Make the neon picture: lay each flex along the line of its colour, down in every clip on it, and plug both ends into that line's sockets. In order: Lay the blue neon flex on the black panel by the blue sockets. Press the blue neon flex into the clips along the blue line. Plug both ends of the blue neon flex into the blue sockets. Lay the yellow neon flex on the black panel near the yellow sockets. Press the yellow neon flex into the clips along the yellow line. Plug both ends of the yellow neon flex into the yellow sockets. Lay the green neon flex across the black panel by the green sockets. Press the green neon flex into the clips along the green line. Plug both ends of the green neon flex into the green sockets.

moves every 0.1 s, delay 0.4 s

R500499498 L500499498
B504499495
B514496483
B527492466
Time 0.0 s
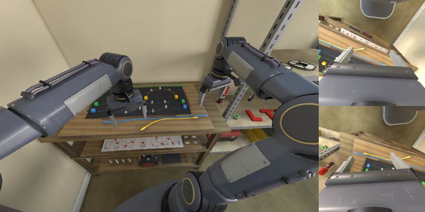C544 R557591353500600500409500459110e560536275 L468594325500600500409500458110e435536254 E475544

L499501502 B540489451
B549486440
B553484435
B553483434
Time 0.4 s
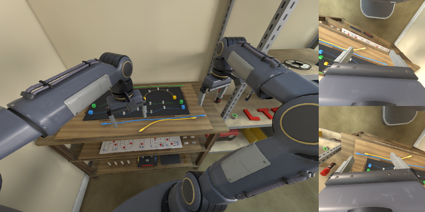C544 R557591353500600500409500459110e560536276 L468594326500600500409500458110e435536255 E475544

B550484436
R500499499 B543486445
B533490459
B521494474
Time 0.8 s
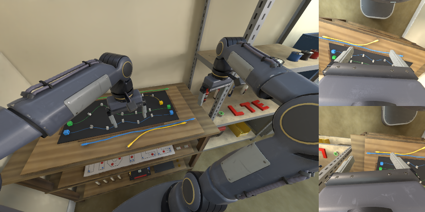C544 R557591353500600500409500459110e560536275 L468594325500600500409500458110e435536254 E475544

hold
hold
hold
hold
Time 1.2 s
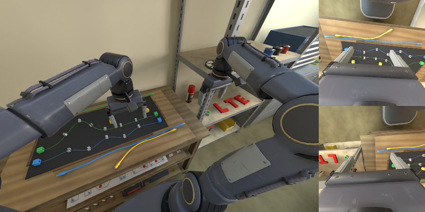C544 R557591352500600500409500459110e560536273 L468594325500600499409500459110e435536253 E475544

hold
hold
hold
hold
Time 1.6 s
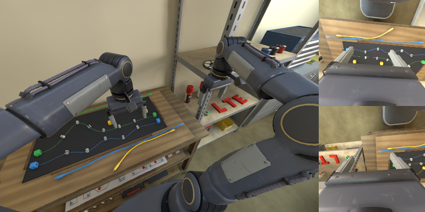C544 R557591353500600500409500458110e560536275 L468594325500600500409500458110e435536254 E475544

E512501
E538502
E568503
E586504
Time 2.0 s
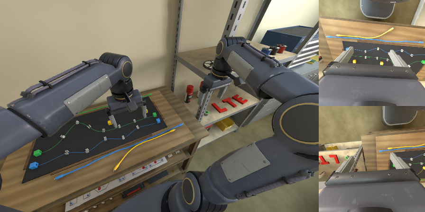C544 R557591353500600500409500459110e560536275 L468594325500600500409500458110e435536254 E475544

E584504
E560503
R499499499
hold
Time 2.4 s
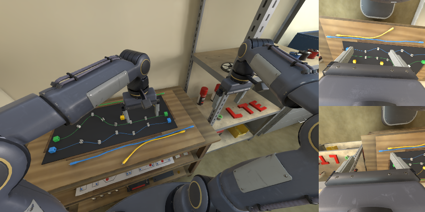C544 R583591337500600500402500480110e569536260 L490594330500600500402500480110e442536267 E488544

hold
hold
hold
hold
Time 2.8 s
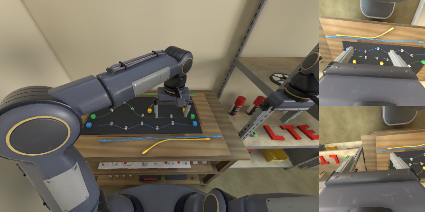C545 R603591317500600500400500500110e574536245 L510594329500600500400500500110e451536278 E500545

R494505503500495500460 L485505503500505500460
R489511508500490500460 L471511507500510500460
R483515513500486500460 L459514509500514500460
R481518516500483500460 L454516510500516500500
R480521517500481500460 L452518511500516500460
R480522518501481500473 L452518511500517500460
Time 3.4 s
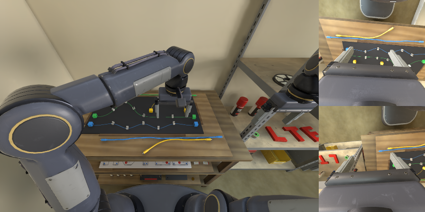C545 R602592318500600500400500496109e574536246 L507596330500600500400500506110e448535278 E500545

R479521518501481500500 L452517511500517500473
R479521517501481500500 L452517511501517500500
R480521517500481500500 L452518511501517500500
R480522517500481500500 L452518511500517500500
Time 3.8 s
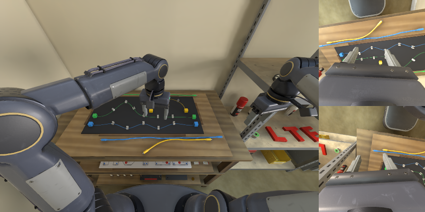C545 R595601325500600499405500470051e576536251 L488603335500600499404500529066e437535275 E500545

R480521518501481500500 L453518512500517500500
R480521518501481500500 L453518511500517501500
R480521517500481500500 L453517511500517501500
R480522518500481500500 L452517511500517500500
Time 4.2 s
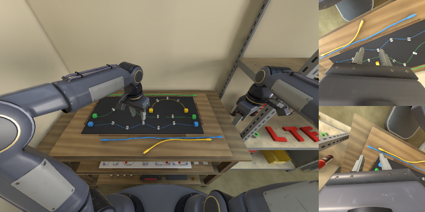C545 R586611333500600499417500444046e578537258 L467611340500600500415500552046e429536273 E500545

R480521518501481500500 L453518511501517500500
R480522518501481500500 L452518512501517500500
R480522518500481500500 L452518512500517500500
R480521518500481500500 L453518511500517501500
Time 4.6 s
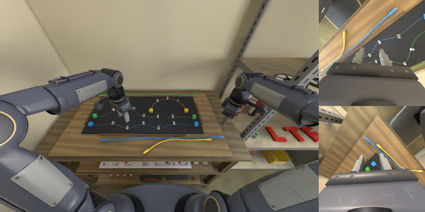C545 R578620341500600499437500423046e579539268 L447619346500600499431500572046e425537275 E500545

R480521518500481500500 L453518511501517501500
R480522517500481500500 L452518511501517500500
R481521517501482500500 L454517511500517500500
R482521516501482500500 L452518511500518500500
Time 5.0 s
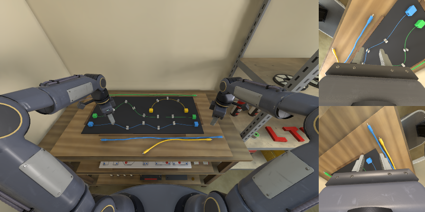C545 R569630350500600499461500408046e580543279 L426627351501600499451501587046e421540279 E500545

R487519511501487500500 L453518511500518500500
R493516506500492500500 L456517511501516501500
R496515503 L463518509501514501500
R498515501 L473519506500511500500
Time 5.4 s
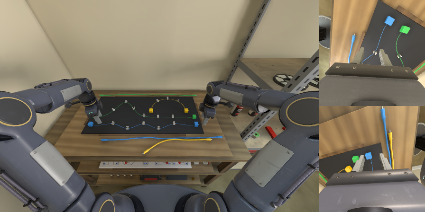C545 R561640358501600500489500401046e579548291 L406635357500600499475501597046e415546287 E500545

R500515500 L486520503
R501515499 L494522501
R501515499 L499522500501500501500
R501513499 L500519499
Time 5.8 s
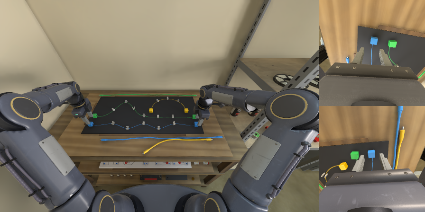C545 R557647360501600499500499400046e579551295 L388644361500600500497500600046e408553293 E500545

R500507499 L500511498
R500502499
L501499499
L501499500
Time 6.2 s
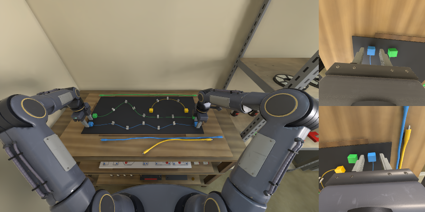C545 R557654361501600500499500400046e579553298 L385653362500600500500500600046e407557297 E500545

hold
hold
hold
R501499498 L500498498
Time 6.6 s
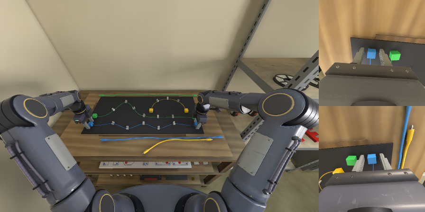C545 R557655361501600500499500400046e579554299 L385655362500600500500500600046e407557297 E500545

hold
hold
hold
R500499494 L501499494
R500499489 L501499488
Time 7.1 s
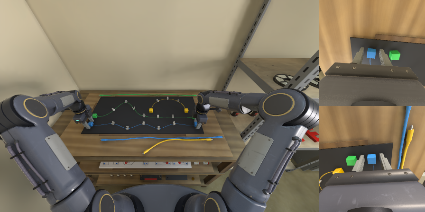C545 R558655360501600500499500400046e579554298 L385655362500600500500500600046e407557297 E500545

R501499486 L500499485
R501499485 L500499484
R501500480 L500500480
R501500473499500500500 L500499474
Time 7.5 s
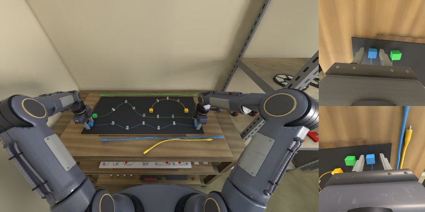C545 R557655358501600500499500400046e579553297 L386655359500600500500500600046e407556295 E500545

R501499470 L500499471
R500499475 L500499476
R500499487
R501499496 L500499495
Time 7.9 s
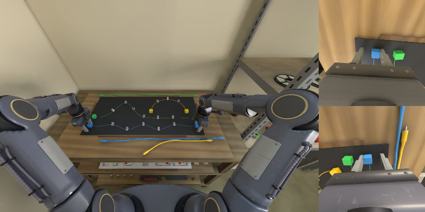C545 R558655352500600502500502400048e580550291 L386655353500600501501499600048e406553289 E500545

R501499500 L500499500
R501500502499500500500 L500499501
R500500502 L500499501
L500500501
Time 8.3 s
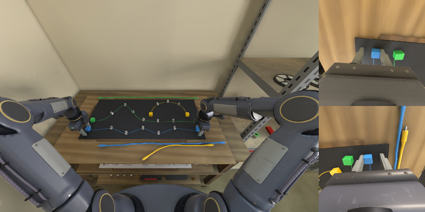C545 R558655348500600501500501400046e580548289 L386655349500600501501499600047e406551287 E500545

hold
hold
R501487499 L501486499
R503476497 L504474497
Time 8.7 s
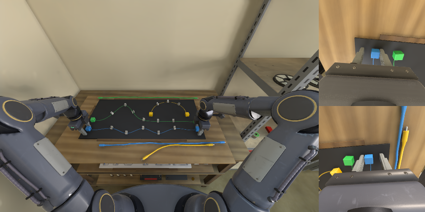C545 R558655350500600500500500400046e580549291 L385655350500600500500500600046e406552289 E500545

R514477490500500498500 L515476488
R527485483500500495500 L527486478500499500500
R537493477500500493500 L535493471500498500500
R543497473500500492500 L540497467500498500500
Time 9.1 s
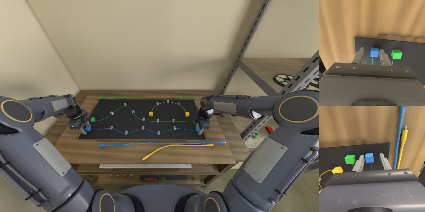C545 R558650349500600500500500400046e580547288 L386650350500600500500500600046e408550286 E500545

R544499472500500492500 L541499466500498500500
R542499474500499492500 L539500468
R535499478500500493500 L533500473500499499500
R526499483500500495500 L525500479
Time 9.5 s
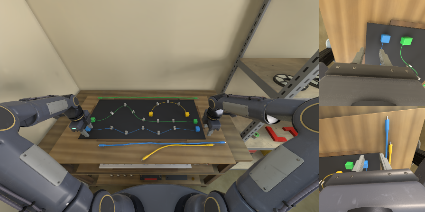C545 R572646340510600500500500400046e581543278 L400646339500600500498500600046e412542276 E500545

R513499491 L513499489499499500500
hold
R500500499 L500500499
hold
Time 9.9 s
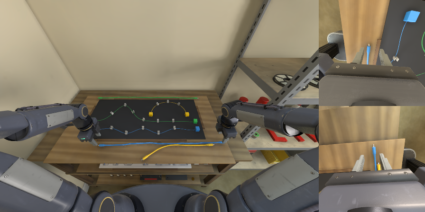C545 R587646331519598500500500400046e581540269 L414646328500600501496499600046e415538266 E500545

hold
hold
R500505500500500500478 L501505500500501500478
R500511500500499501500 L503511500500502500500
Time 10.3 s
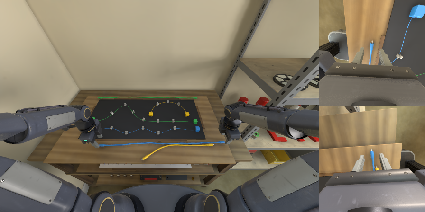C545 R589646330520598500500500400046e581540269 L415646327500600500496500600046e416538266 E500545

R501514499 L503514499500502500500
R501513499500499501500 L503513499501502499500
R501512499500499501500 L502512499
R501512499500499501500 L501512499500501500500
R501511499 L500512499
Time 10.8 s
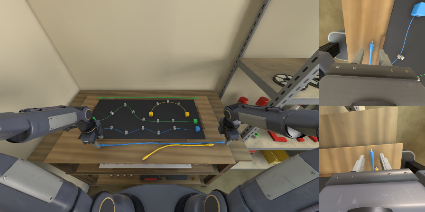C545 R589649331519598500501500400046e582541271 L416650327500600499497501600046e415539269 E500545

R501510499 L500511499
R500506500 L500506499
hold
hold
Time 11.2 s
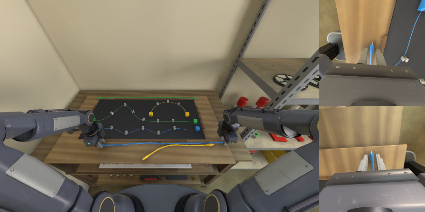C545 R589655330518598500503499400024e583543275 L417655327500600500499500600024e414540273 E500545

R500500499500500500476 L500499500500500500476
hold
hold
hold
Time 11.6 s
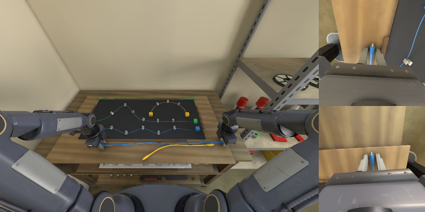C545 R589657331518598500502500400024e583543276 L417658327500600500499500600024e414541274 E500545

hold
hold
R500498499 L500498499
R500493499 L500493499
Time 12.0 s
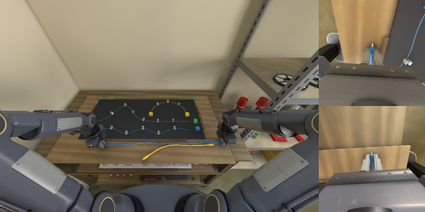C545 R589657331517598500502500400011e583543276 L417658327500600500499500600011e414541274 E500545

R499486499 L501486499
R499480499 L501480499
R497477500 L498478500
R488478503 L488478505
R476481506 L475480510
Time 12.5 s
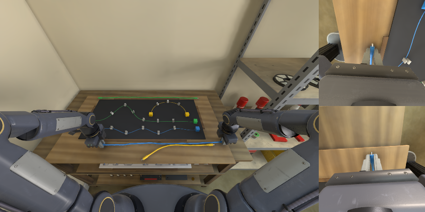C545 R589654330517598500503499400011e583543274 L417655327500600500499500600011e415540272 E500545

R464487510500501500500 L464487515
R458494511 L457495517
R455497512500501500500 L454498519500501500500
R456498511500502500500 L455499518501501501500
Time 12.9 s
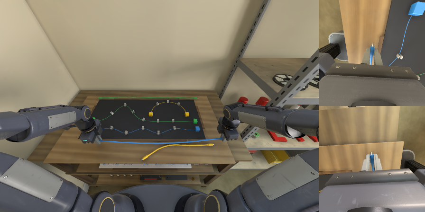C545 R583645332518598500503500400011e581540270 L411645329500600500500500600011e415539267 E500545

R462505510 L462505515
R471514507 L471513512
R485519504 L484518507
R496520500 L495519501
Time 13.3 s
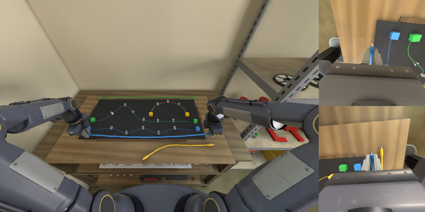C545 R565644337518598500500500400011e578541277 L393644337500600500500500600011e411543274 E500545

R501519499 L500518499
R502517499 L501516499e499505511
R501509499e503505506 L500509499e501503507
R501502499
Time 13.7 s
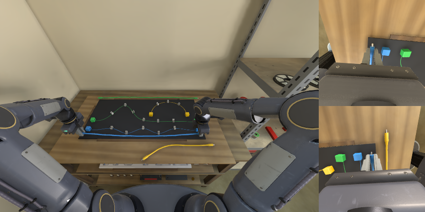C545 R557651339518598500500500400011e576544286 L385651341500600500500500600011e408547281 E500545

hold
hold
R500500499500500500511 L501499499500500500511
hold
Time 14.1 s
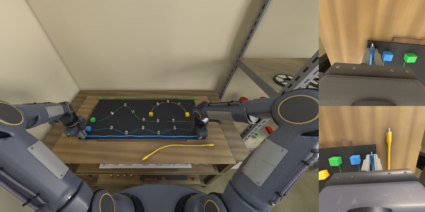C545 R557655339518598500500500400011e576546288 L385656341500600500500500600011e408548283 E500545

hold
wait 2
L500500500
R501498500 L500497500
R501489499 L501486499
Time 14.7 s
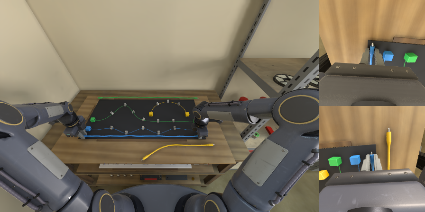C545 R557656339518598500500500400015e576546289 L385656341500600500500500600022e408548283 E500545

R499481499 L505476499
R490480499501500501500 L521479499
R480485500500501502500 L538488499500501500500
R469492500500501503500 L549495500
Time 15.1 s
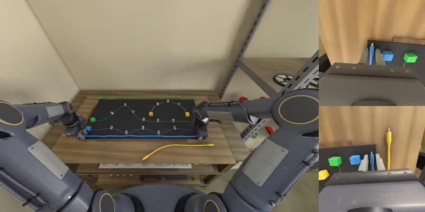C545 R557655339518598499500499400022e576545287 L385655341500600500500500600022e408547282 E500545

R461498500500500504500 L552498500
R458500499500500504500 L554499499
R458500499500500504500 L554500499500501499500
R458500500500500504500 L554500499
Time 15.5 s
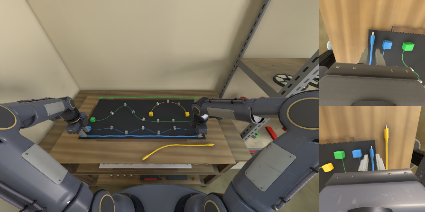C545 R551647340516599500499500400022e574544286 L396648341500600500501500600022e412543278 E500545

R458500500500501504500 L554499500
R457500499500501504500 L554499499
R457500500501500505500 L555499499500501500500
R460500500501500504500 L553499500
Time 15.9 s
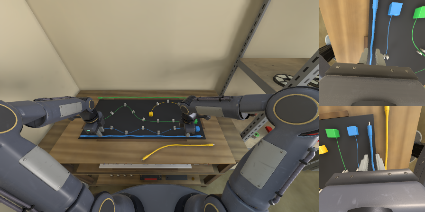C545 R533648340510599500499500400022e569545292 L419648341500600500502500600022e417541278 E500545

R463500499500500504500 L553500500
R471503499500500503500 L549500499
R480507500500500502500 L544502499
R490511500 L528508499500501499500
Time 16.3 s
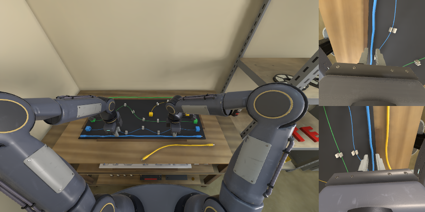C545 R515648340504600500498500400022e561547298 L443648341500600500503500600022e424541283 E500545

R497514499 L513514499
R500514499 L504518499
R500513499 L501517499500500500500
R501508499 L500510500
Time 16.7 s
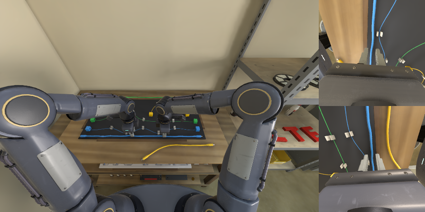C545 R503650340501600500498500400022e556550303 L462649341500600500503500600022e431542289 E500545

hold
hold
R501501499500500500478 L500500499500500500478
hold
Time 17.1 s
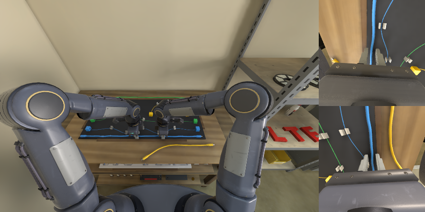C545 R503656340501600500498500400022e555551305 L464656341500600500504500600022e432544293 E500545

hold
hold
hold
hold
hold
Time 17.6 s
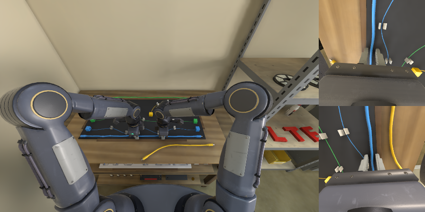C545 R503656340500600500498500400007e555551305 L464656341500600500504500600022e432544293 E500545

hold
R501499500 L500498499
R500490501 L500489500
R499481503500498500500 L500480503500498500500
R497482507500489500500 L503482514500488500500
R495490511500479500500 L507490526500479500500
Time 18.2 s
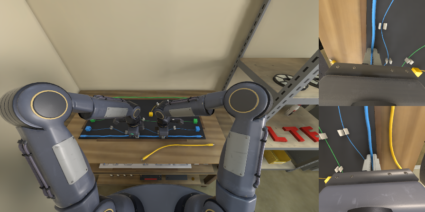C545 R503656340500600500498500400006e555551305 L464656341500600500504500600006e432544293 E500545

R495497513500478500500 L508497528500478500500
R496499512500482501500 L507499524500482500500
R499504505500496500500 L502504514501497500500
R501510499501511500500 L499510506501511500500
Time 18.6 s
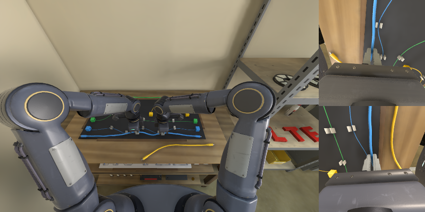C545 R502650344501600500514500401006e556551305 L466650347500600500487500599006e434544293 E500545

R502515497501515500500 L498515501500515500500
R502516497500512500500 L498516501500512500500
R501510498500507500500 L499510501501507500500
L500503499
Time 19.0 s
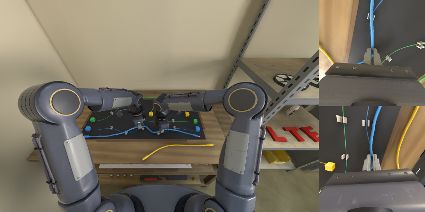C545 R501652346500600500521500402006e556553307 L467652354500600500480500598006e436547298 E500545

R500501499
hold
hold
hold
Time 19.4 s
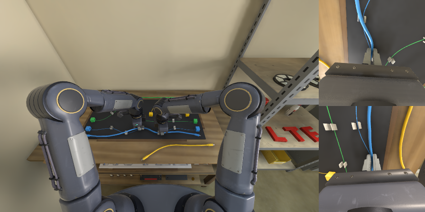C545 R501656346500600500510500400006e554554308 L466656354500600500492500600006e436548301 E500545

R500499499
hold
hold
hold
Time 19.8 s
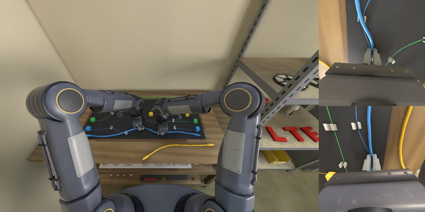C545 R501656346500600500510500400006e554554308 L466656354500600500492500600006e436548301 E500545

R500500499500500500516 L501500499500500500516
hold
hold
hold
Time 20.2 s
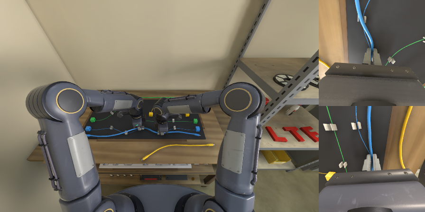C545 R501656346500600500510500400006e554554308 L466656354500600500492500600006e436548301 E500545

hold
hold
R500499500 L500500499
R501490500 L500494499
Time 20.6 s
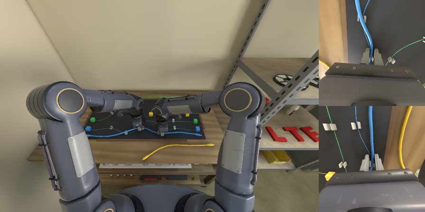C545 R501656346500600500510500400022e554554308 L466656354500600500492500600022e436548301 E500545

R502479499 L500486499
R513478500500504500500 L498480498500501500500
R528485501500509500500 L494480497
R541493502500512500500 L484486494500503500500
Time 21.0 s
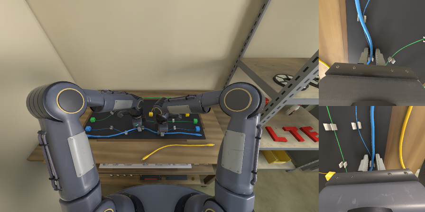C545 R501654346500600500510500400022e555553307 L466655354500600500492500600022e436548300 E500545

R548497502500514500500 L475494490500505500500
R547500502500514500500 L469498488500506500500
R540502501500512500500 L468499488500507500500
R527508501500508500500 L468500488500507500500
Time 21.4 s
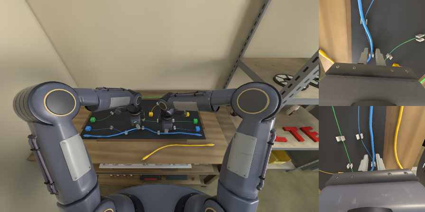C545 R512648347500600500499500400022e561549301 L463648353500600500494500600022e432545296 E500545

R513514500 L470500488500506500500
R504517500 L476499490500504500500
R501516499 L482499493500503500500
R500511499 L489500495500502501500
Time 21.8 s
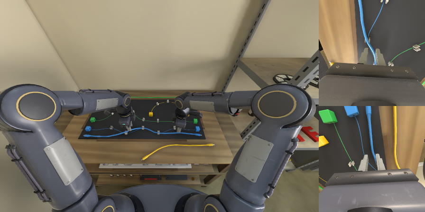C545 R529649348500600500482500402022e569548296 L450648348500600500504500600022e425543289 E500545

R500504499
hold
hold
R500488499 L501499498500491500500
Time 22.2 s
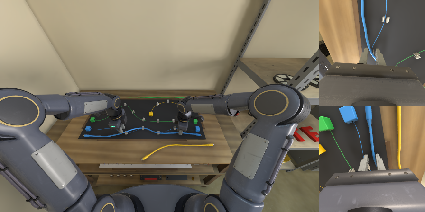C545 R530656347500600500481500402022e569550299 L442648345500600500509500600022e422543285 E500545

R500477499 L501499495500481500500
R502479496500496500500 L501499494500477500500
R504489493500492500500 L501501494500477500500
R504503495500494500500 L500508496500485500500
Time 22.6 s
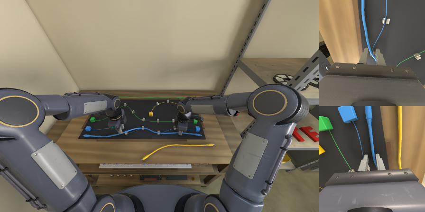C545 R530654347500600500481500402022e569549298 L442648345500600500504500600022e422542285 E500545

R502513498 L500515498
R500518499 L500518499
R500516499 L500517498
R500509499 L500510498
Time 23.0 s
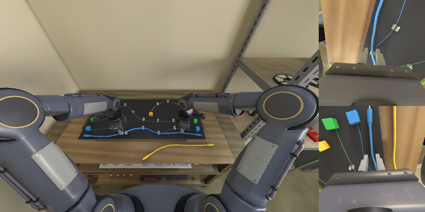C545 R531650346500600500489500401022e570547295 L442649343500600500475500597022e423542285 E500545

hold
hold
R500500499
R500500499500500500478 L500499500500500500478
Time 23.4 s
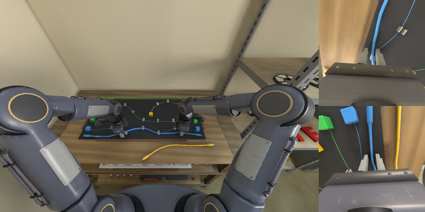C545 R531656346500600500489500401022e570549298 L442656343500600500474500597022e424544289 E500545

hold
hold
hold
L501500498
hold
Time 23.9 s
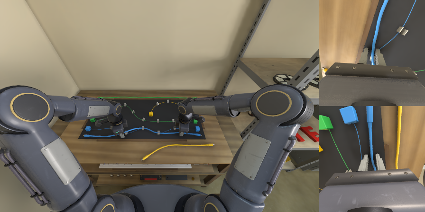C545 R531656346500600500489500401014e570549298 L442656343500600500474500597015e424544289 E500545

R500499499 L501498498
R500492499 L501491499500501500500
R499484501 L500484500500504500500
R495483508 L500486503500514500500
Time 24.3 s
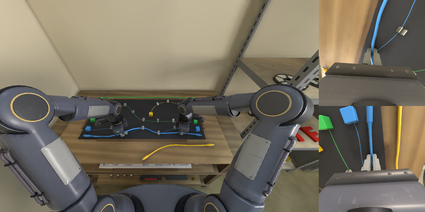C545 R531656346500600500489500401006e570549298 L442656343500600500474500597006e424544289 E500545

R491488514500502500500 L499493505500523500500
R489494517500503500500 L499497506500523500500
R490498516 L500499505500519500500
R495504510500493500500 L501502503500516500500
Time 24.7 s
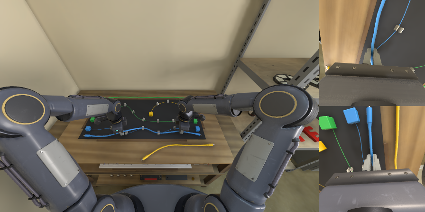C545 R530651348500600500489500401006e570548297 L442651344500600500484500599006e423543287 E500545

R500510504500486500500 L501506501500511500500
R502515502501485500500 L501509500501502500500
R502516501501488500500 L500511498501494500500
R502510500500493500500 L499507498500493500500
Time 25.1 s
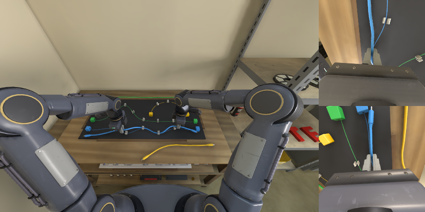C545 R526650354500600499490500400006e567551301 L442651346500600499514501599006e422544288 E500545

hold
hold
hold
hold
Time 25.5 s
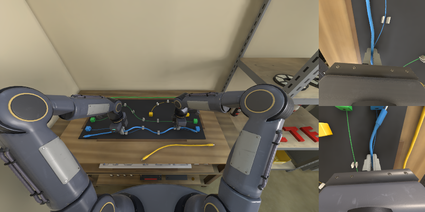C545 R527656355500600500508500400006e568554304 L442655346500600500511500599006e422545290 E500545

R500499499500500500500
hold
hold
hold
R500499499500500500516 L501499499500500500516
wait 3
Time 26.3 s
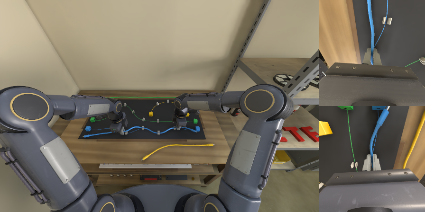C545 R527656355500600500508500400006e568554304 L441655346500600500511500599006e422545290 E500545

hold
hold
R501497499 L500498499
R501486499 L500494499
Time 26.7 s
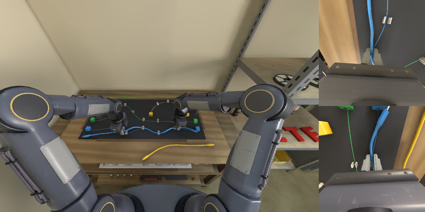C545 R527656355500600500508500400022e568554304 L442655346500600500511500599022e422545290 E500545

R505475498500503500500 L500489499
R516477496500513500500 L500486499
R530485493500523500500 L500485499
R539491491500530500500 L501488500
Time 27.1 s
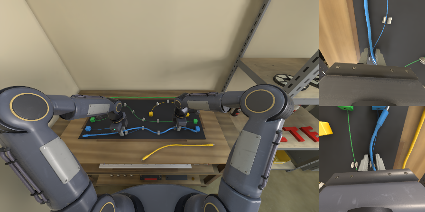C545 R527654355500600500508500400022e568553303 L442654346500600500511500599022e422545289 E500545

R541493490500532500500 L501493500
R535495491500528500500 L501500499500499500500
R526497493500521500500 L500504499
R514498497500511500500 L500504499
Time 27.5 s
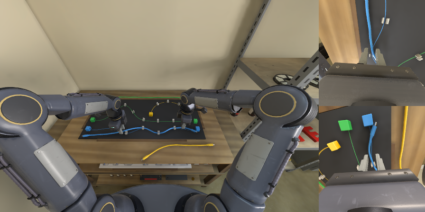C545 R538646352500600500478500402022e572548294 L442649346500600500511500599022e421543287 E500545

hold
R500499499
hold
L500499499
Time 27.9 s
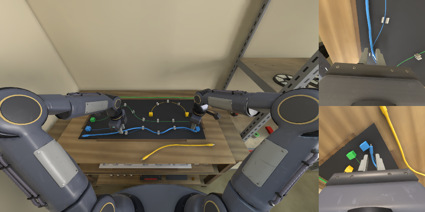C545 R549645350500600500449500414022e575545288 L442650346500600499510501600022e422544287 E500545

hold
hold
R499500499
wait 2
L500499499501500500484
hold
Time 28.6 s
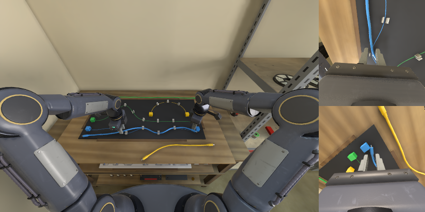C545 R549645350500600500449500414022e575545288 L442650346500600500510500600022e422543287 E500545

L500499499500500500500
hold
hold
L500502499
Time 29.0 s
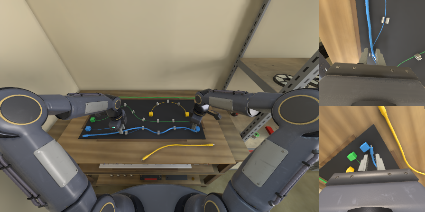C545 R549645350500600500449500414022e575545288 L442650346500600500510500600015e422543287 E500545

L500506499
L500508499
L500509499
L499511499
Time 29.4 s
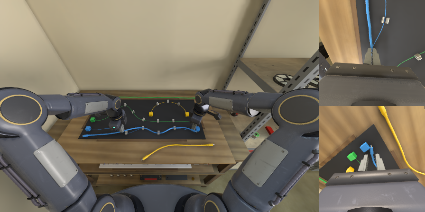C545 R549645350500600500449500414022e575545288 L442650346500600500510500600002e422543287 E500545

L499514499
hold
L499514499
hold
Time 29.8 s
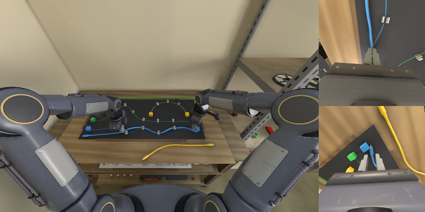C545 R549645350500600500449500414022e575545289 L442651347500600501510499600002e421544288 E500545

hold
L499507499499500501521
L499499498
L499493499
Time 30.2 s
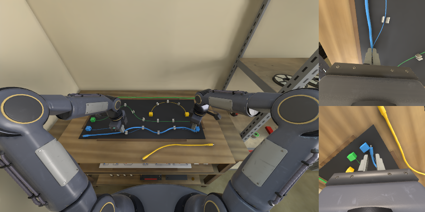C545 R549645350500600500449500414022e575545289 L442651347501600501510499600001e421544289 E500545

L500488499
L501489499
L500495498
hold
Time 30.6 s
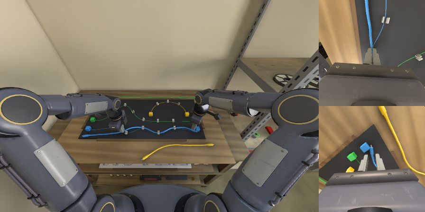C545 R549645350500600500449500414022e575545288 L442650346500600500510500600006e421543287 E500545

hold
hold
hold
hold
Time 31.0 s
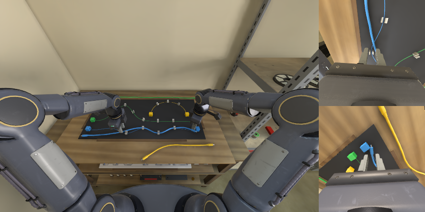C545 R549645350500600500449500414022e575545288 L442647346500600500510500600022e421543285 E500545

L498500501500491500500
L496501503500482500500
L496502503500479500500
L496503503500480500500
L498509502500488500500
L499515500
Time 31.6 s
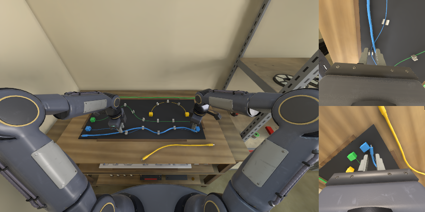C545 R549645350500600500449500414022e575545288 L441647347500600500497500600022e422543286 E500545

L499518499
L500516499
L500509499
L500503499
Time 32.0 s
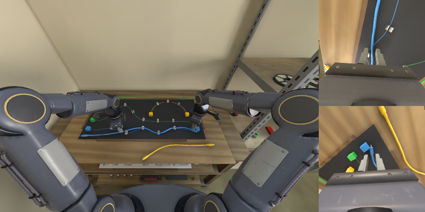C545 R549645350500600500449500414022e575545288 L440651348500600500478500598022e423544289 E500545

hold
hold
L500499499500500500478
hold
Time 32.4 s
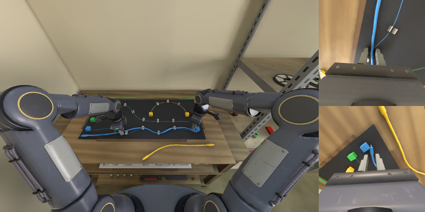C545 R549645350500600500449500414022e575545288 L440656348500600500478500598022e423545292 E500545

hold
hold
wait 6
L500494499
L500484499
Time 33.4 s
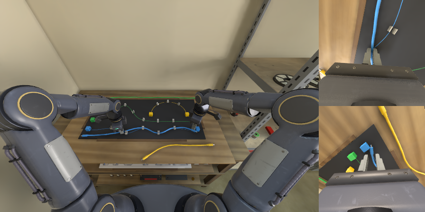C545 R549645350500600500449500414022e575545288 L440656348500600500478500598006e423545292 E500545

L501481499501505500500
L503488498500514500500
L504494498500523500500
L505498498500528500500
L505498498500527500500
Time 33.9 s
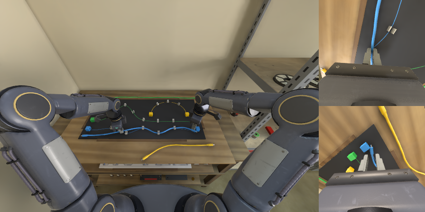C545 R549645350500600500449500414022e575545288 L440652348500600500479500598006e422544288 E500545

L505499498500523500500
L502502498500510500500
L499508497500495500500
L498513496500486500500
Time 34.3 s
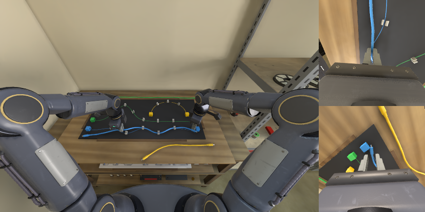C545 R549645350500600500449500414022e575545288 L442649347500600500514500599006e421544288 E500545

L499516497500486500500
L499513498501490500500
hold
hold
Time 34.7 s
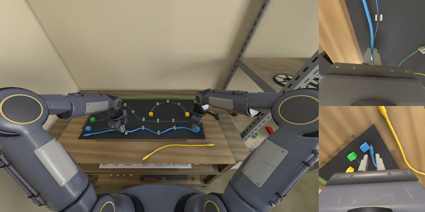C545 R549645350500600500449500414022e575545288 L442652347500600500521500598006e421545289 E500545

hold
L500500499500500500516
hold
hold
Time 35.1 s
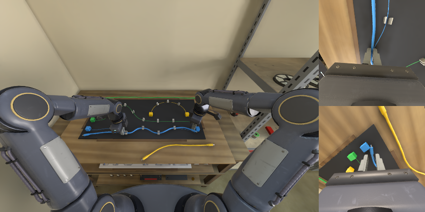C545 R549645350500600500449500414022e575545288 L441656346500600500509500600006e422545291 E500545

hold
hold
hold
L500498499
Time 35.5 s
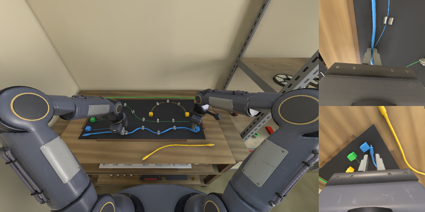C545 R549645350500600500449500414022e575545288 L441656346500600500509500600007e422545291 E500545

L500487499
L497477500500499500500
L484478500500496500500
L469486500500493500500
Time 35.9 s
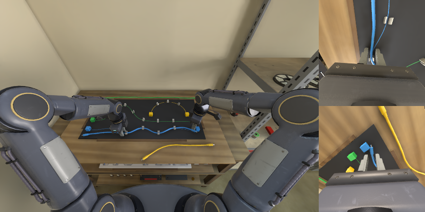C545 R549645350500600500449500414022e575545288 L441656346500600500509500600022e421545290 E500545

R500499499 L457494500500491500500
L453498500500490500500
L455500500500490500500
L463503500500491500500
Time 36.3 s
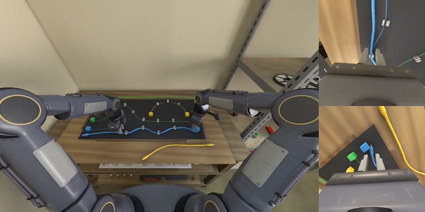C545 R549645350500600500449500414022e575545288 L437649346500600500505500600022e419543285 E500545

R501499499 L477509500500494500500
L491515500
L497517499
L500515499
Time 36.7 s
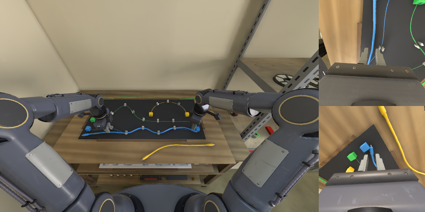C545 R549645350500600500449500414022e575545288 L418648347500600500491500600022e415544283 E500545

L501509499
L500503499
hold
hold
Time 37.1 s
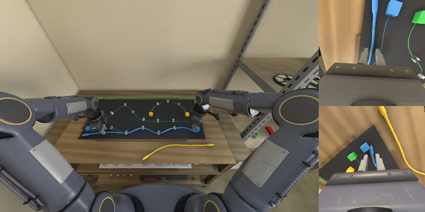C545 R550645350500600500449500414022e575545288 L413654347500600500487500599022e414546286 E500545

L500500499500500500478
hold
hold
hold
hold
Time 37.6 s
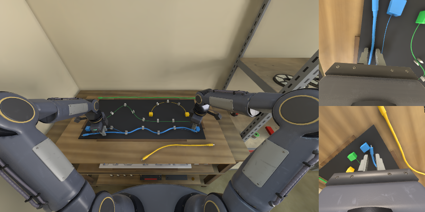C545 R550645350500600500449500414022e575545288 L413656347500600500487500599022e414547287 E500545

hold
L501498499
L501491499
L501484501
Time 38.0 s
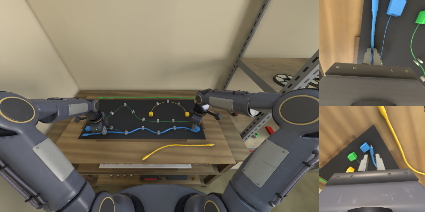C545 R550645350500600500449500414022e575545288 L413656347500600500487500599006e414547287 E500545

L504484507
L507488514500499500500
L509493517
L508497515
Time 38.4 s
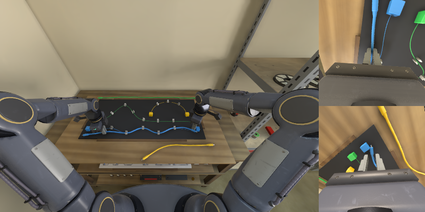C545 R550645350500600500449500414022e575545288 L414653347500600500487500599006e414546285 E500545

L504504510501507500500
L500510505501514500500
L498514502500515500500
L498516501500512500500
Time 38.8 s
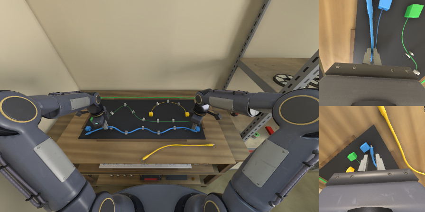C545 R550645350500600500449500414022e575545288 L417650353500600500486500599006e415547289 E500545

L499510500500507500500
hold
hold
L501500499500500500518
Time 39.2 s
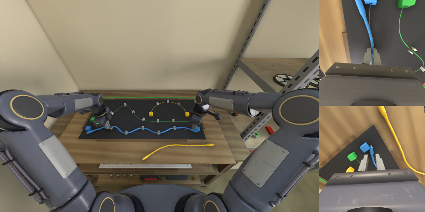C545 R550645350500600500449500414022e575545288 L416655355500600500506500600006e414550292 E500545

hold
hold
hold
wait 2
L500500500
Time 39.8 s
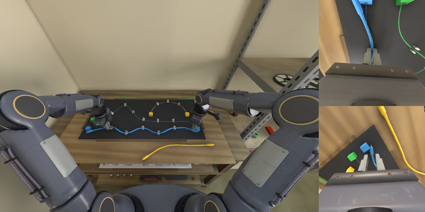C545 R550645350500600500449500414022e575545288 L416656356500600500509500600006e414550293 E500545

R499504499 L500493500
R497512500500499500500 L500482500
R497516500 L493477497500495500500
R499517499 L481481494500489500500
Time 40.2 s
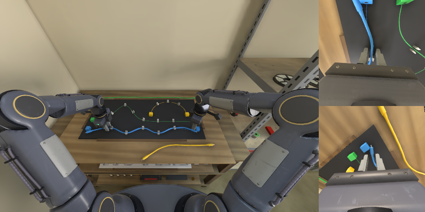C545 R550645350500600500449500414022e575545288 L416656355500600500509500600023e414550293 E500545

R500516499 L468489490500482500500
R500515499 L460496488500477500500
R500511499 L460500488500477500500
L467502490500480500500
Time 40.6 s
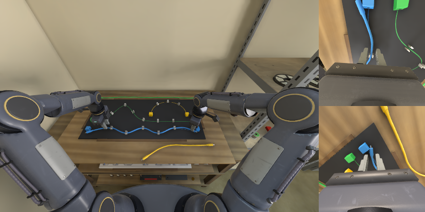C545 R548651350500600500450500414022e575547292 L413649355500600500501500600024e413548288 E500545

R501500499 L478506494500487500500
L490512497500494500500
L497517498
L500517499
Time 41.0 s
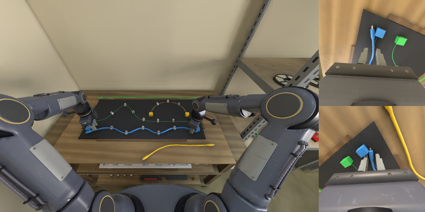C545 R549656350500600500450500414022e575549294 L397648350500600500469500595024e411547285 E500545

L501512499
hold
hold
hold
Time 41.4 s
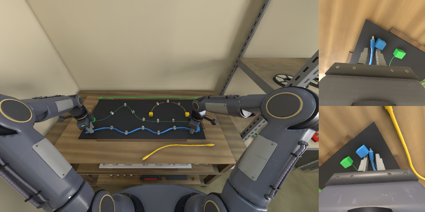C545 R549656350500600500450500414022e575548294 L394655350500600500464501593024e409550288 E500545

R500500499500500500478 L500499499500500500476
hold
hold
hold
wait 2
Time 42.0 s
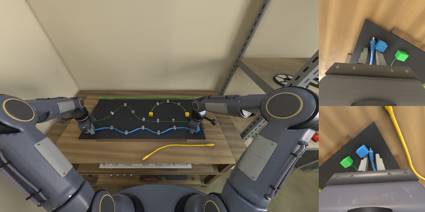C545 R549656350500600500450500414022e575549294 L394656350500600500464501593024e409550289 E500545

L502499500
R499499499 L505499499
R498499499 L509499498
R496498498 L514498498
R495499498500499500500 L517498499501502500500
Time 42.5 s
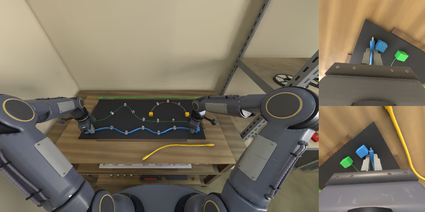C545 R549656350500600500450500414011e575549294 L394656350500600500464501593010e409550289 E500545

R496499499500497500500 L512498502501507500500
R497499501500492500500 L506498505500513500500
R498498503501483500500 L502497507500524500500
R499498503501474500500 L501497506500530500500
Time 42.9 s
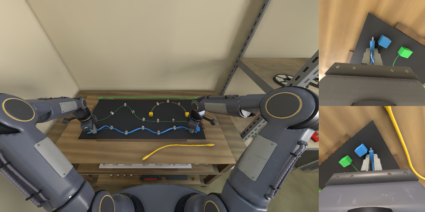C545 R547656349500600500450500413011e574548294 L399656349500600500465500594010e410549288 E500545

R499497503500469501500 L501498503500520500500
R499497502500470501500 L501499500
R500498501500482500500
hold
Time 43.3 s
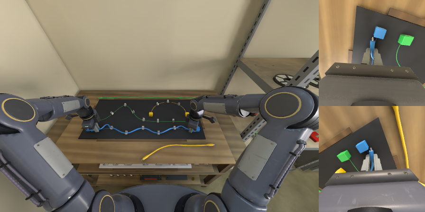C545 R546655351500600500472500404011e575549295 L401655352500600500496500600010e409550289 E500545

hold
hold
hold
L500499499
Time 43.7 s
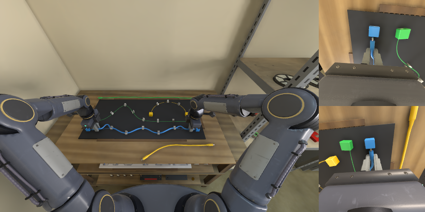C545 R546655351500600500500500400011e577550295 L401655352500600500502500600010e409550289 E500545

R501499498 L498499499
R503499498 L496499500
R506500499 L494499500
R508500499 L492499500
R513499499 L488499499
R515499498 L486499498
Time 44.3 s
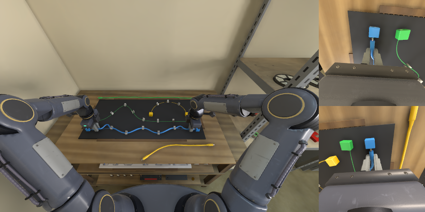C545 R546654351500600500500500400011e577550295 L400655352500600500502500600010e409550289 E500545

R513499498 L486499499
hold
R507499498 L494499499
R503499498 L497499499
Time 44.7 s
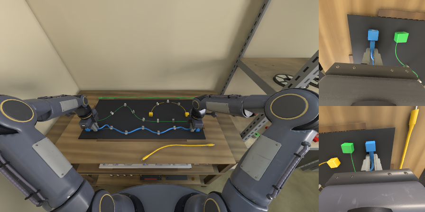C545 R548655351498600501501501400011e579550294 L398655353502600500502500600010e407551289 E500545

R502499498 L498499499
hold
L499499499
hold
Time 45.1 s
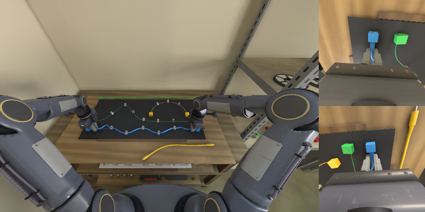C545 R549655351498600500501500400011e578550294 L398655352501600500502500600010e408551289 E500545

R500499499500500500500
hold
hold
hold
R500499499500500500513 L499499499500500500514
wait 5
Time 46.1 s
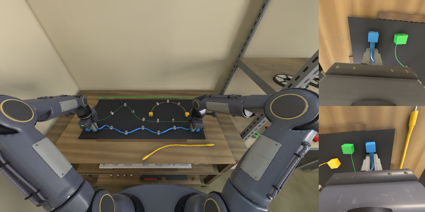C545 R548655351499600500501500400011e578550294 L398655352501600500502500600010e408551289 E500545

L501498499
R501496499 L501489499
R502491498 L502478498
R502486498 L513477492500497500500
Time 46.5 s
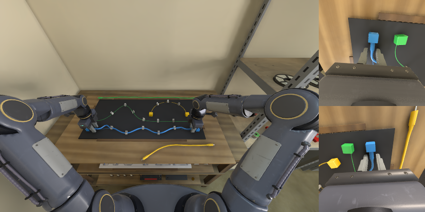C545 R548655351499600500501500400024e578550294 L397655352501600500502500600024e408551289 E500545

R502485498 L527484485500493500500
R504486496500500499500 L538492480500491500500
R506488493 L542497478500490500500
R509491489 L545499476500489500500
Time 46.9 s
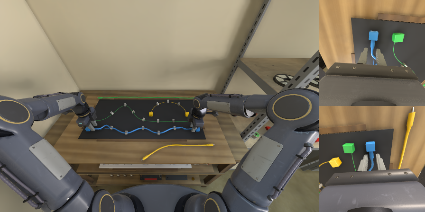C545 R549651351499600500501500400024e578549292 L399648351500600500500500600024e410548285 E500545

R512496485 L545500476500489500500
R515499483 L546500476500489500500
R516500482 L546499475500489500500
R516500482500501500500 L546499475500489499500
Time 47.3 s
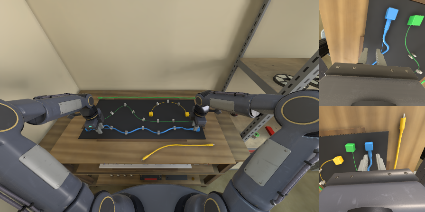C545 R551646349500600500501500400024e579546287 L417646342500600500485500599024e415542278 E500545

R515499482 L546499476500488499500
R516499481 L545500476499488500500
R515500482 L544500476499489500500
R515500482 L546500476500489499500
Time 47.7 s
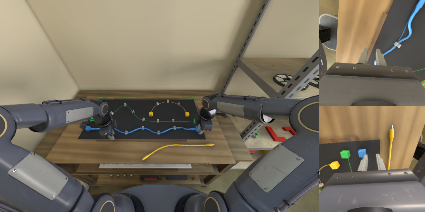C545 R557646342500600500500500400024e581544280 L436646332500600501470499595024e419539273 E500545

R515499482 L545499476500489499500
R513499484 L545499476500489500500
R511500487 L545500476500489500500
R509500490 L538500479500490499500
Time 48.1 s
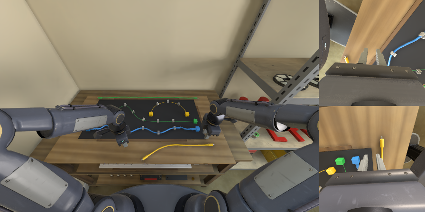C545 R564646334500600501500501400024e581542273 L456646322500600500454500589024e423537272 E500545

R507499492 L529500483499492499500
R503499494 L516500490
L506499497
hold
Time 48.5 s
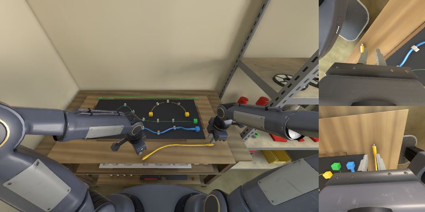C545 R569647328500600500500500400024e581540267 L474646312500600500441499580024e429536274 E500545

hold
L499500499
hold
L499500499
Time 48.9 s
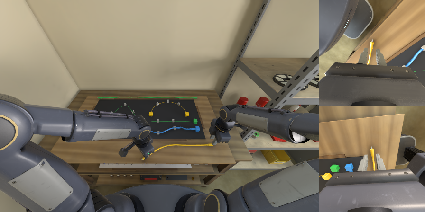C545 R570646327500600500500500400024e581540266 L479646310500600500438500578024e431536275 E500545

L499500499
L499500499501499500500
hold
L499499499500500500500
hold
R499503499 L500504499500502500500
R497513498500498500500 L501514499500505500500
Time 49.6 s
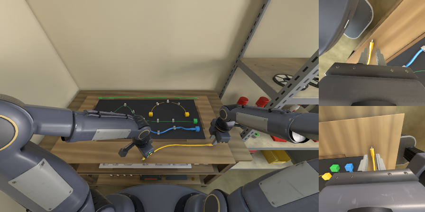C545 R570646327500600500500500400024e581540266 L478647310500600500437500578024e431536275 E500545

R497520498500496500500 L500520499500506500500
R498518499 L500518499500505500500
R499514498500498500500 L500513499
R499512498 L500512499
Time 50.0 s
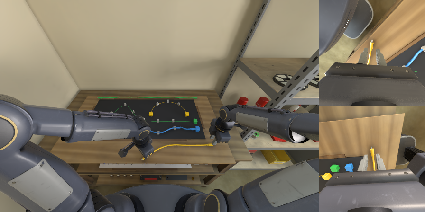C545 R570648327500600500500500400024e582540268 L479648310500600500439500579024e432537278 E500545

R499509499 L500510499
R500504500
hold
hold
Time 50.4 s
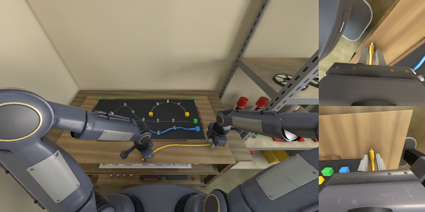C545 R569656327500600500504500400024e583542273 L479656310500600500444500583024e435538283 E500545

hold
R499499499500500500476 L499500499500500500476
hold
hold
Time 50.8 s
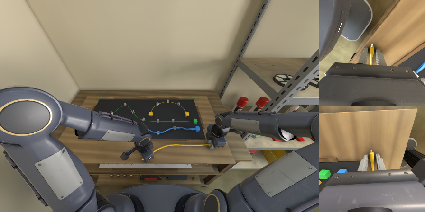C545 R569657327500600500504500400024e583543274 L479657310500600500444500583024e436538284 E500545

hold
hold
hold
R500497499 L500496499
R499490499 L500489500
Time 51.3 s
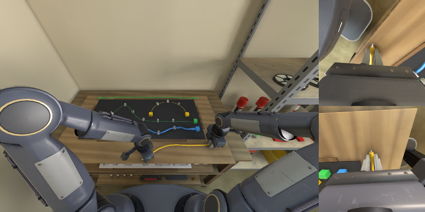C545 R569657327500600500504500400011e583543274 L479658310500600500444500583011e436538284 E500545

R499481499 L500482499500503500500
R500475499500497499500 L500476498500510500500
R501471503500494500500 L499471502500516500500
R500471511500493500500 L496471512500518500500
R499475523500494500500 L494476526500519500500
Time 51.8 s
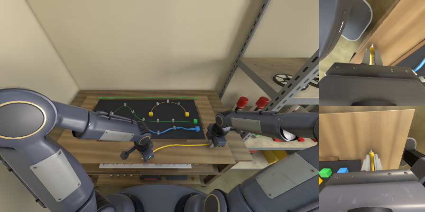C545 R569654327500600500504500400011e582541271 L479654309500600500445500584011e434537281 E500545

R498487534500496500500 L492487540500520500500
R496496541 L491495549500518500500
R495499543 L491499553501511500500
R494498543500502500500 L492499554501506500500
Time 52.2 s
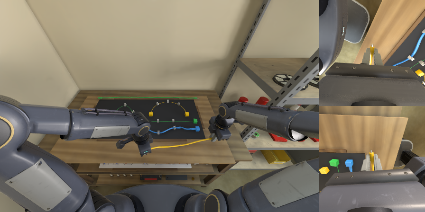C545 R569642332500600500513500401011e581540268 L478642315500600500469500595011e429537276 E500545

R494498542501504500500 L492499553501503500500
R494498543501504500500 L492499553501503500500
R494498543501503500500 L492498553501503500500
R493499543500503499500 L492498555501503500500
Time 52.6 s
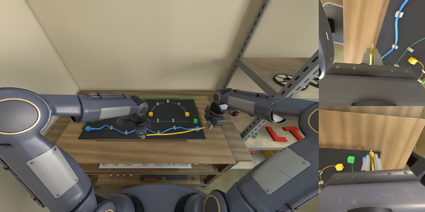C545 R567641350500600499514499401011e583546283 L474641338500600499487501599011e430541287 E500545

R493499542500503499500 L493499554500503500500
R493498543501503500500 L493499554501504500500
R494498543501504500500 L493498554501503500500
R493498543501504500500 L492498554501503500500
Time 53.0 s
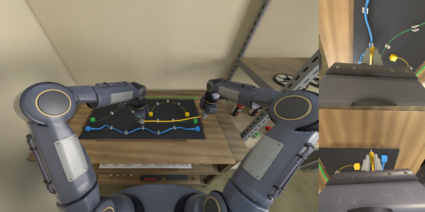C545 R565640369500600499509499400011e580554298 L471640361500600500491500600011e432549301 E500545

R493499542501503500500 L493498554501503500500
R494502538501503500500 L494502548501503500500
R496513531 L495513539501502500500
R497523521500501500500 L496523526501501500500
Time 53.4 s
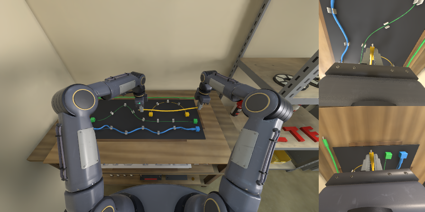C545 R562640388500600500503500400011e574565312 L468640385500600499497501600011e437562315 E500545

R499526510 L498526512501501500500
R500524502 L499524503
R501521498 L499520499
R501517498 L499517498
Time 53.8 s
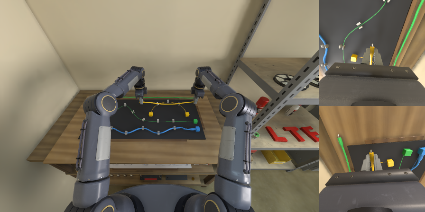C545 R560645402500600499500499400011e567579324 L466646402500600499500501600011e444580327 E500545

R500510499 L499510499
hold
hold
hold
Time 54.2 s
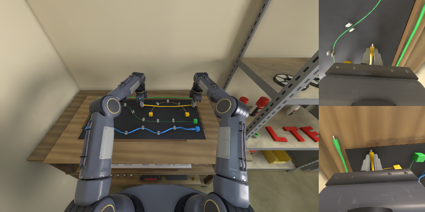C545 R560655402500600500500500400011e567583325 L466655403500600500501500600011e444583328 E500545

hold
hold
L500498498
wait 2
L500499499
hold
R500499498501501500511 L500499499500500500511
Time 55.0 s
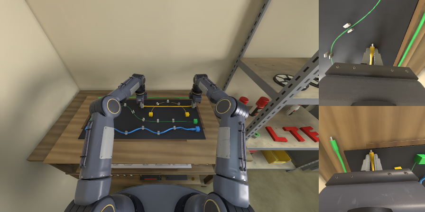C545 R560656403500600500500500400011e567583325 L466656403500600500500500600011e444583328 E500545

hold
R499499499500500500500
hold
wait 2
R500497498 L500495498
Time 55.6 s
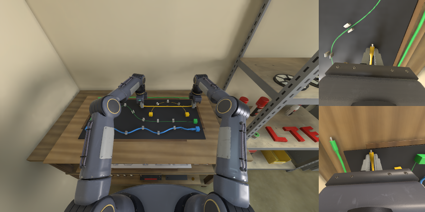C545 R560656402500600500499500400011e568583325 L466656403500600500500500600022e444583328 E500545

R500490499 L501483499
R499483499 L508475499
R495479498 L525480498501500500500
R489482498 L542491498
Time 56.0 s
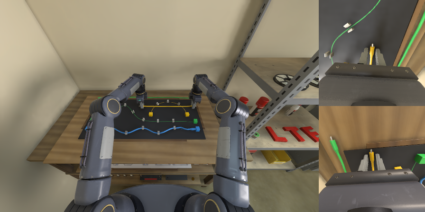C545 R560656402500600500500500400022e567583325 L466656403500600500500500600022e444583328 E500545

R478490498 L551497498501500499500
R470497498 L555499498502500499500
R468499498 L555499498502500499500
R470499498 L553499498502500499500
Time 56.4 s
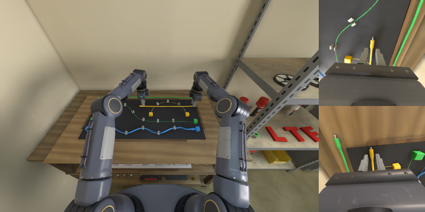C545 R559649402500600500500500400022e566580324 L473648403500600501500499600022e451582328 E500545

R477500498 L541499499
R484499498 L528499497
R491499498 L515501495501500500500
hold
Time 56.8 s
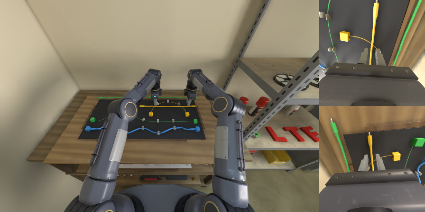C545 R546648402500600500500500400022e560579325 L497647402501600503500497600022e468591328 E500545

L499500498
hold
R500500499
R500504500 L498502499500499499500
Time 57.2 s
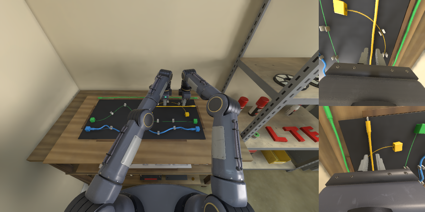C545 R541648402500600500500500400022e557579325 L508647402501600504500496600022e477600327 E500545

R500508502500501500500 L498506501501497498500
R500511501 L499511501500497498500
R500512499 L499513499e495501502
R500512499 L500514498e493497501
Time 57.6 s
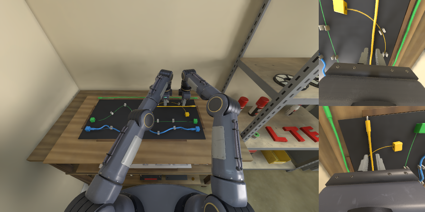C545 R541648402500600500500500400022e557580326 L508648402502600504500496600022e477601328 E500545

R499512499 L499513498
R499508499 L499508498
hold
L499499497
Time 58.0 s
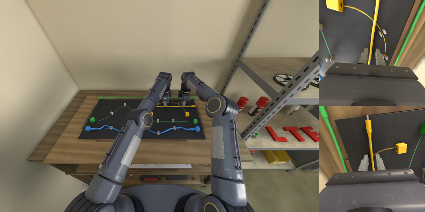C545 R541654403500600500499500400022e558582327 L508653403504600504497496600022e475600328 E500545

hold
hold
hold
hold
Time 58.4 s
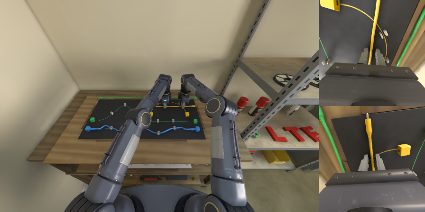C545 R541656403500600500499500400022e558583327 L508656403504600504497496600022e474600329 E500545

hold
L499500497
hold
hold
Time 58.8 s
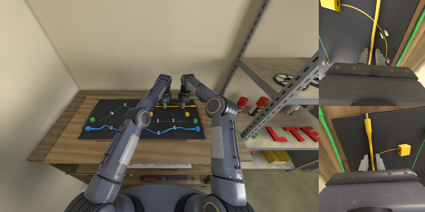C545 R541656403500600500499500400022e558583327 L508656403504600504497496600022e474599329 E500545

hold
R500500498500500500478 L499499498500500500478
hold
hold
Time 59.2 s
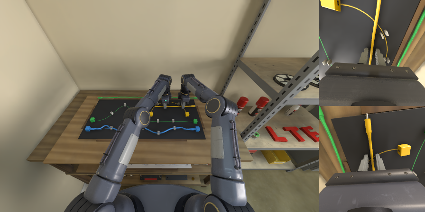C545 R541656403500600500499500400022e558583327 L508656403504600504497496600022e473598329 E500545

hold
hold
R499500499
hold
hold
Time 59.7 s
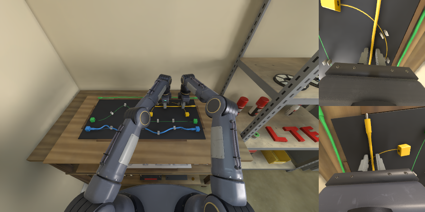C545 R541656403500600500499500400015e558583327 L508656403504600504497496600009e473599329 E500545

R499495499 L499497498
R499486499 L499493498
R498481500501504500500 L499488498
R497486500500512500500 L499486498501500500500
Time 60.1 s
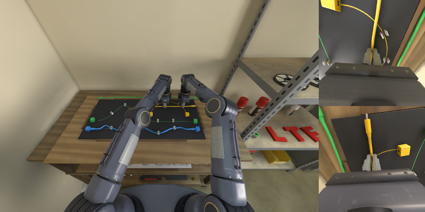C545 R541656403500600500499500400006e558583327 L508656403504600504497496600006e473599329 E500545

R496492501500520500500 L499488501502498500500e507509499
R496497501500526500500 L500491505504495499500e504504501
R496498501500528500500 L502495509506493498500e496493500
R495498501500529500500 L502494513508490497500e494489499
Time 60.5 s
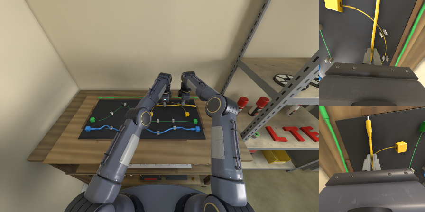C545 R540650403500600500491500400006e557581326 L508652403503600504497496600006e474599328 E500545

R495498502500529499500 L502496515509489496500
R496499502500529500500 L502497515508490496500
R496498501500526500500 L501497513507492497500
R497499500500521500500 L501498509506494498500
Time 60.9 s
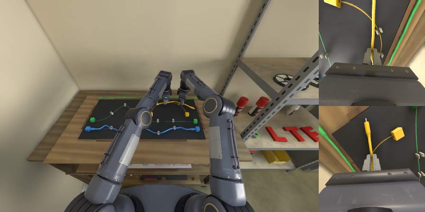C545 R539650404500600500452500412006e554582327 L509649407505599513486488598006e474597328 E500545

R498502500 L500500505504499499500
R501507500500495500500 L498506502502509500500
R503512499500486500500 L497513501500515500500
R503515499501486500500 L497517500500515499500
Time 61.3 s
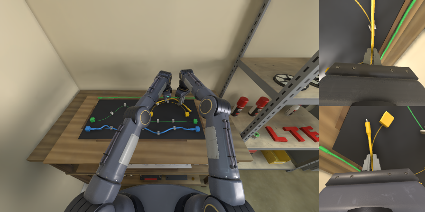C545 R537649405500600500423500437006e551583328 L510648414507597524474479594006e473595328 E500545

R502513499501490500500 L498515500500510499500
R501508499 L498508499500505500500
hold
L500500498
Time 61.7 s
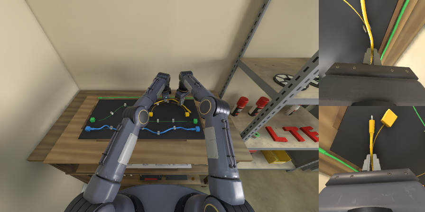C545 R538654405500600500431500428006e552585328 L509653415511597523489478597006e471597329 E500545

hold
hold
R500500499500500500516 L500500498500500500516
hold
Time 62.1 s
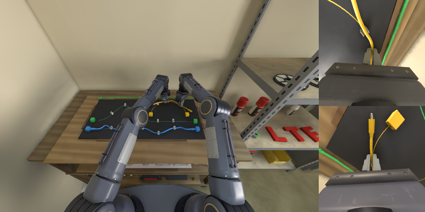C545 R538656405500600500434500425006e553585329 L509655416512597523494478597006e471599330 E500545

hold
hold
hold
hold
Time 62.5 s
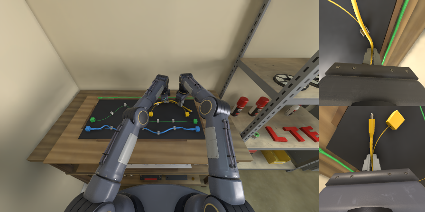C545 R538656405500600500434500425006e553585329 L509655416512597523494478597006e471600330 E500545

hold
R501495499 L500494497
R501487499 L500483497
R501480497 L495476496499495500500
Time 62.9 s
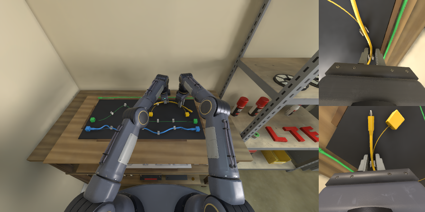C545 R538656405500600500434500425022e553585329 L509655416512597523494478597022e471599330 E500545

R503478494 L487481492496489500500
R509482488500502500500e513485492 L479489488493482500500
R517489480500504500500 L474497485490475501500
R523493476500505500500 L471501483489472501500
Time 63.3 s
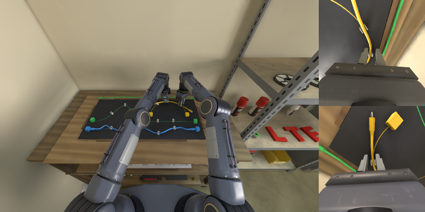C545 R539652405500600500434500425022e552584328 L508649415512597522491479597022e473600329 E500545

R523494475500505500500 L471502483489472501500
R519495479500505500500 L473501484490475501500
R514496484 L479501487492480501500
R508497490499502500500 L487500491495488501500
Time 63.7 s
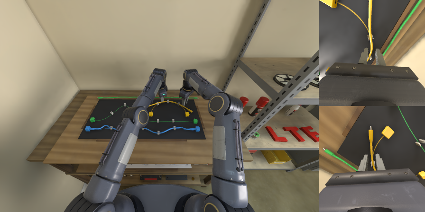C545 R545646398500600500431500428022e560574322 L499647411505599512460491591022e470598329 E500545

R503498495 L495500494
L498500497500499500500
hold
hold
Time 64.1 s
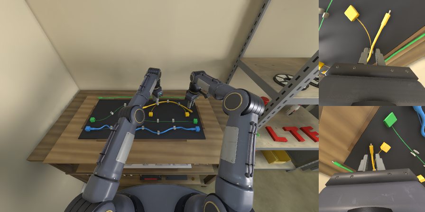C545 R552645392500600500427500431022e566567316 L490647406501600501435500576022e467598330 E500545

L499499497500502500500
L498499497500509500500
L497500498500516501500
L496500498500521501500
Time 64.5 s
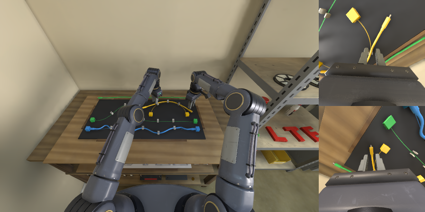C545 R552645391500600500427500432022e566567316 L490647406501600501434500575022e466597330 E500545

L496502498500523501500
L496505498500516501500
L497511498500508501500
L499515497500502500500
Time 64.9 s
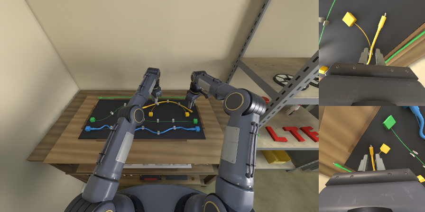C545 R552645391500600500427500432022e566567316 L489648406501600501451500587022e467598330 E500545

L499514497
L499509498
hold
hold
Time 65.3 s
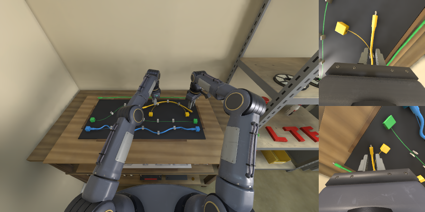C545 R552645391500600500427500432022e566567316 L488652406500600500465499594022e464597331 E500545

hold
L500499497500500500478
hold
L499499498
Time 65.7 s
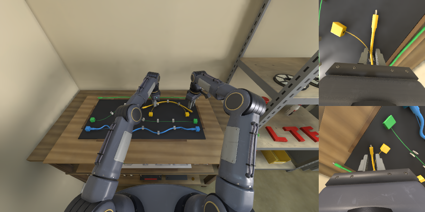C545 R552645391500600500427500432022e566567316 L488654406500600500465499594022e464597331 E500545

hold
hold
hold
L500495498
L501487497500498500500
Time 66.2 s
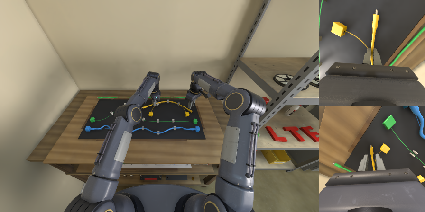C545 R552645391500600500427500432022e566567316 L488654406500600500465500594006e464596331 E500545

L502485497500491500500
L503490497500481500500
L503496496500473500500
L504498496500470500500
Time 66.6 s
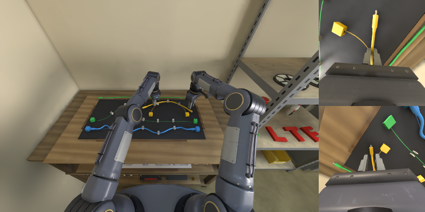C545 R552645391500600500427500432022e566567316 L488652406500600500464500593006e465597331 E500545

L504498496500473500500
L504500496500478500500e503503499
L501502497500490499500e497495500
L497507497500506499500
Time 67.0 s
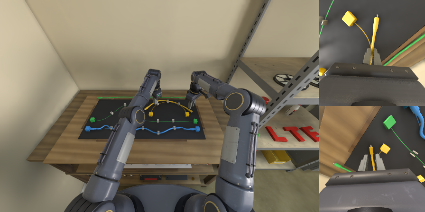C545 R552645391500600500427500432022e566567316 L490649406500600500433500575006e468599330 E500545

L495513498500514500500
L497516498500514500500
L498514498500510500500
hold
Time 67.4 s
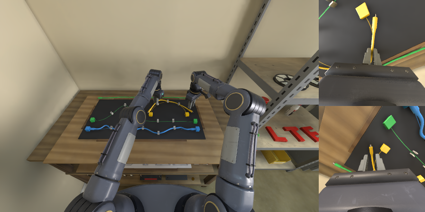C545 R552645391500600500427500432022e566567316 L491651405500600500423500564006e467597330 E500545

L499501498
hold
hold
hold
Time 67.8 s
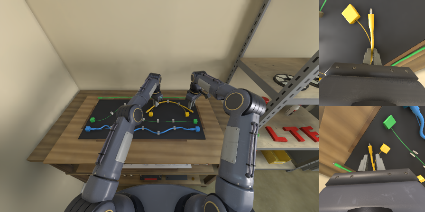C545 R552645391500600500427500432022e566567316 L490656405500600500434500575006e465596331 E500545

L499500498500500500518
hold
hold
hold
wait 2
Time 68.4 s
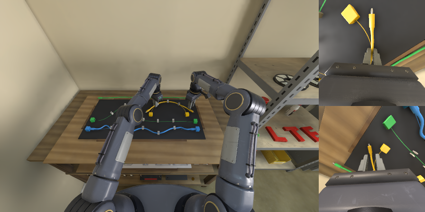C545 R552645391500600500427500432022e566567316 L490656405500600500434500575006e465597331 E500545

R500501499501499500500 L498497499
R504507499501495500500 L498486499
R507512498500492500500 L498476497
R505513498 L494479492501498500500
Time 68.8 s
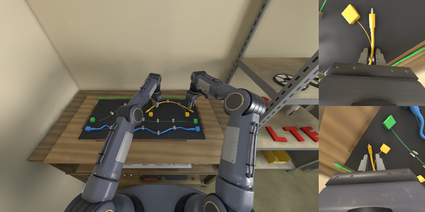C545 R552645391500600500427500432022e566567316 L490656405500600500434500575024e465597331 E500545

R500509498 L488489486500497500500
R499507498 L485494482500496500500
R500508499 L485496482500496499500
R500512499 L480497477500494499500e471468488
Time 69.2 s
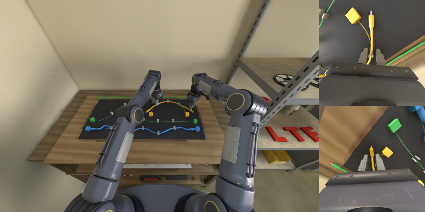C545 R554649391500600500432500426022e568568317 L489649404500600500433500574024e463592329 E500545

R499513499 L476500473500493500500e469469485
R499508499 L481507478500495500500
L492514489
L497518496499499500500
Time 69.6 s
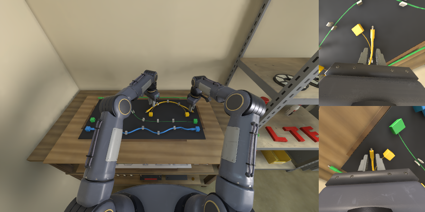C545 R554654391500600500432500426022e568570318 L482648396500600500428500569024e452576325 E500545

L499517498
R500499499 L500511499
hold
hold
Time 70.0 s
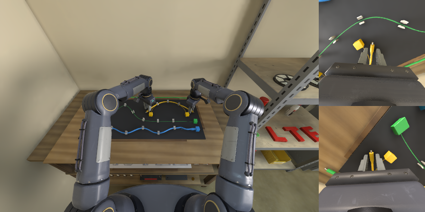C545 R554656391500600500432500426022e568571318 L477653391500600500424500566024e446571322 E500545

hold
hold
hold
L500498500
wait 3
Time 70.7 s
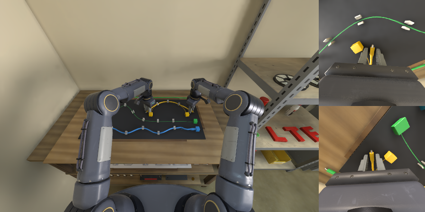C545 R554656391500600500432500426022e568571318 L477656391500600500424500565024e446572323 E500545

R499499499500500499478 L500500499500500500476
hold
L499499499
hold
hold
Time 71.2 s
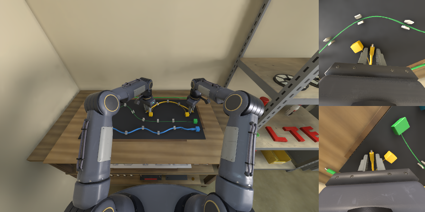C545 R554656391500600500432500426022e568570318 L477656391500600500424500565024e447572323 E500545

hold
R500499499500511500500 L500499499501489500500
R501499500500530500500 L500499500501469500500
R501499501500535500500 L500499501500465500500
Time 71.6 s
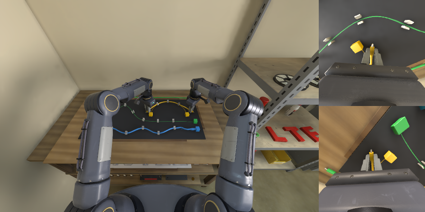C545 R554656391501600500432500426011e568570318 L477656391500600500424500565011e447572323 E500545

R501499502500524500500 L499499502500476500500
R498499501500513500500 L501499502500486500500
R495499499501510500500 L507498499500490500500
R489498498501511500500 L512497497500490500500
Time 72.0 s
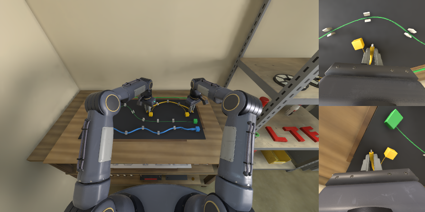C545 R554656392500600500412500452011e566570319 L477656392500600500407500537011e449572322 E500545

R483497497500514500500 L516496496501489500500
R481497497500515500500 L513497497501492500500
R482498497501514500500 L507498498500496500500
R486497498501510500500
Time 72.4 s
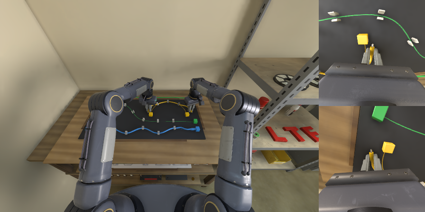C545 R552656392500600500405500470011e564569319 L480655392500600500402500519011e451572323 E500545

hold
hold
hold
hold
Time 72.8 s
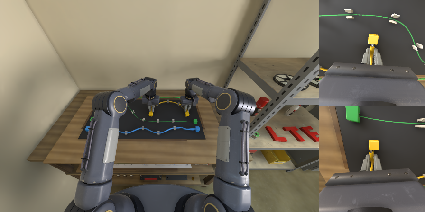C545 R545655391500600501401501489011e559568319 L484655391500600500401500511011e454572322 E500545

L499499499
L499500497
L498500494
L498499492
L498499490
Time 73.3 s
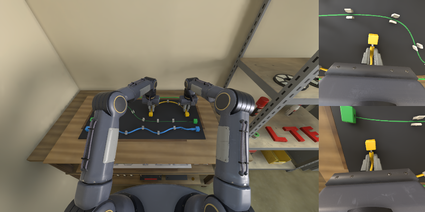C545 R545655391500600501401500490011e559568319 L484655391500600500401500511011e454572322 E500545

L498499486
R499499498 L497499488
R498499497 L498499491
R499499494 L498500496
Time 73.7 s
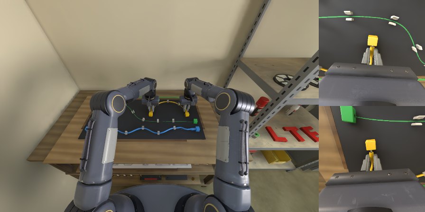C545 R545655391500600501401500490011e559568318 L483655390501600502401500511011e452569320 E500545

R500498490 L499500499
R500498489
R501499486 L498499500
R500499487
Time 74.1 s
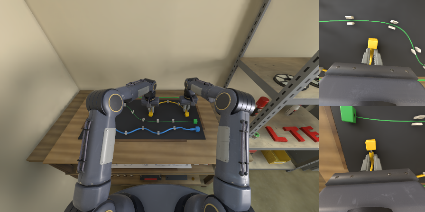C545 R544655390500600501401500490011e559567317 L483655388501600502401500511011e452568319 E500545

hold
R499499494
R499499498
hold
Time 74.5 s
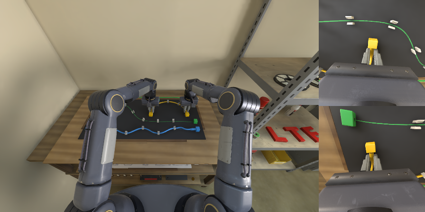C545 R545655388500600504401500490011e560564315 L483655388500600500401500511011e452569320 E500545

hold
R500499499500500500500
hold
hold
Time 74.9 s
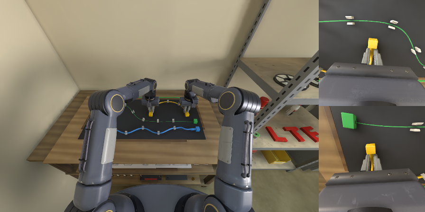C545 R545655388500600502401501489011e560565316 L483655388500600500401500511011e452569320 E500545

hold
R500499499500500500510 L498499499500500500510
R500499499500500500509 L498499499500500500509
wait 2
R499499499 L500498499
R499491499499500500500 L500489500
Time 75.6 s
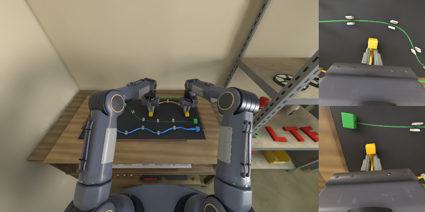C545 R545655389500600502401500490011e560565317 L483655388501600500401501511012e452569321 E500545

R500480499 L498477500501501500500
R506477503500496498500 L484476506501507503500
R514481508501489496500 L467483513502516506500
R523490515501482493500 L455494519502521507500
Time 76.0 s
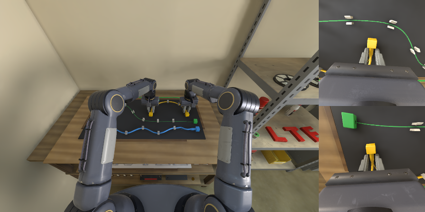C545 R545655389500600502401500490020e560565316 L483654388500600500401500511020e452569320 E500545

R532495521502477491500 L448497522503524508500
R535497523503475490500 L447498522503525509500
R535498523503474490500 L448497522503525509500
R535497524503473490500 L449497522503525509500
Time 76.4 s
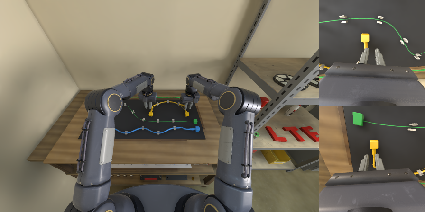C545 R549646391504600502402504479020e560565317 L474646393495600503404495526020e449568320 E500545

R535498524502474490500 L449498522503524509500
R534497524503474490500 L450498522503524509500
R534498524503474490500 L448498523503525509500
R533497524503474490500 L450497522503525509500
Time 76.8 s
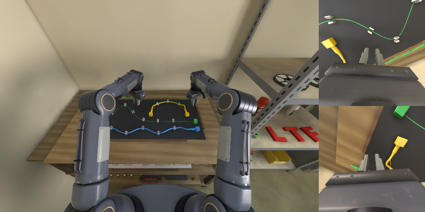C545 R564645402516598510419519445020e563571320 L451645403485598511421482559020e441571322 E500545

R533497525503474490500 L449497523503525509500
R534497525503474490500 L450497523503525508500
R532498523503475491500 L451498522503524508500
R525499518502479492500 L459499518503520507500
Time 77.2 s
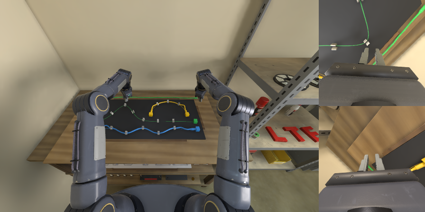C545 R579645412524595521449531420020e566577323 L429645413478595521451470582020e433575323 E500545

R518501512502485494500 L469501514503516506500
R509502506501492497500 L483501508502509504500
hold
hold
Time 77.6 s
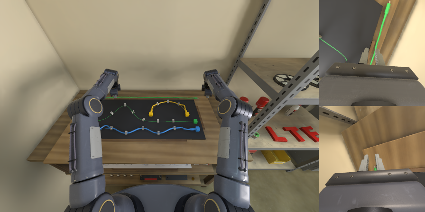C545 R593644423527590534487538409020e571585325 L407644423477591533486463592020e425584326 E500545

L501499498500500500500
hold
hold
hold
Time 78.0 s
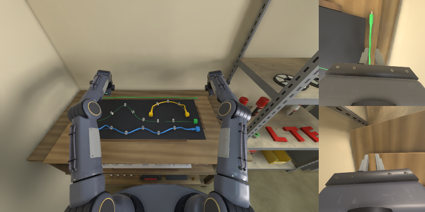C545 R597645426527589537498539408020e572587326 L401645427477590538498461592020e423587326 E500545

R500499498
L501499498
hold
L500499498
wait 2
B500503500
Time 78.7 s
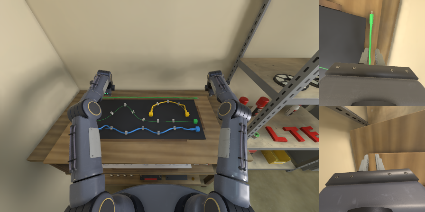C545 R597645426527589537498539408020e572587326 L402645426477590538499461592020e423587326 E500545

B499513500
B498529500
B497543500
B496548500
B496545500
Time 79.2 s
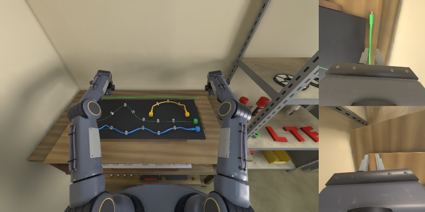C545 R596645426526589537498539408020e571587325 L401644426476590538499461592020e422586326 E500545

B498535500
B499519500
hold
hold
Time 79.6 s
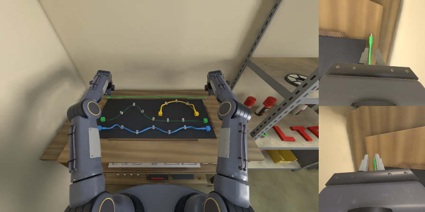C545 R597644426527589537498539408020e573587326 L402645426477590538498461592020e424587326 E500545

L502498498
R498498498
hold
hold
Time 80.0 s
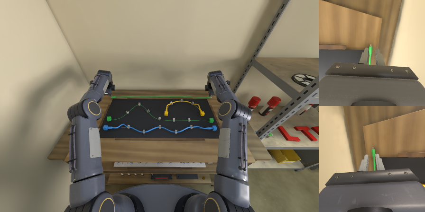C545 R597645426527589537498539408020e572587326 L402645427477590538499461592020e423586326 E500545

hold
R502510503499500499500 L495508503
R504520507498501497500 L490516508501499500500
R504522507 L491519508
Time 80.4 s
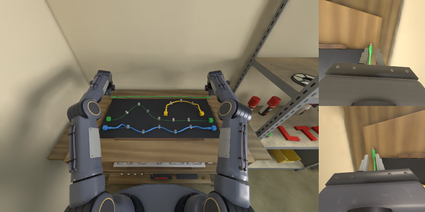C545 R597645426527589537498539408020e572587325 L402645426477590538498461592020e423586326 E500545

R503516503 L494514504
R502512500500500499500 L497511500
R501511499 L499510499500499500500
R500507499 L500507499
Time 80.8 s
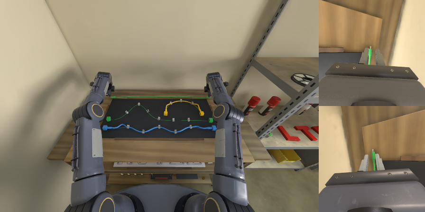C545 R598651428529589535498537407020e569598329 L399650429477590538498461592020e424595329 E500545

L500502499
hold
hold
L505499499
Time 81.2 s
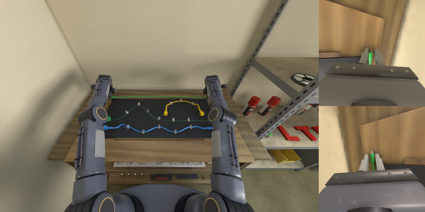C545 R599655429530589535499537407020e568603331 L398655430476590537497461592020e425601331 E500545

L510499500
L512499500
L510499500
L505499499
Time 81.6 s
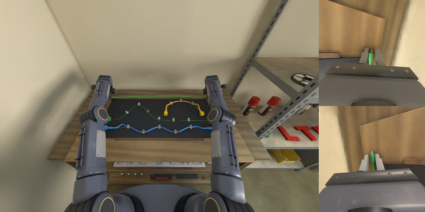C545 R599655429530589535499537407020e567603331 L398655431476590537497461592020e426601331 E500545

L502501497
L500502497
L499502497
hold
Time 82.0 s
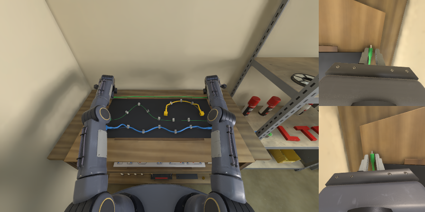C545 R599655429530589535499537407020e567603331 L402655431476590537497461592020e427601331 E500545

hold
R501504498500500500497 L499502497500500500497
hold
hold
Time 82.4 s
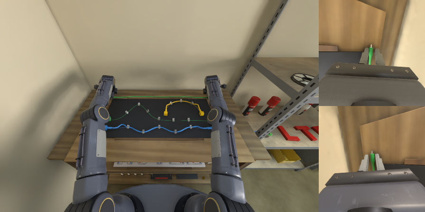C545 R598655429530589535499537407020e567603331 L402655431476589538497460592019e427599331 E500545

R501503499501500500497
L499502498500500501497
R501502499500500500497
L500501499499500500497
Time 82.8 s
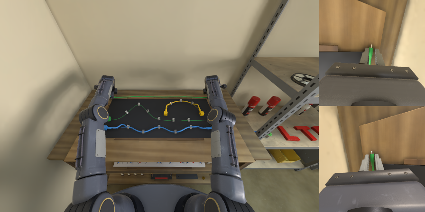C545 R599655429530589535498537407017e567604331 L402655431477589538497460592016e426598331 E500545

hold
R500501499501500500497 L500500498
R500495498 L500494498
R500488497 L500488497
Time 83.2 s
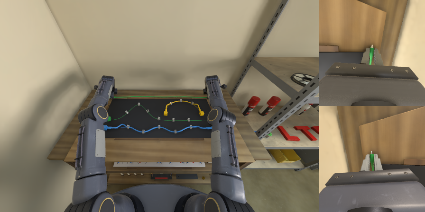C545 R599655429530589535498537407012e567604332 L402656431476589538497460592012e426599331 E500545

R500481496 L501481496
R499477495 L501477494
R500471493 L500471493
R500466492 L499465492
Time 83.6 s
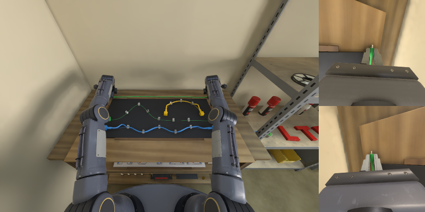C545 R599654429529589535498537407011e568601330 L402654430476590537497461592012e426598330 E500545

R500467492 L500467492
R499473493 L501473493
R500485495 L500486496
L500496497
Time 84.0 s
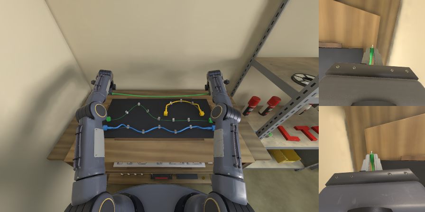C545 R599642427529589535498538407011e568594329 L402642429476590537497461592012e426591328 E500545

hold
hold
hold
L500499498
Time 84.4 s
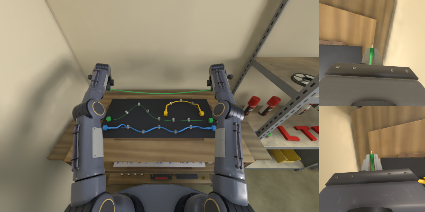C545 R598635426529589535498537407011e568591328 L402635427476590537497461592012e426588327 E500545

hold
R500499497 L500499497
R497498488498500499500 L497499488498500500500
R493498476495500499500 L493499476495500500500
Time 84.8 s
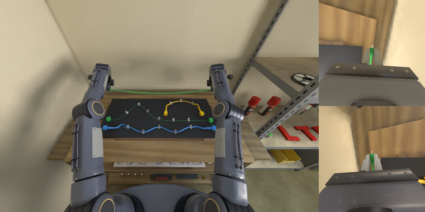C545 R598635426529589535498537407011e568591328 L402635427476590537497461592012e426588327 E500545

R489496465493500500500 L490498463493501500500
R487497457491499501500 L488499454491501500500
R486497451489499500500 L485499449488501500500
R486497449488500500500 L485499448488501500500
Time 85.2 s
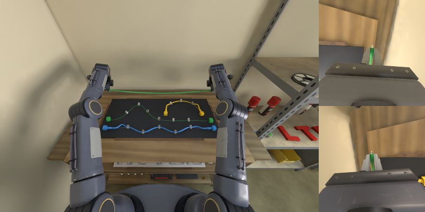C545 R597635421530590532499534406011e570582324 L401635422476591534497464593012e423582324 E500545

R485497450488500500500 L485499448488500499500
R485497451488499500500 L485498448488500499500
R486501453489499501500 L486502450488501500500
R488508456489500501500 L487509454489501500500
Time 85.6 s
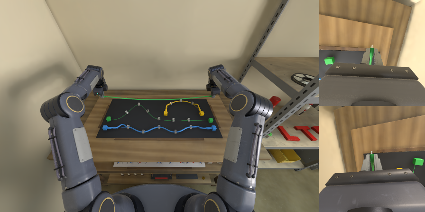C545 R591633402530594519499520402011e572565313 L395635402477595520499479598012e416567313 E500545

R491519467492500500500 L490520465491500500500
R495531483496500500500 L495531483
R498535494498500500500 L499535495
R500530499 L499529498
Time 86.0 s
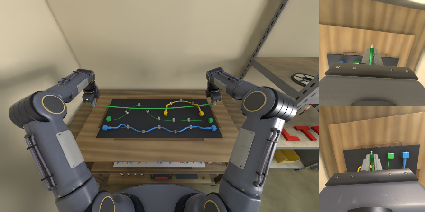C545 R585634382529596504500504400011e573556304 L389636381477597504500496600012e412559303 E500545

R501522499e504511509 L499522499
R501519499 L500518499500500500500
R501514499 L500513499
L500506499
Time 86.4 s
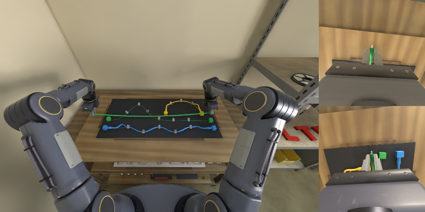C545 R584648378529596500500500400011e573558307 L387650377477597500499500600012e410562304 E500545

hold
hold
hold
hold
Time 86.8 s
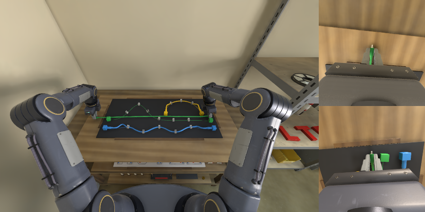C545 R584654378529596500500500400011e574561308 L387655377477597500499500600012e410564306 E500545

R501499500
R501499501
hold
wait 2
R500499499500500500511 L500500499500500500510
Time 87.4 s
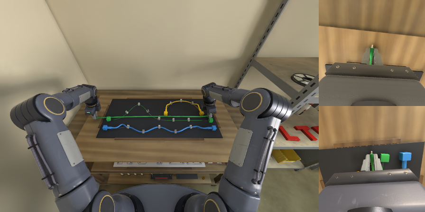C545 R584653378529596500500500400011e574561309 L387655377477597500499500600012e410564306 E500545

hold
hold
hold
hold
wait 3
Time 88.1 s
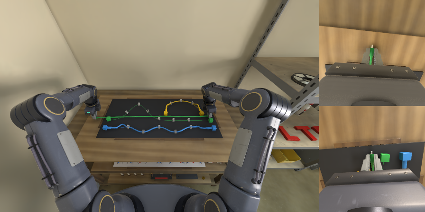C545 R584653378529596500500500400011e574561309 L387655377477597500499500600022e410564306 E500545

R499493499 L500494499
R496481499 L500486499
R483479499500501502500 L504480500
R464488499501502505500 L509480500500500499500
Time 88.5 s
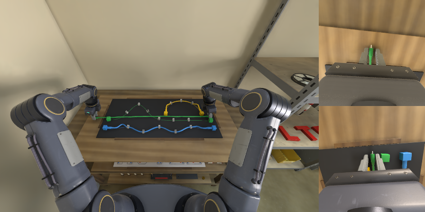C545 R584653378529596500500500400022e574561309 L387656377477597500499500600022e410564306 E500545

R450497498501503506500 L519486500500500498500
R444499498500504507500 L529493500500500498500
R444500498500504507500 L536498500500500497500
R443501499501504507500 L539500500500500497500
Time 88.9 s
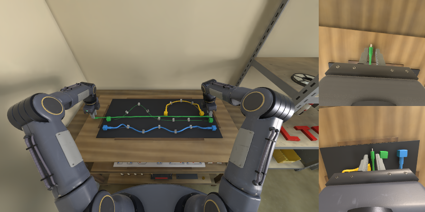C545 R579647378527596500499500400022e572558307 L388650377477597500499500600022e411562305 E500545

R444501498501504507500 L539500499500500497500
R445500498500504507500 L538499500500500497500
R444499498500503508500 L539499501500500496500
R445500499501503507500 L538500500500500496500e506501505
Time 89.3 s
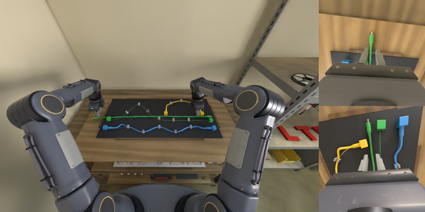C545 R555647378518598500494501400022e565558310 L401647377481598500499500600022e415559304 E500545

R450501499501503507500 L538500499500500497500
R456503498500503506500 L539500500500500497500
R472508499500502504500 L539500500500500497500
R488514499 L538499500500500497500
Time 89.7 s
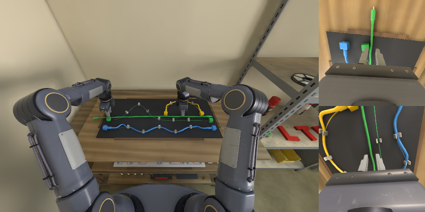C545 R531647378507600499489500401022e557559313 L417647377486599500499500600022e418558306 E500545

R497516498 L538499500500500497500
R500514496 L537499500500499497500
R498510492 L538499500500500497500
R495504490 L538499500500500496500
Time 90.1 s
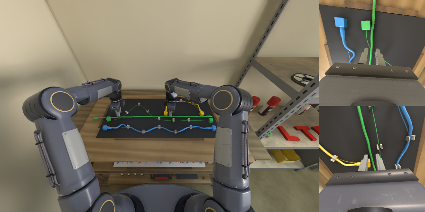C545 R515650378500600500485500401022e552562316 L434648378490600500499500600022e423558308 E500545

R490503490 L537500500500500496500
R486503495 L536500501501500497500
R482503498 L532500501501500498500
R476503499 L523500500500500498500
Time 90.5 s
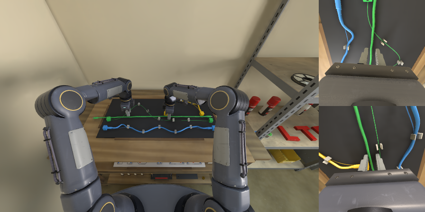C545 R514655376500600501485501401023e552562316 L450648378495600500499500600022e429559310 E500545

R475503499 L512500500
R475503499 L504500500
L499500500500500499500
hold
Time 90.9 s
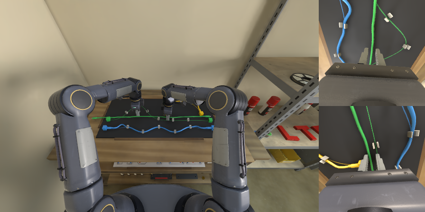C545 R511655375502600500483501402022e548563316 L464648379498600500499500600022e433560313 E500545

hold
hold
hold
L496499500
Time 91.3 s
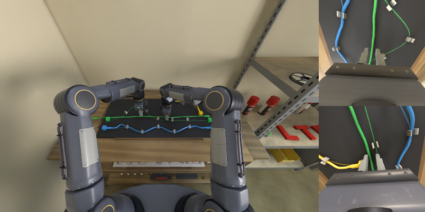C545 R510655376504600500480501402022e546563317 L466648379500600500499500600022e433560314 E500545

L495499501
L495500501
hold
hold
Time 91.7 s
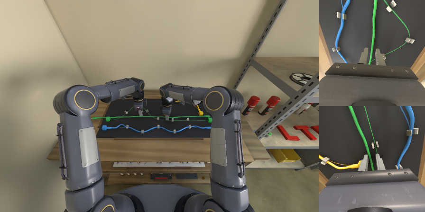C545 R511655376504600500480501402022e546563317 L466648379500600500499500600022e433560314 E500545

L498505499
L499509499500501500500
L498512500
L498513500
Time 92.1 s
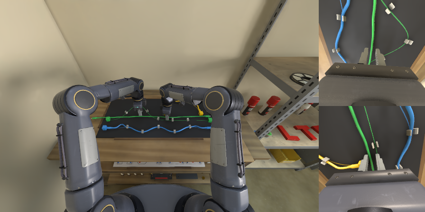C545 R511655376504600500480501402022e546563317 L465648380500600500499500600022e432561314 E500545

L498514500
L498513499
L498507500
hold
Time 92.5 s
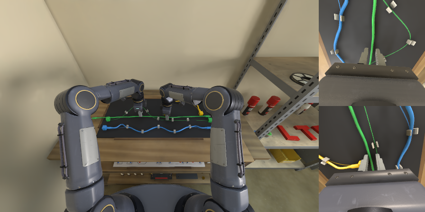C545 R511655376504600500480501402022e546563317 L465652380499600500500500600022e433562316 E500545

L499500500
L499500499
R475503500
R484503499
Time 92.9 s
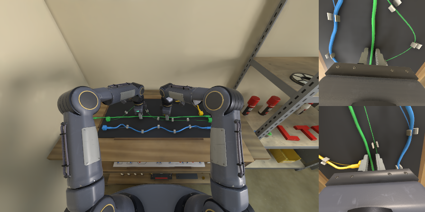C545 R511655376504600500480501402022e546563317 L465656380499600500500500600022e433564317 E500545

R494502498
R499502497
R502502496
R502503495
R502501496
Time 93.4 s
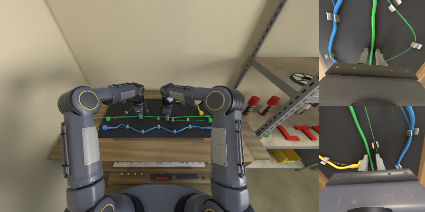C545 R512655375502600500481501402022e549562316 L466656379500600500500500600022e434563316 E500545

R500499497
R498499498500500500500
R493499499
R488500500
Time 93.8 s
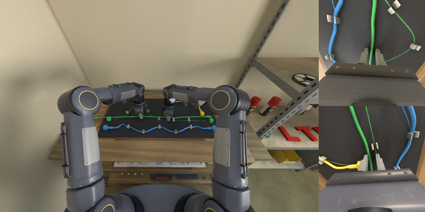C545 R513656374500600500485500401022e552562315 L466656379500600500500500600022e435563316 E500545

R486500501
R487500501
R490500501
R494500500
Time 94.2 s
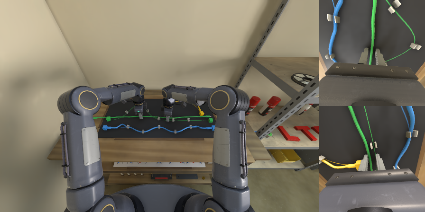C545 R510656374500600500485500401022e550562316 L466656379500600500500500600022e434563316 E500545

hold
hold
hold
R500500499500500500478 L500500499500500500478
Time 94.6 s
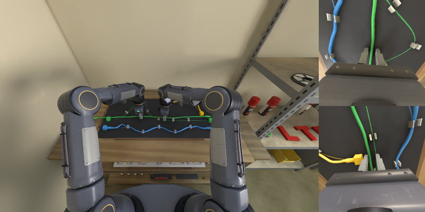C545 R506656374500600500485500401022e547563317 L466656379500600500500500600022e435563316 E500545

hold
hold
hold
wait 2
R500499499 L500498499
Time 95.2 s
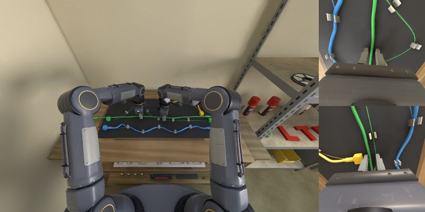C545 R506656374500600500484500401017e547563317 L466656379500600500500500600010e434563316 E500545

R500497499 L501489500
R500494499 L501481502500502500500
R501491499 L503483504500510500500
R501490499 L504491507500520500500
R500490499 L506496510500527500500
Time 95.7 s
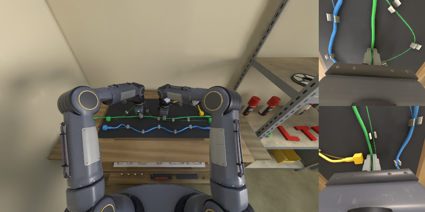C545 R506656374500600500485500401006e547563316 L466656379500600500500500600006e435563315 E500545

R498490499 L507498512501530500500
R497492498500498500500 L507499512501531500500
R496495498500496500500 L507499512500530500500
R495497497500494500500 L507499513500530500500
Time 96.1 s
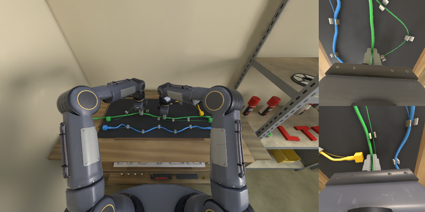C545 R506653374500600500485500401006e547562315 L467650382500600499520501598006e435564316 E500545

R494498496500493500500 L507499513500530500500
R494499496500493501500 L507499512500531500500
R494499497500494501500 L507499512500530500500
R496499497500496500500 L506499510501525500500
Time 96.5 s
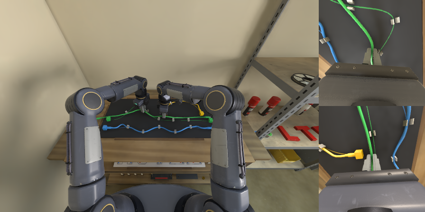C545 R505650374500600500488500401006e547561315 L471650387500600500561500579006e436570321 E500545

R497500497 L505500507501517499500
R499505497500506500500 L501504503500502500500
R501510497500513500500 L498511501500489500500
R502514497500515500500 L497515500500485500500
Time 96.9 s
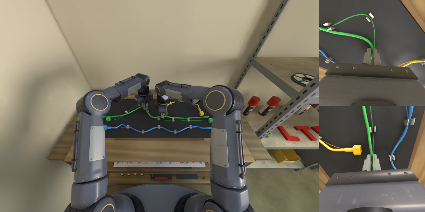C545 R502650373500600500498500400006e546561315 L473650393500600500589501545006e439576325 E500545

R501515497500513500500 L497515499500487500500
R501510497 L499509499500493500500
L499503498
hold
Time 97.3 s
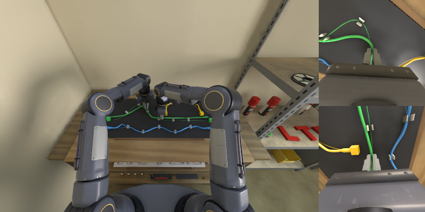C545 R502653372500600500487500401006e545562315 L474653395500600500589500546006e440578326 E500545

hold
L500500499
R500500499500501500500
hold
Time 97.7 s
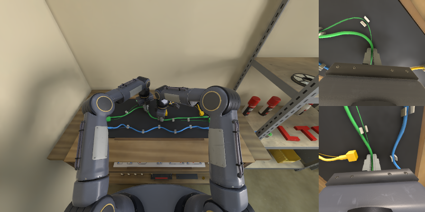C545 R502656371500600500478500402006e545562315 L473656395500600500585500553006e439579326 E500545

R500500499500500500516 L500500499500500500516
hold
hold
hold
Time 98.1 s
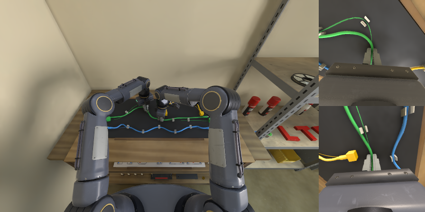C545 R502656371500600500477500403006e545562316 L473656395500600500585500553006e439579326 E500545

hold
hold
hold
hold
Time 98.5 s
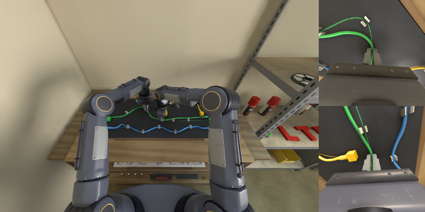C545 R502656371500600500478500402013e545562316 L473656395500600500585500553006e439579326 E500545

R501497500 L501494500
R501492500 L500481500
R500485499 L497474499501495500500
R500481499 L493481498501484500500
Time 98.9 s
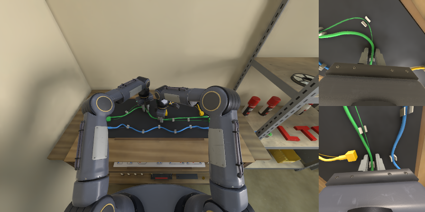C545 R502656371500600500478500403021e545562316 L473656395500600500584500553022e439579326 E500545

R505483500500498500500 L489491498500474500500
R514489501500494500500 L487496499500468500500
R522494502500490500500 L486499499500466500500
R526497502500488500500 L485499499500466500500
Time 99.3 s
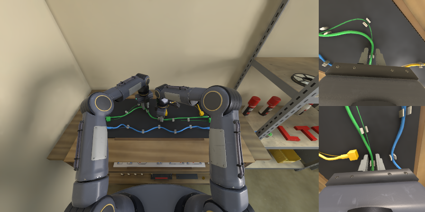C545 R502652371500600500478500402022e545560314 L472649395500600501581500558022e439575324 E500545

R528498503500488500500 L484499499500465500500
R529499503500487500500 L485499499500465500500
R528500502500488500500 L485500499500466500500
R525500502500489500500 L485499499500466500500
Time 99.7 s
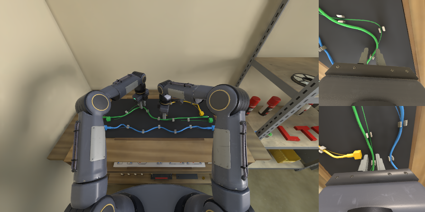C545 R509648372500600500488500401022e551559312 L466648395500600500545500589022e437573323 E500545

R520501502500491500500 L484499499500465500500
R515504501500493500500 L484499499500465500500
R509506500500496500500 L486500499500467500500
R505508499 L488501499500468500500
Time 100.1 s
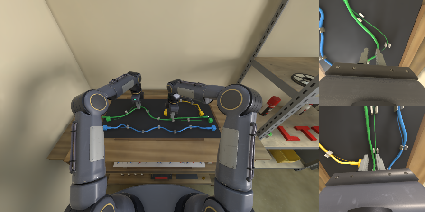C545 R521648374500600500507500400022e559559311 L459648395500600500495500600022e436571321 E500545

R502510499 L491504499500475500500e496503501
R500511499 L493509499500486500500
R499510499 L495515499500495500500
R500509499 L499518499
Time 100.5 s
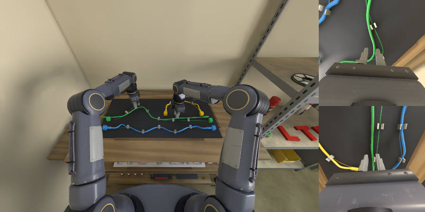C545 R526650374500600500516500401022e562560312 L453648395500600500446500584022e435570320 E500545

R501507499 L500516498
hold
R500500499
hold
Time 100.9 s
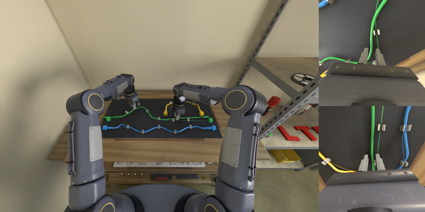C545 R526655374500600499516499401022e561561313 L450653395500600500431500573022e434572322 E500545

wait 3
L502499499
L504499499
hold
hold
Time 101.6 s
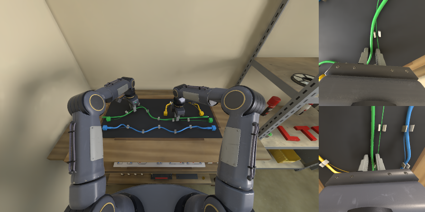C545 R527656374500600500516500401022e561562314 L450656395500600500432500573022e434572322 E500545

hold
R500500499500499500478 L500499499500500500478
hold
hold
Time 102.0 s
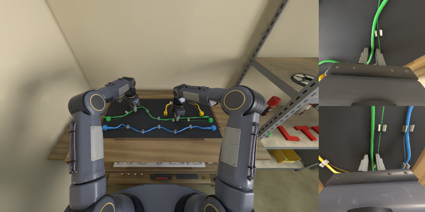C545 R527656374500600500516500401022e561562314 L451656395500600500432500573022e434572322 E500545

hold
hold
hold
hold
hold
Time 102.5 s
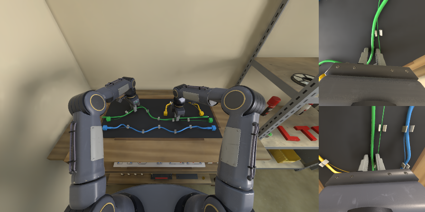C545 R527656374500600500516500401019e561562314 L451656395500600500432500573015e434572322 E500545

R500498499 L500495499
R500494499 L499486499
R499489499 L500482502500503500500
R499487499 L502486509500510500500
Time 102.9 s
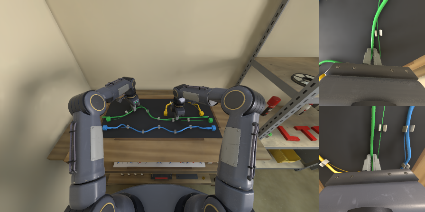C545 R527656374500600500516500401006e561562314 L451656395500600500432500573006e434572322 E500545

R499488498 L505492515500517500500
R499490495500498500500 L506496521500522500500
R498493492500497500500 L507497522501523500500
R498496492500497500500 L505499518501519500500
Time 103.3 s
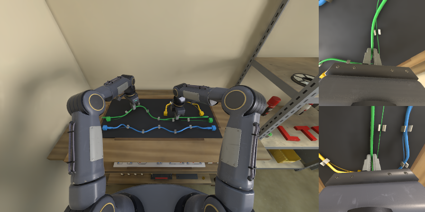C545 R526653374500600499516499401006e561560313 L451651396500600500434500575006e435573322 E500545

R499500492500501500500 L503501512501516500500
R500507494500509500500 L500507506500516500500
R502513496500514500500 L498513502500516500500
R502516497500515500500 L497516501500515500500
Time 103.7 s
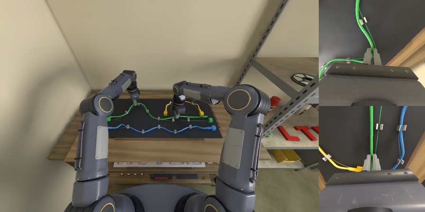C545 R526650372500600499519499402006e562558310 L454649405500600500461500592006e440583328 E500545

R501513497501511500500 L498515500500510501500
R500507499 L498516500500505501500
R499502500
hold
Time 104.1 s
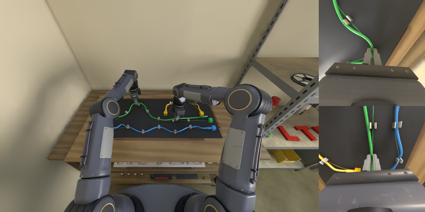C545 R526654370500600500506500400006e561558311 L454652408501600500484500599006e441588330 E500545

hold
L498507499
L498500499
R499500500500500500500 L496498499500499502500
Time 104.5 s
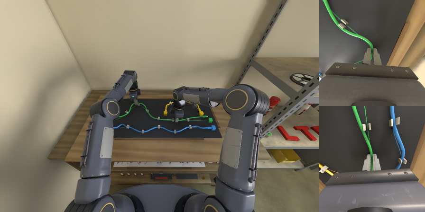C545 R526656371500600500499500400006e560559312 L454652409502600500491500600006e441589331 E500545

L495497500
L497499499
L499505499
L500508499
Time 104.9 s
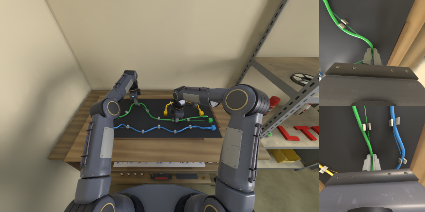C545 R526656370500600500499500400006e561559311 L453652408500600500491500600006e441589331 E500545

L501508498
L501507498
L501505499
hold
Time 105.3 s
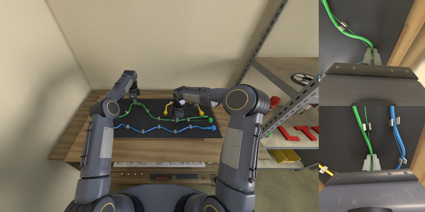C545 R526656370500600500498500400006e561558311 L453653408500600500490500600006e441589331 E500545

hold
hold
R500499499
hold
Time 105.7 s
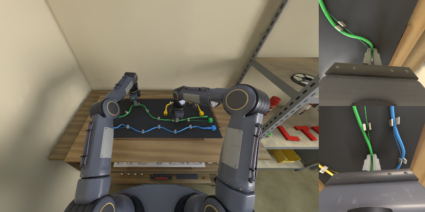C545 R526656370500600500498500400006e561558311 L453656408500600500490500600006e441590331 E500545

hold
hold
R500499499500500500516 L500499498500500500516
hold
hold
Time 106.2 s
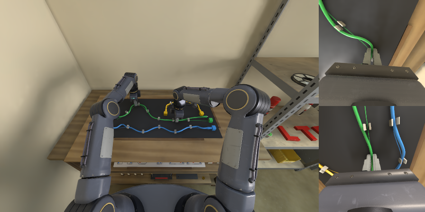C545 R526656370500600500499500400006e561558311 L453656408500600500490500600006e441589331 E500545

hold
hold
hold
R500495499 L500496499
R500485500 L500487499
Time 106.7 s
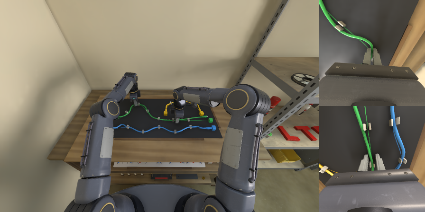C545 R526656370500600500499500400022e561558311 L453656408500600500490500600021e441589330 E500545

R505478501500499500500 L499480496500498500500
R518481503500496500500 L496480491500494500500
R532488505500494500500 L492485484500489500500
R543495507500492500500 L486492476500482500500
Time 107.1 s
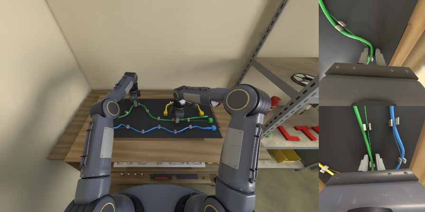C545 R526653370500600500499500400022e561557310 L453654408500600500490500600022e441589330 E500545

R545499507500491500500 L482497470500477500500
R540502506500492500500 L481499467500474500500
R529505505500494500500 L482499467500474500500
R515510503 L482499468500476500500
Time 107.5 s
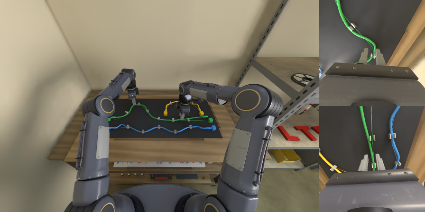C545 R539648372500600500507500400022e567556307 L449648402500600500474500597022e436578325 E500545

R505515500 L484499471500478500500
R501517499 L487499476500482500500
R501515499 L491500484500488500500
L496500492
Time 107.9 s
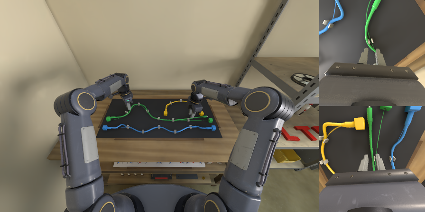C545 R551650375500600499516499401022e573559307 L441648388500600500440499580022e427564315 E500545

R500502499 L499499497499498500500
hold
hold
L499500499500509500500
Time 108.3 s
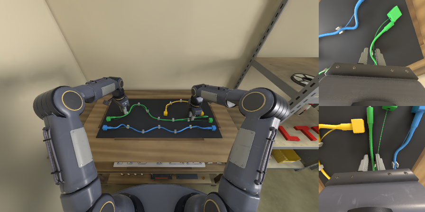C545 R552656375500600499516499401022e573561309 L437648381500600501426499567022e425559309 E500545

L498500498500517500500
L498501498500518500500
L498503498500515500500
L499509498500509500500
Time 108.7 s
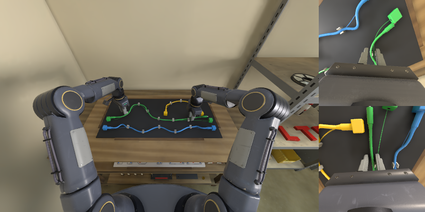C545 R552656375500600500516500401022e573561309 L437648381500600500429500570022e425559310 E500545

L500515499
L500517499
L500515499
L500509499
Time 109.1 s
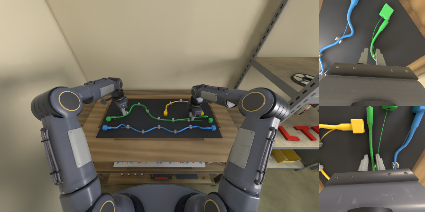C545 R552656375500600500516500401022e573561309 L436650381500600500445500584022e423560310 E500545

hold
hold
R500500499500500500478 L500499499500500500478
hold
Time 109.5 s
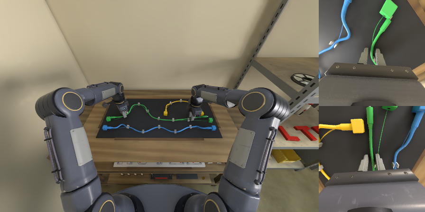C545 R552656375500600500516500401022e573561309 L436656381500600500446500584022e423562312 E500545

hold
hold
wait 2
R500498498 L500498499
R499491498500499500500 L500493499
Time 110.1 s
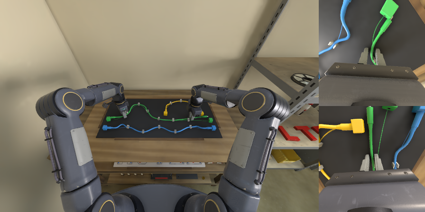C545 R552656375500600500516500401006e573561309 L436656381500600500446500584011e423562312 E500545

R499483498 L500488499
R498483495500504500500 L500485500501499500500
R498489493500512500500 L500486502500497500500
R499494491500519500500 L500490504500493500500
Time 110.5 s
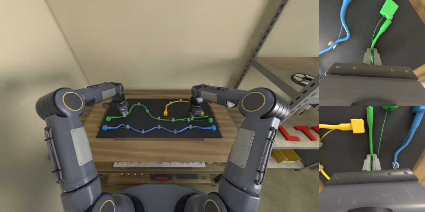C545 R552656374500600499516499401006e573560308 L436656381500600499446500584006e423562311 E500545

R499497490500522500500 L499496506500489500500
R499498491500519500500 L499498506500489500500
R500500492500513500500 L499499504500491500500
R501503497500500500500 L500503500501488500500
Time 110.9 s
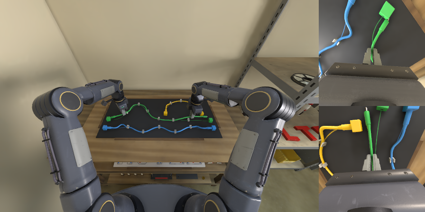C545 R551650373500600500504500400006e573556305 L436650382500600500443500582006e424561311 E500545

R502508500500488500500 L501509496501484500500
R502515501500485500500 L501514496500484500500
R501517501501488500500 L501516497500488500500
R500511500500493500500 L501512498500493500500
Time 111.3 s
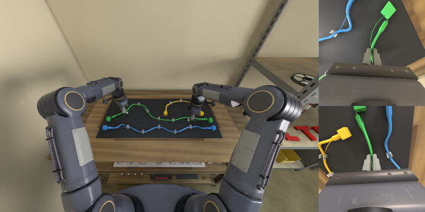C545 R551650369500600500481500402006e572555303 L436650384500600500431500572006e425561312 E500545

R500503500 L500504498
L498500497
L497500494
L496500493
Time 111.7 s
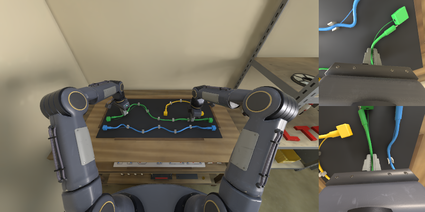C545 R552656370500600500500500400006e573557306 L436656383500600500417500556006e426562313 E500545

L495500493500501500500
hold
L499500497
hold
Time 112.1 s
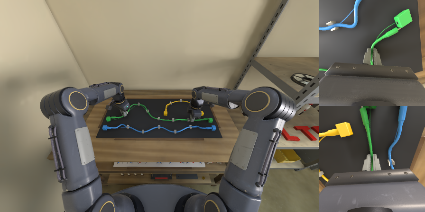C545 R552656370500600499501499400006e573558306 L436656382500600500417500555006e425561312 E500545

hold
R500501499501500500518 L499500499500500500518
hold
hold
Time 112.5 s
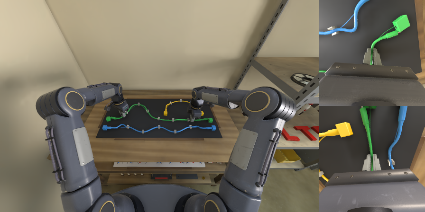C545 R552656370500600499501499400006e573558306 L435656380500600500417500556006e425561311 E500545

hold
hold
hold
R500499497 L502498499
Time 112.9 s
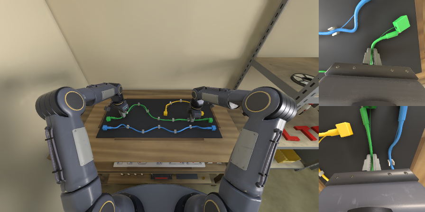C545 R552656370500600500501500400006e573558306 L435656380500600500417500556006e425561311 E500545

R500489497 L502487499
R502478499 L500475499500502500500
R513477501500497500500 L496476497500510500500
R526485501500493500500 L491486496500520500500
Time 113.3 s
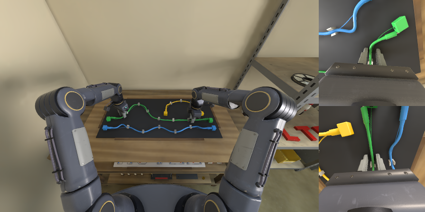C545 R552656370500600500501500400024e573558306 L434656380500600500417500556024e425561311 E500545

R537493502500491500500 L487495496500527500500
R542497502500489500500 L486498494500532500500
R540501501500489500500 L485500493500534500500
R531504501500492500500 L485499494500533500500
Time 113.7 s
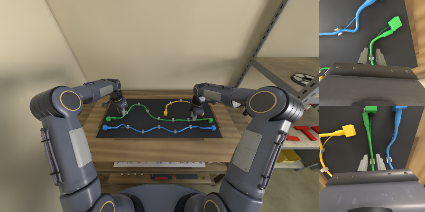C545 R556649371500600500504500400024e576555302 L433648380500600500424500564024e423558308 E500545

R518509501500496500500 L485499494500533500500
R506514500 L486500495500532500500
R501516499 L487501495500531500500
R500515499 L490502496500526500500
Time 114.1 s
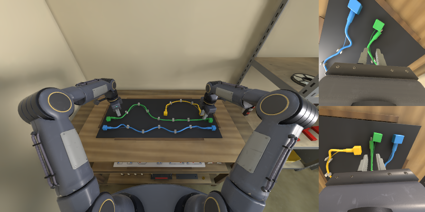C545 R572648371500600500519500402024e582557301 L427648378500600500462500592024e417558305 E500545

R500509499 L493507496500517500500
L496514497500507500500
L498517498
L499517499
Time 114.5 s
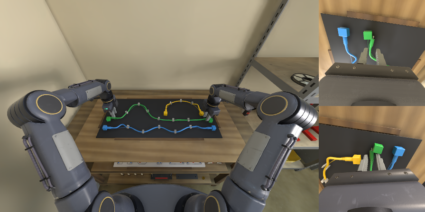C545 R575654372500600500521500402024e583560303 L421648376500600500508500600024e412559303 E500545

L500511500
L500503499
hold
hold
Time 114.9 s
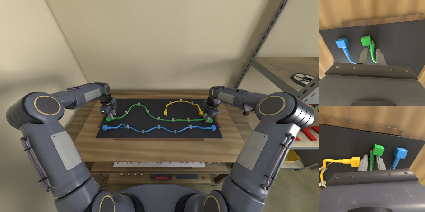C545 R575656372500600500521500402024e583560303 L420654375500600500518500598024e411562305 E500545

R500500499500500500476 L500499499500500500476
hold
hold
hold
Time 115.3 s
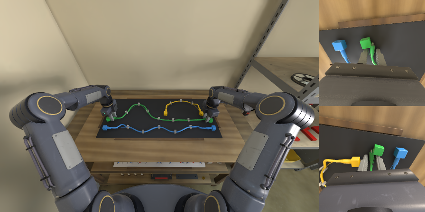C545 R575656372500600500521500402024e583560303 L420656375500600500518500598024e411562305 E500545

hold
hold
R500499499500498500500
R500499499500488500500 L502499500
R499499500500479500500 L504499501
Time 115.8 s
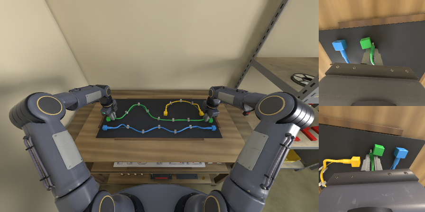C545 R575656372500600500521500402011e583560303 L420656375500600500518500598011e411562305 E500545

R497499501500483500500 L507499501
R496498501500491500500 L508499501500499500500
R496498499501499500500 L506499499501492500500
R497499497501507500500 L503498495501485500500
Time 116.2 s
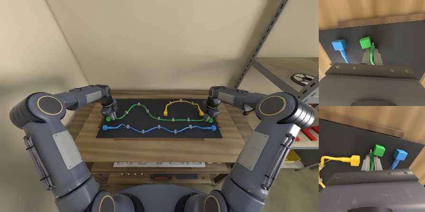C545 R575656372500600500537500407011e584561303 L420656375500600500518500598011e411562306 E500545

R498498495500518500500 L501496492500480500500
R497498494500528500500 L501496493500479499500
R498497494500534500500 L501497496500486499500
R498497494500533500500
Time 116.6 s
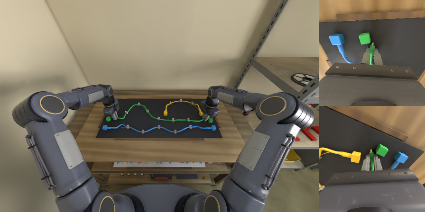C545 R574656372500600500540500408011e584561303 L423656375500600500507500600011e413561305 E500545

R499498496500522500500 L500499499
R500499498
hold
hold
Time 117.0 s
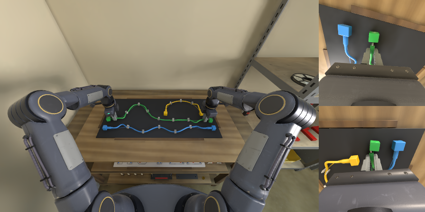C545 R573655370500600500496500400011e581558302 L423655373500600500487500599011e414559304 E500545

L498499500
R502499499 L496499501
R505499499 L494500500
R508499498 L492500498
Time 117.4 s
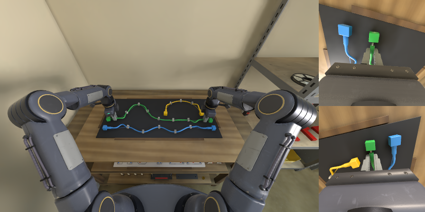C545 R573655369500600500488500401011e581557302 L423655373501600500487500599011e414559304 E500545

R512499498 L489499497
R516499497 L484499497
R516499497 L485500498
R514500498
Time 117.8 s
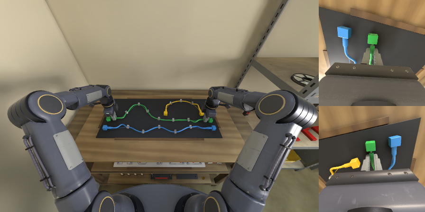C545 R574655369499600500489500401011e581557301 L422655373502600500487500599011e413560304 E500545

R507500499 L494500499
R503500499 L498500500
L499500500
R502499499
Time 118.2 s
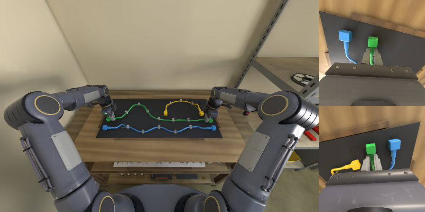C545 R575655369498600500489500401011e582558301 L420655373503600500487500599011e412560303 E500545

hold
hold
R502499499500500499511 L499500500501500501511
hold
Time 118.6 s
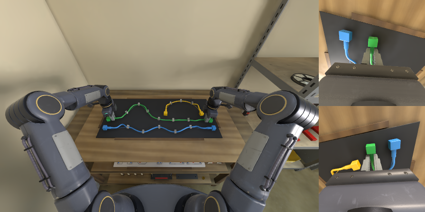C545 R575655369500600500489500401011e582558301 L420655373501600500487500599011e412560304 E500545

hold
hold
hold
R501499499500500500500
R500492499 L500492499
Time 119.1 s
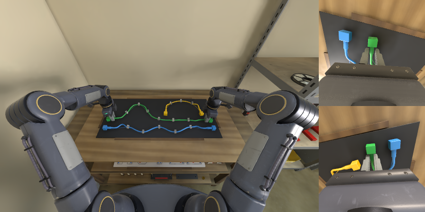C545 R575655369500600500489500401011e582558301 L420655373500600500486500599022e413559304 E500545

R500480499 L500479499
R506468496 L494467496
R515464492 L484463491
R523461488 L475461488
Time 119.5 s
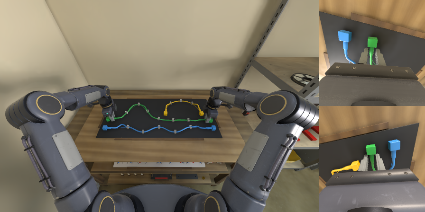C545 R576654369500600500489500401022e582557301 L419654373500600500487500599022e412559303 E500545

R529461486 L470462486
R529463486 L470464486
R524470488 L474470488
R515481493 L484481492
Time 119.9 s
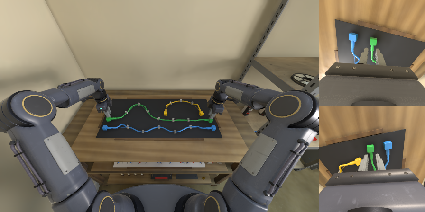C545 R582639366500600500489500401022e583552293 L413639370500600501487499599022e411554296 E500545

R508492497
L499498499
R500500499
hold
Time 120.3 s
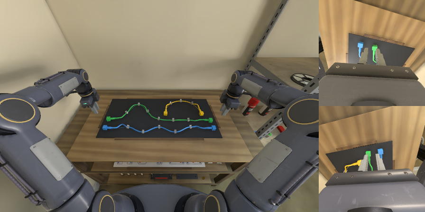C545 R592626362500600500489500401022e584549286 L403626366500600501487499599022e409550289 E500545

hold
L500500499
hold
hold
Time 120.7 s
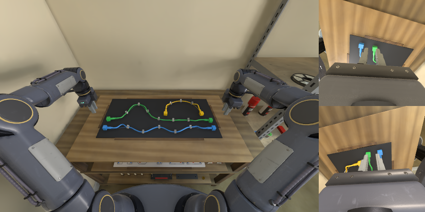C545 R592626362500600500489500401022e584548286 L402626366500600500487500599022e409550289 E500545

hold
hold
hold
hold
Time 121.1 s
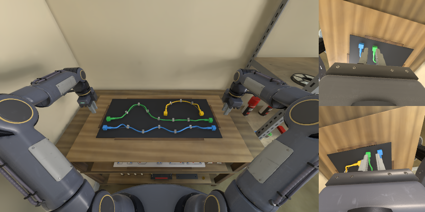C545 R592626362500600500489500401022e584548286 L402626366500600500487500599022e409550289 E500545

hold
hold
hold
hold
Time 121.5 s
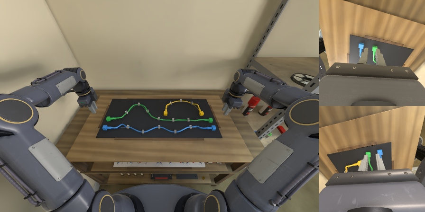C545 R592626362500600500489500401022e584548286 L402626366500600500487500599022e409550289 E500545

done
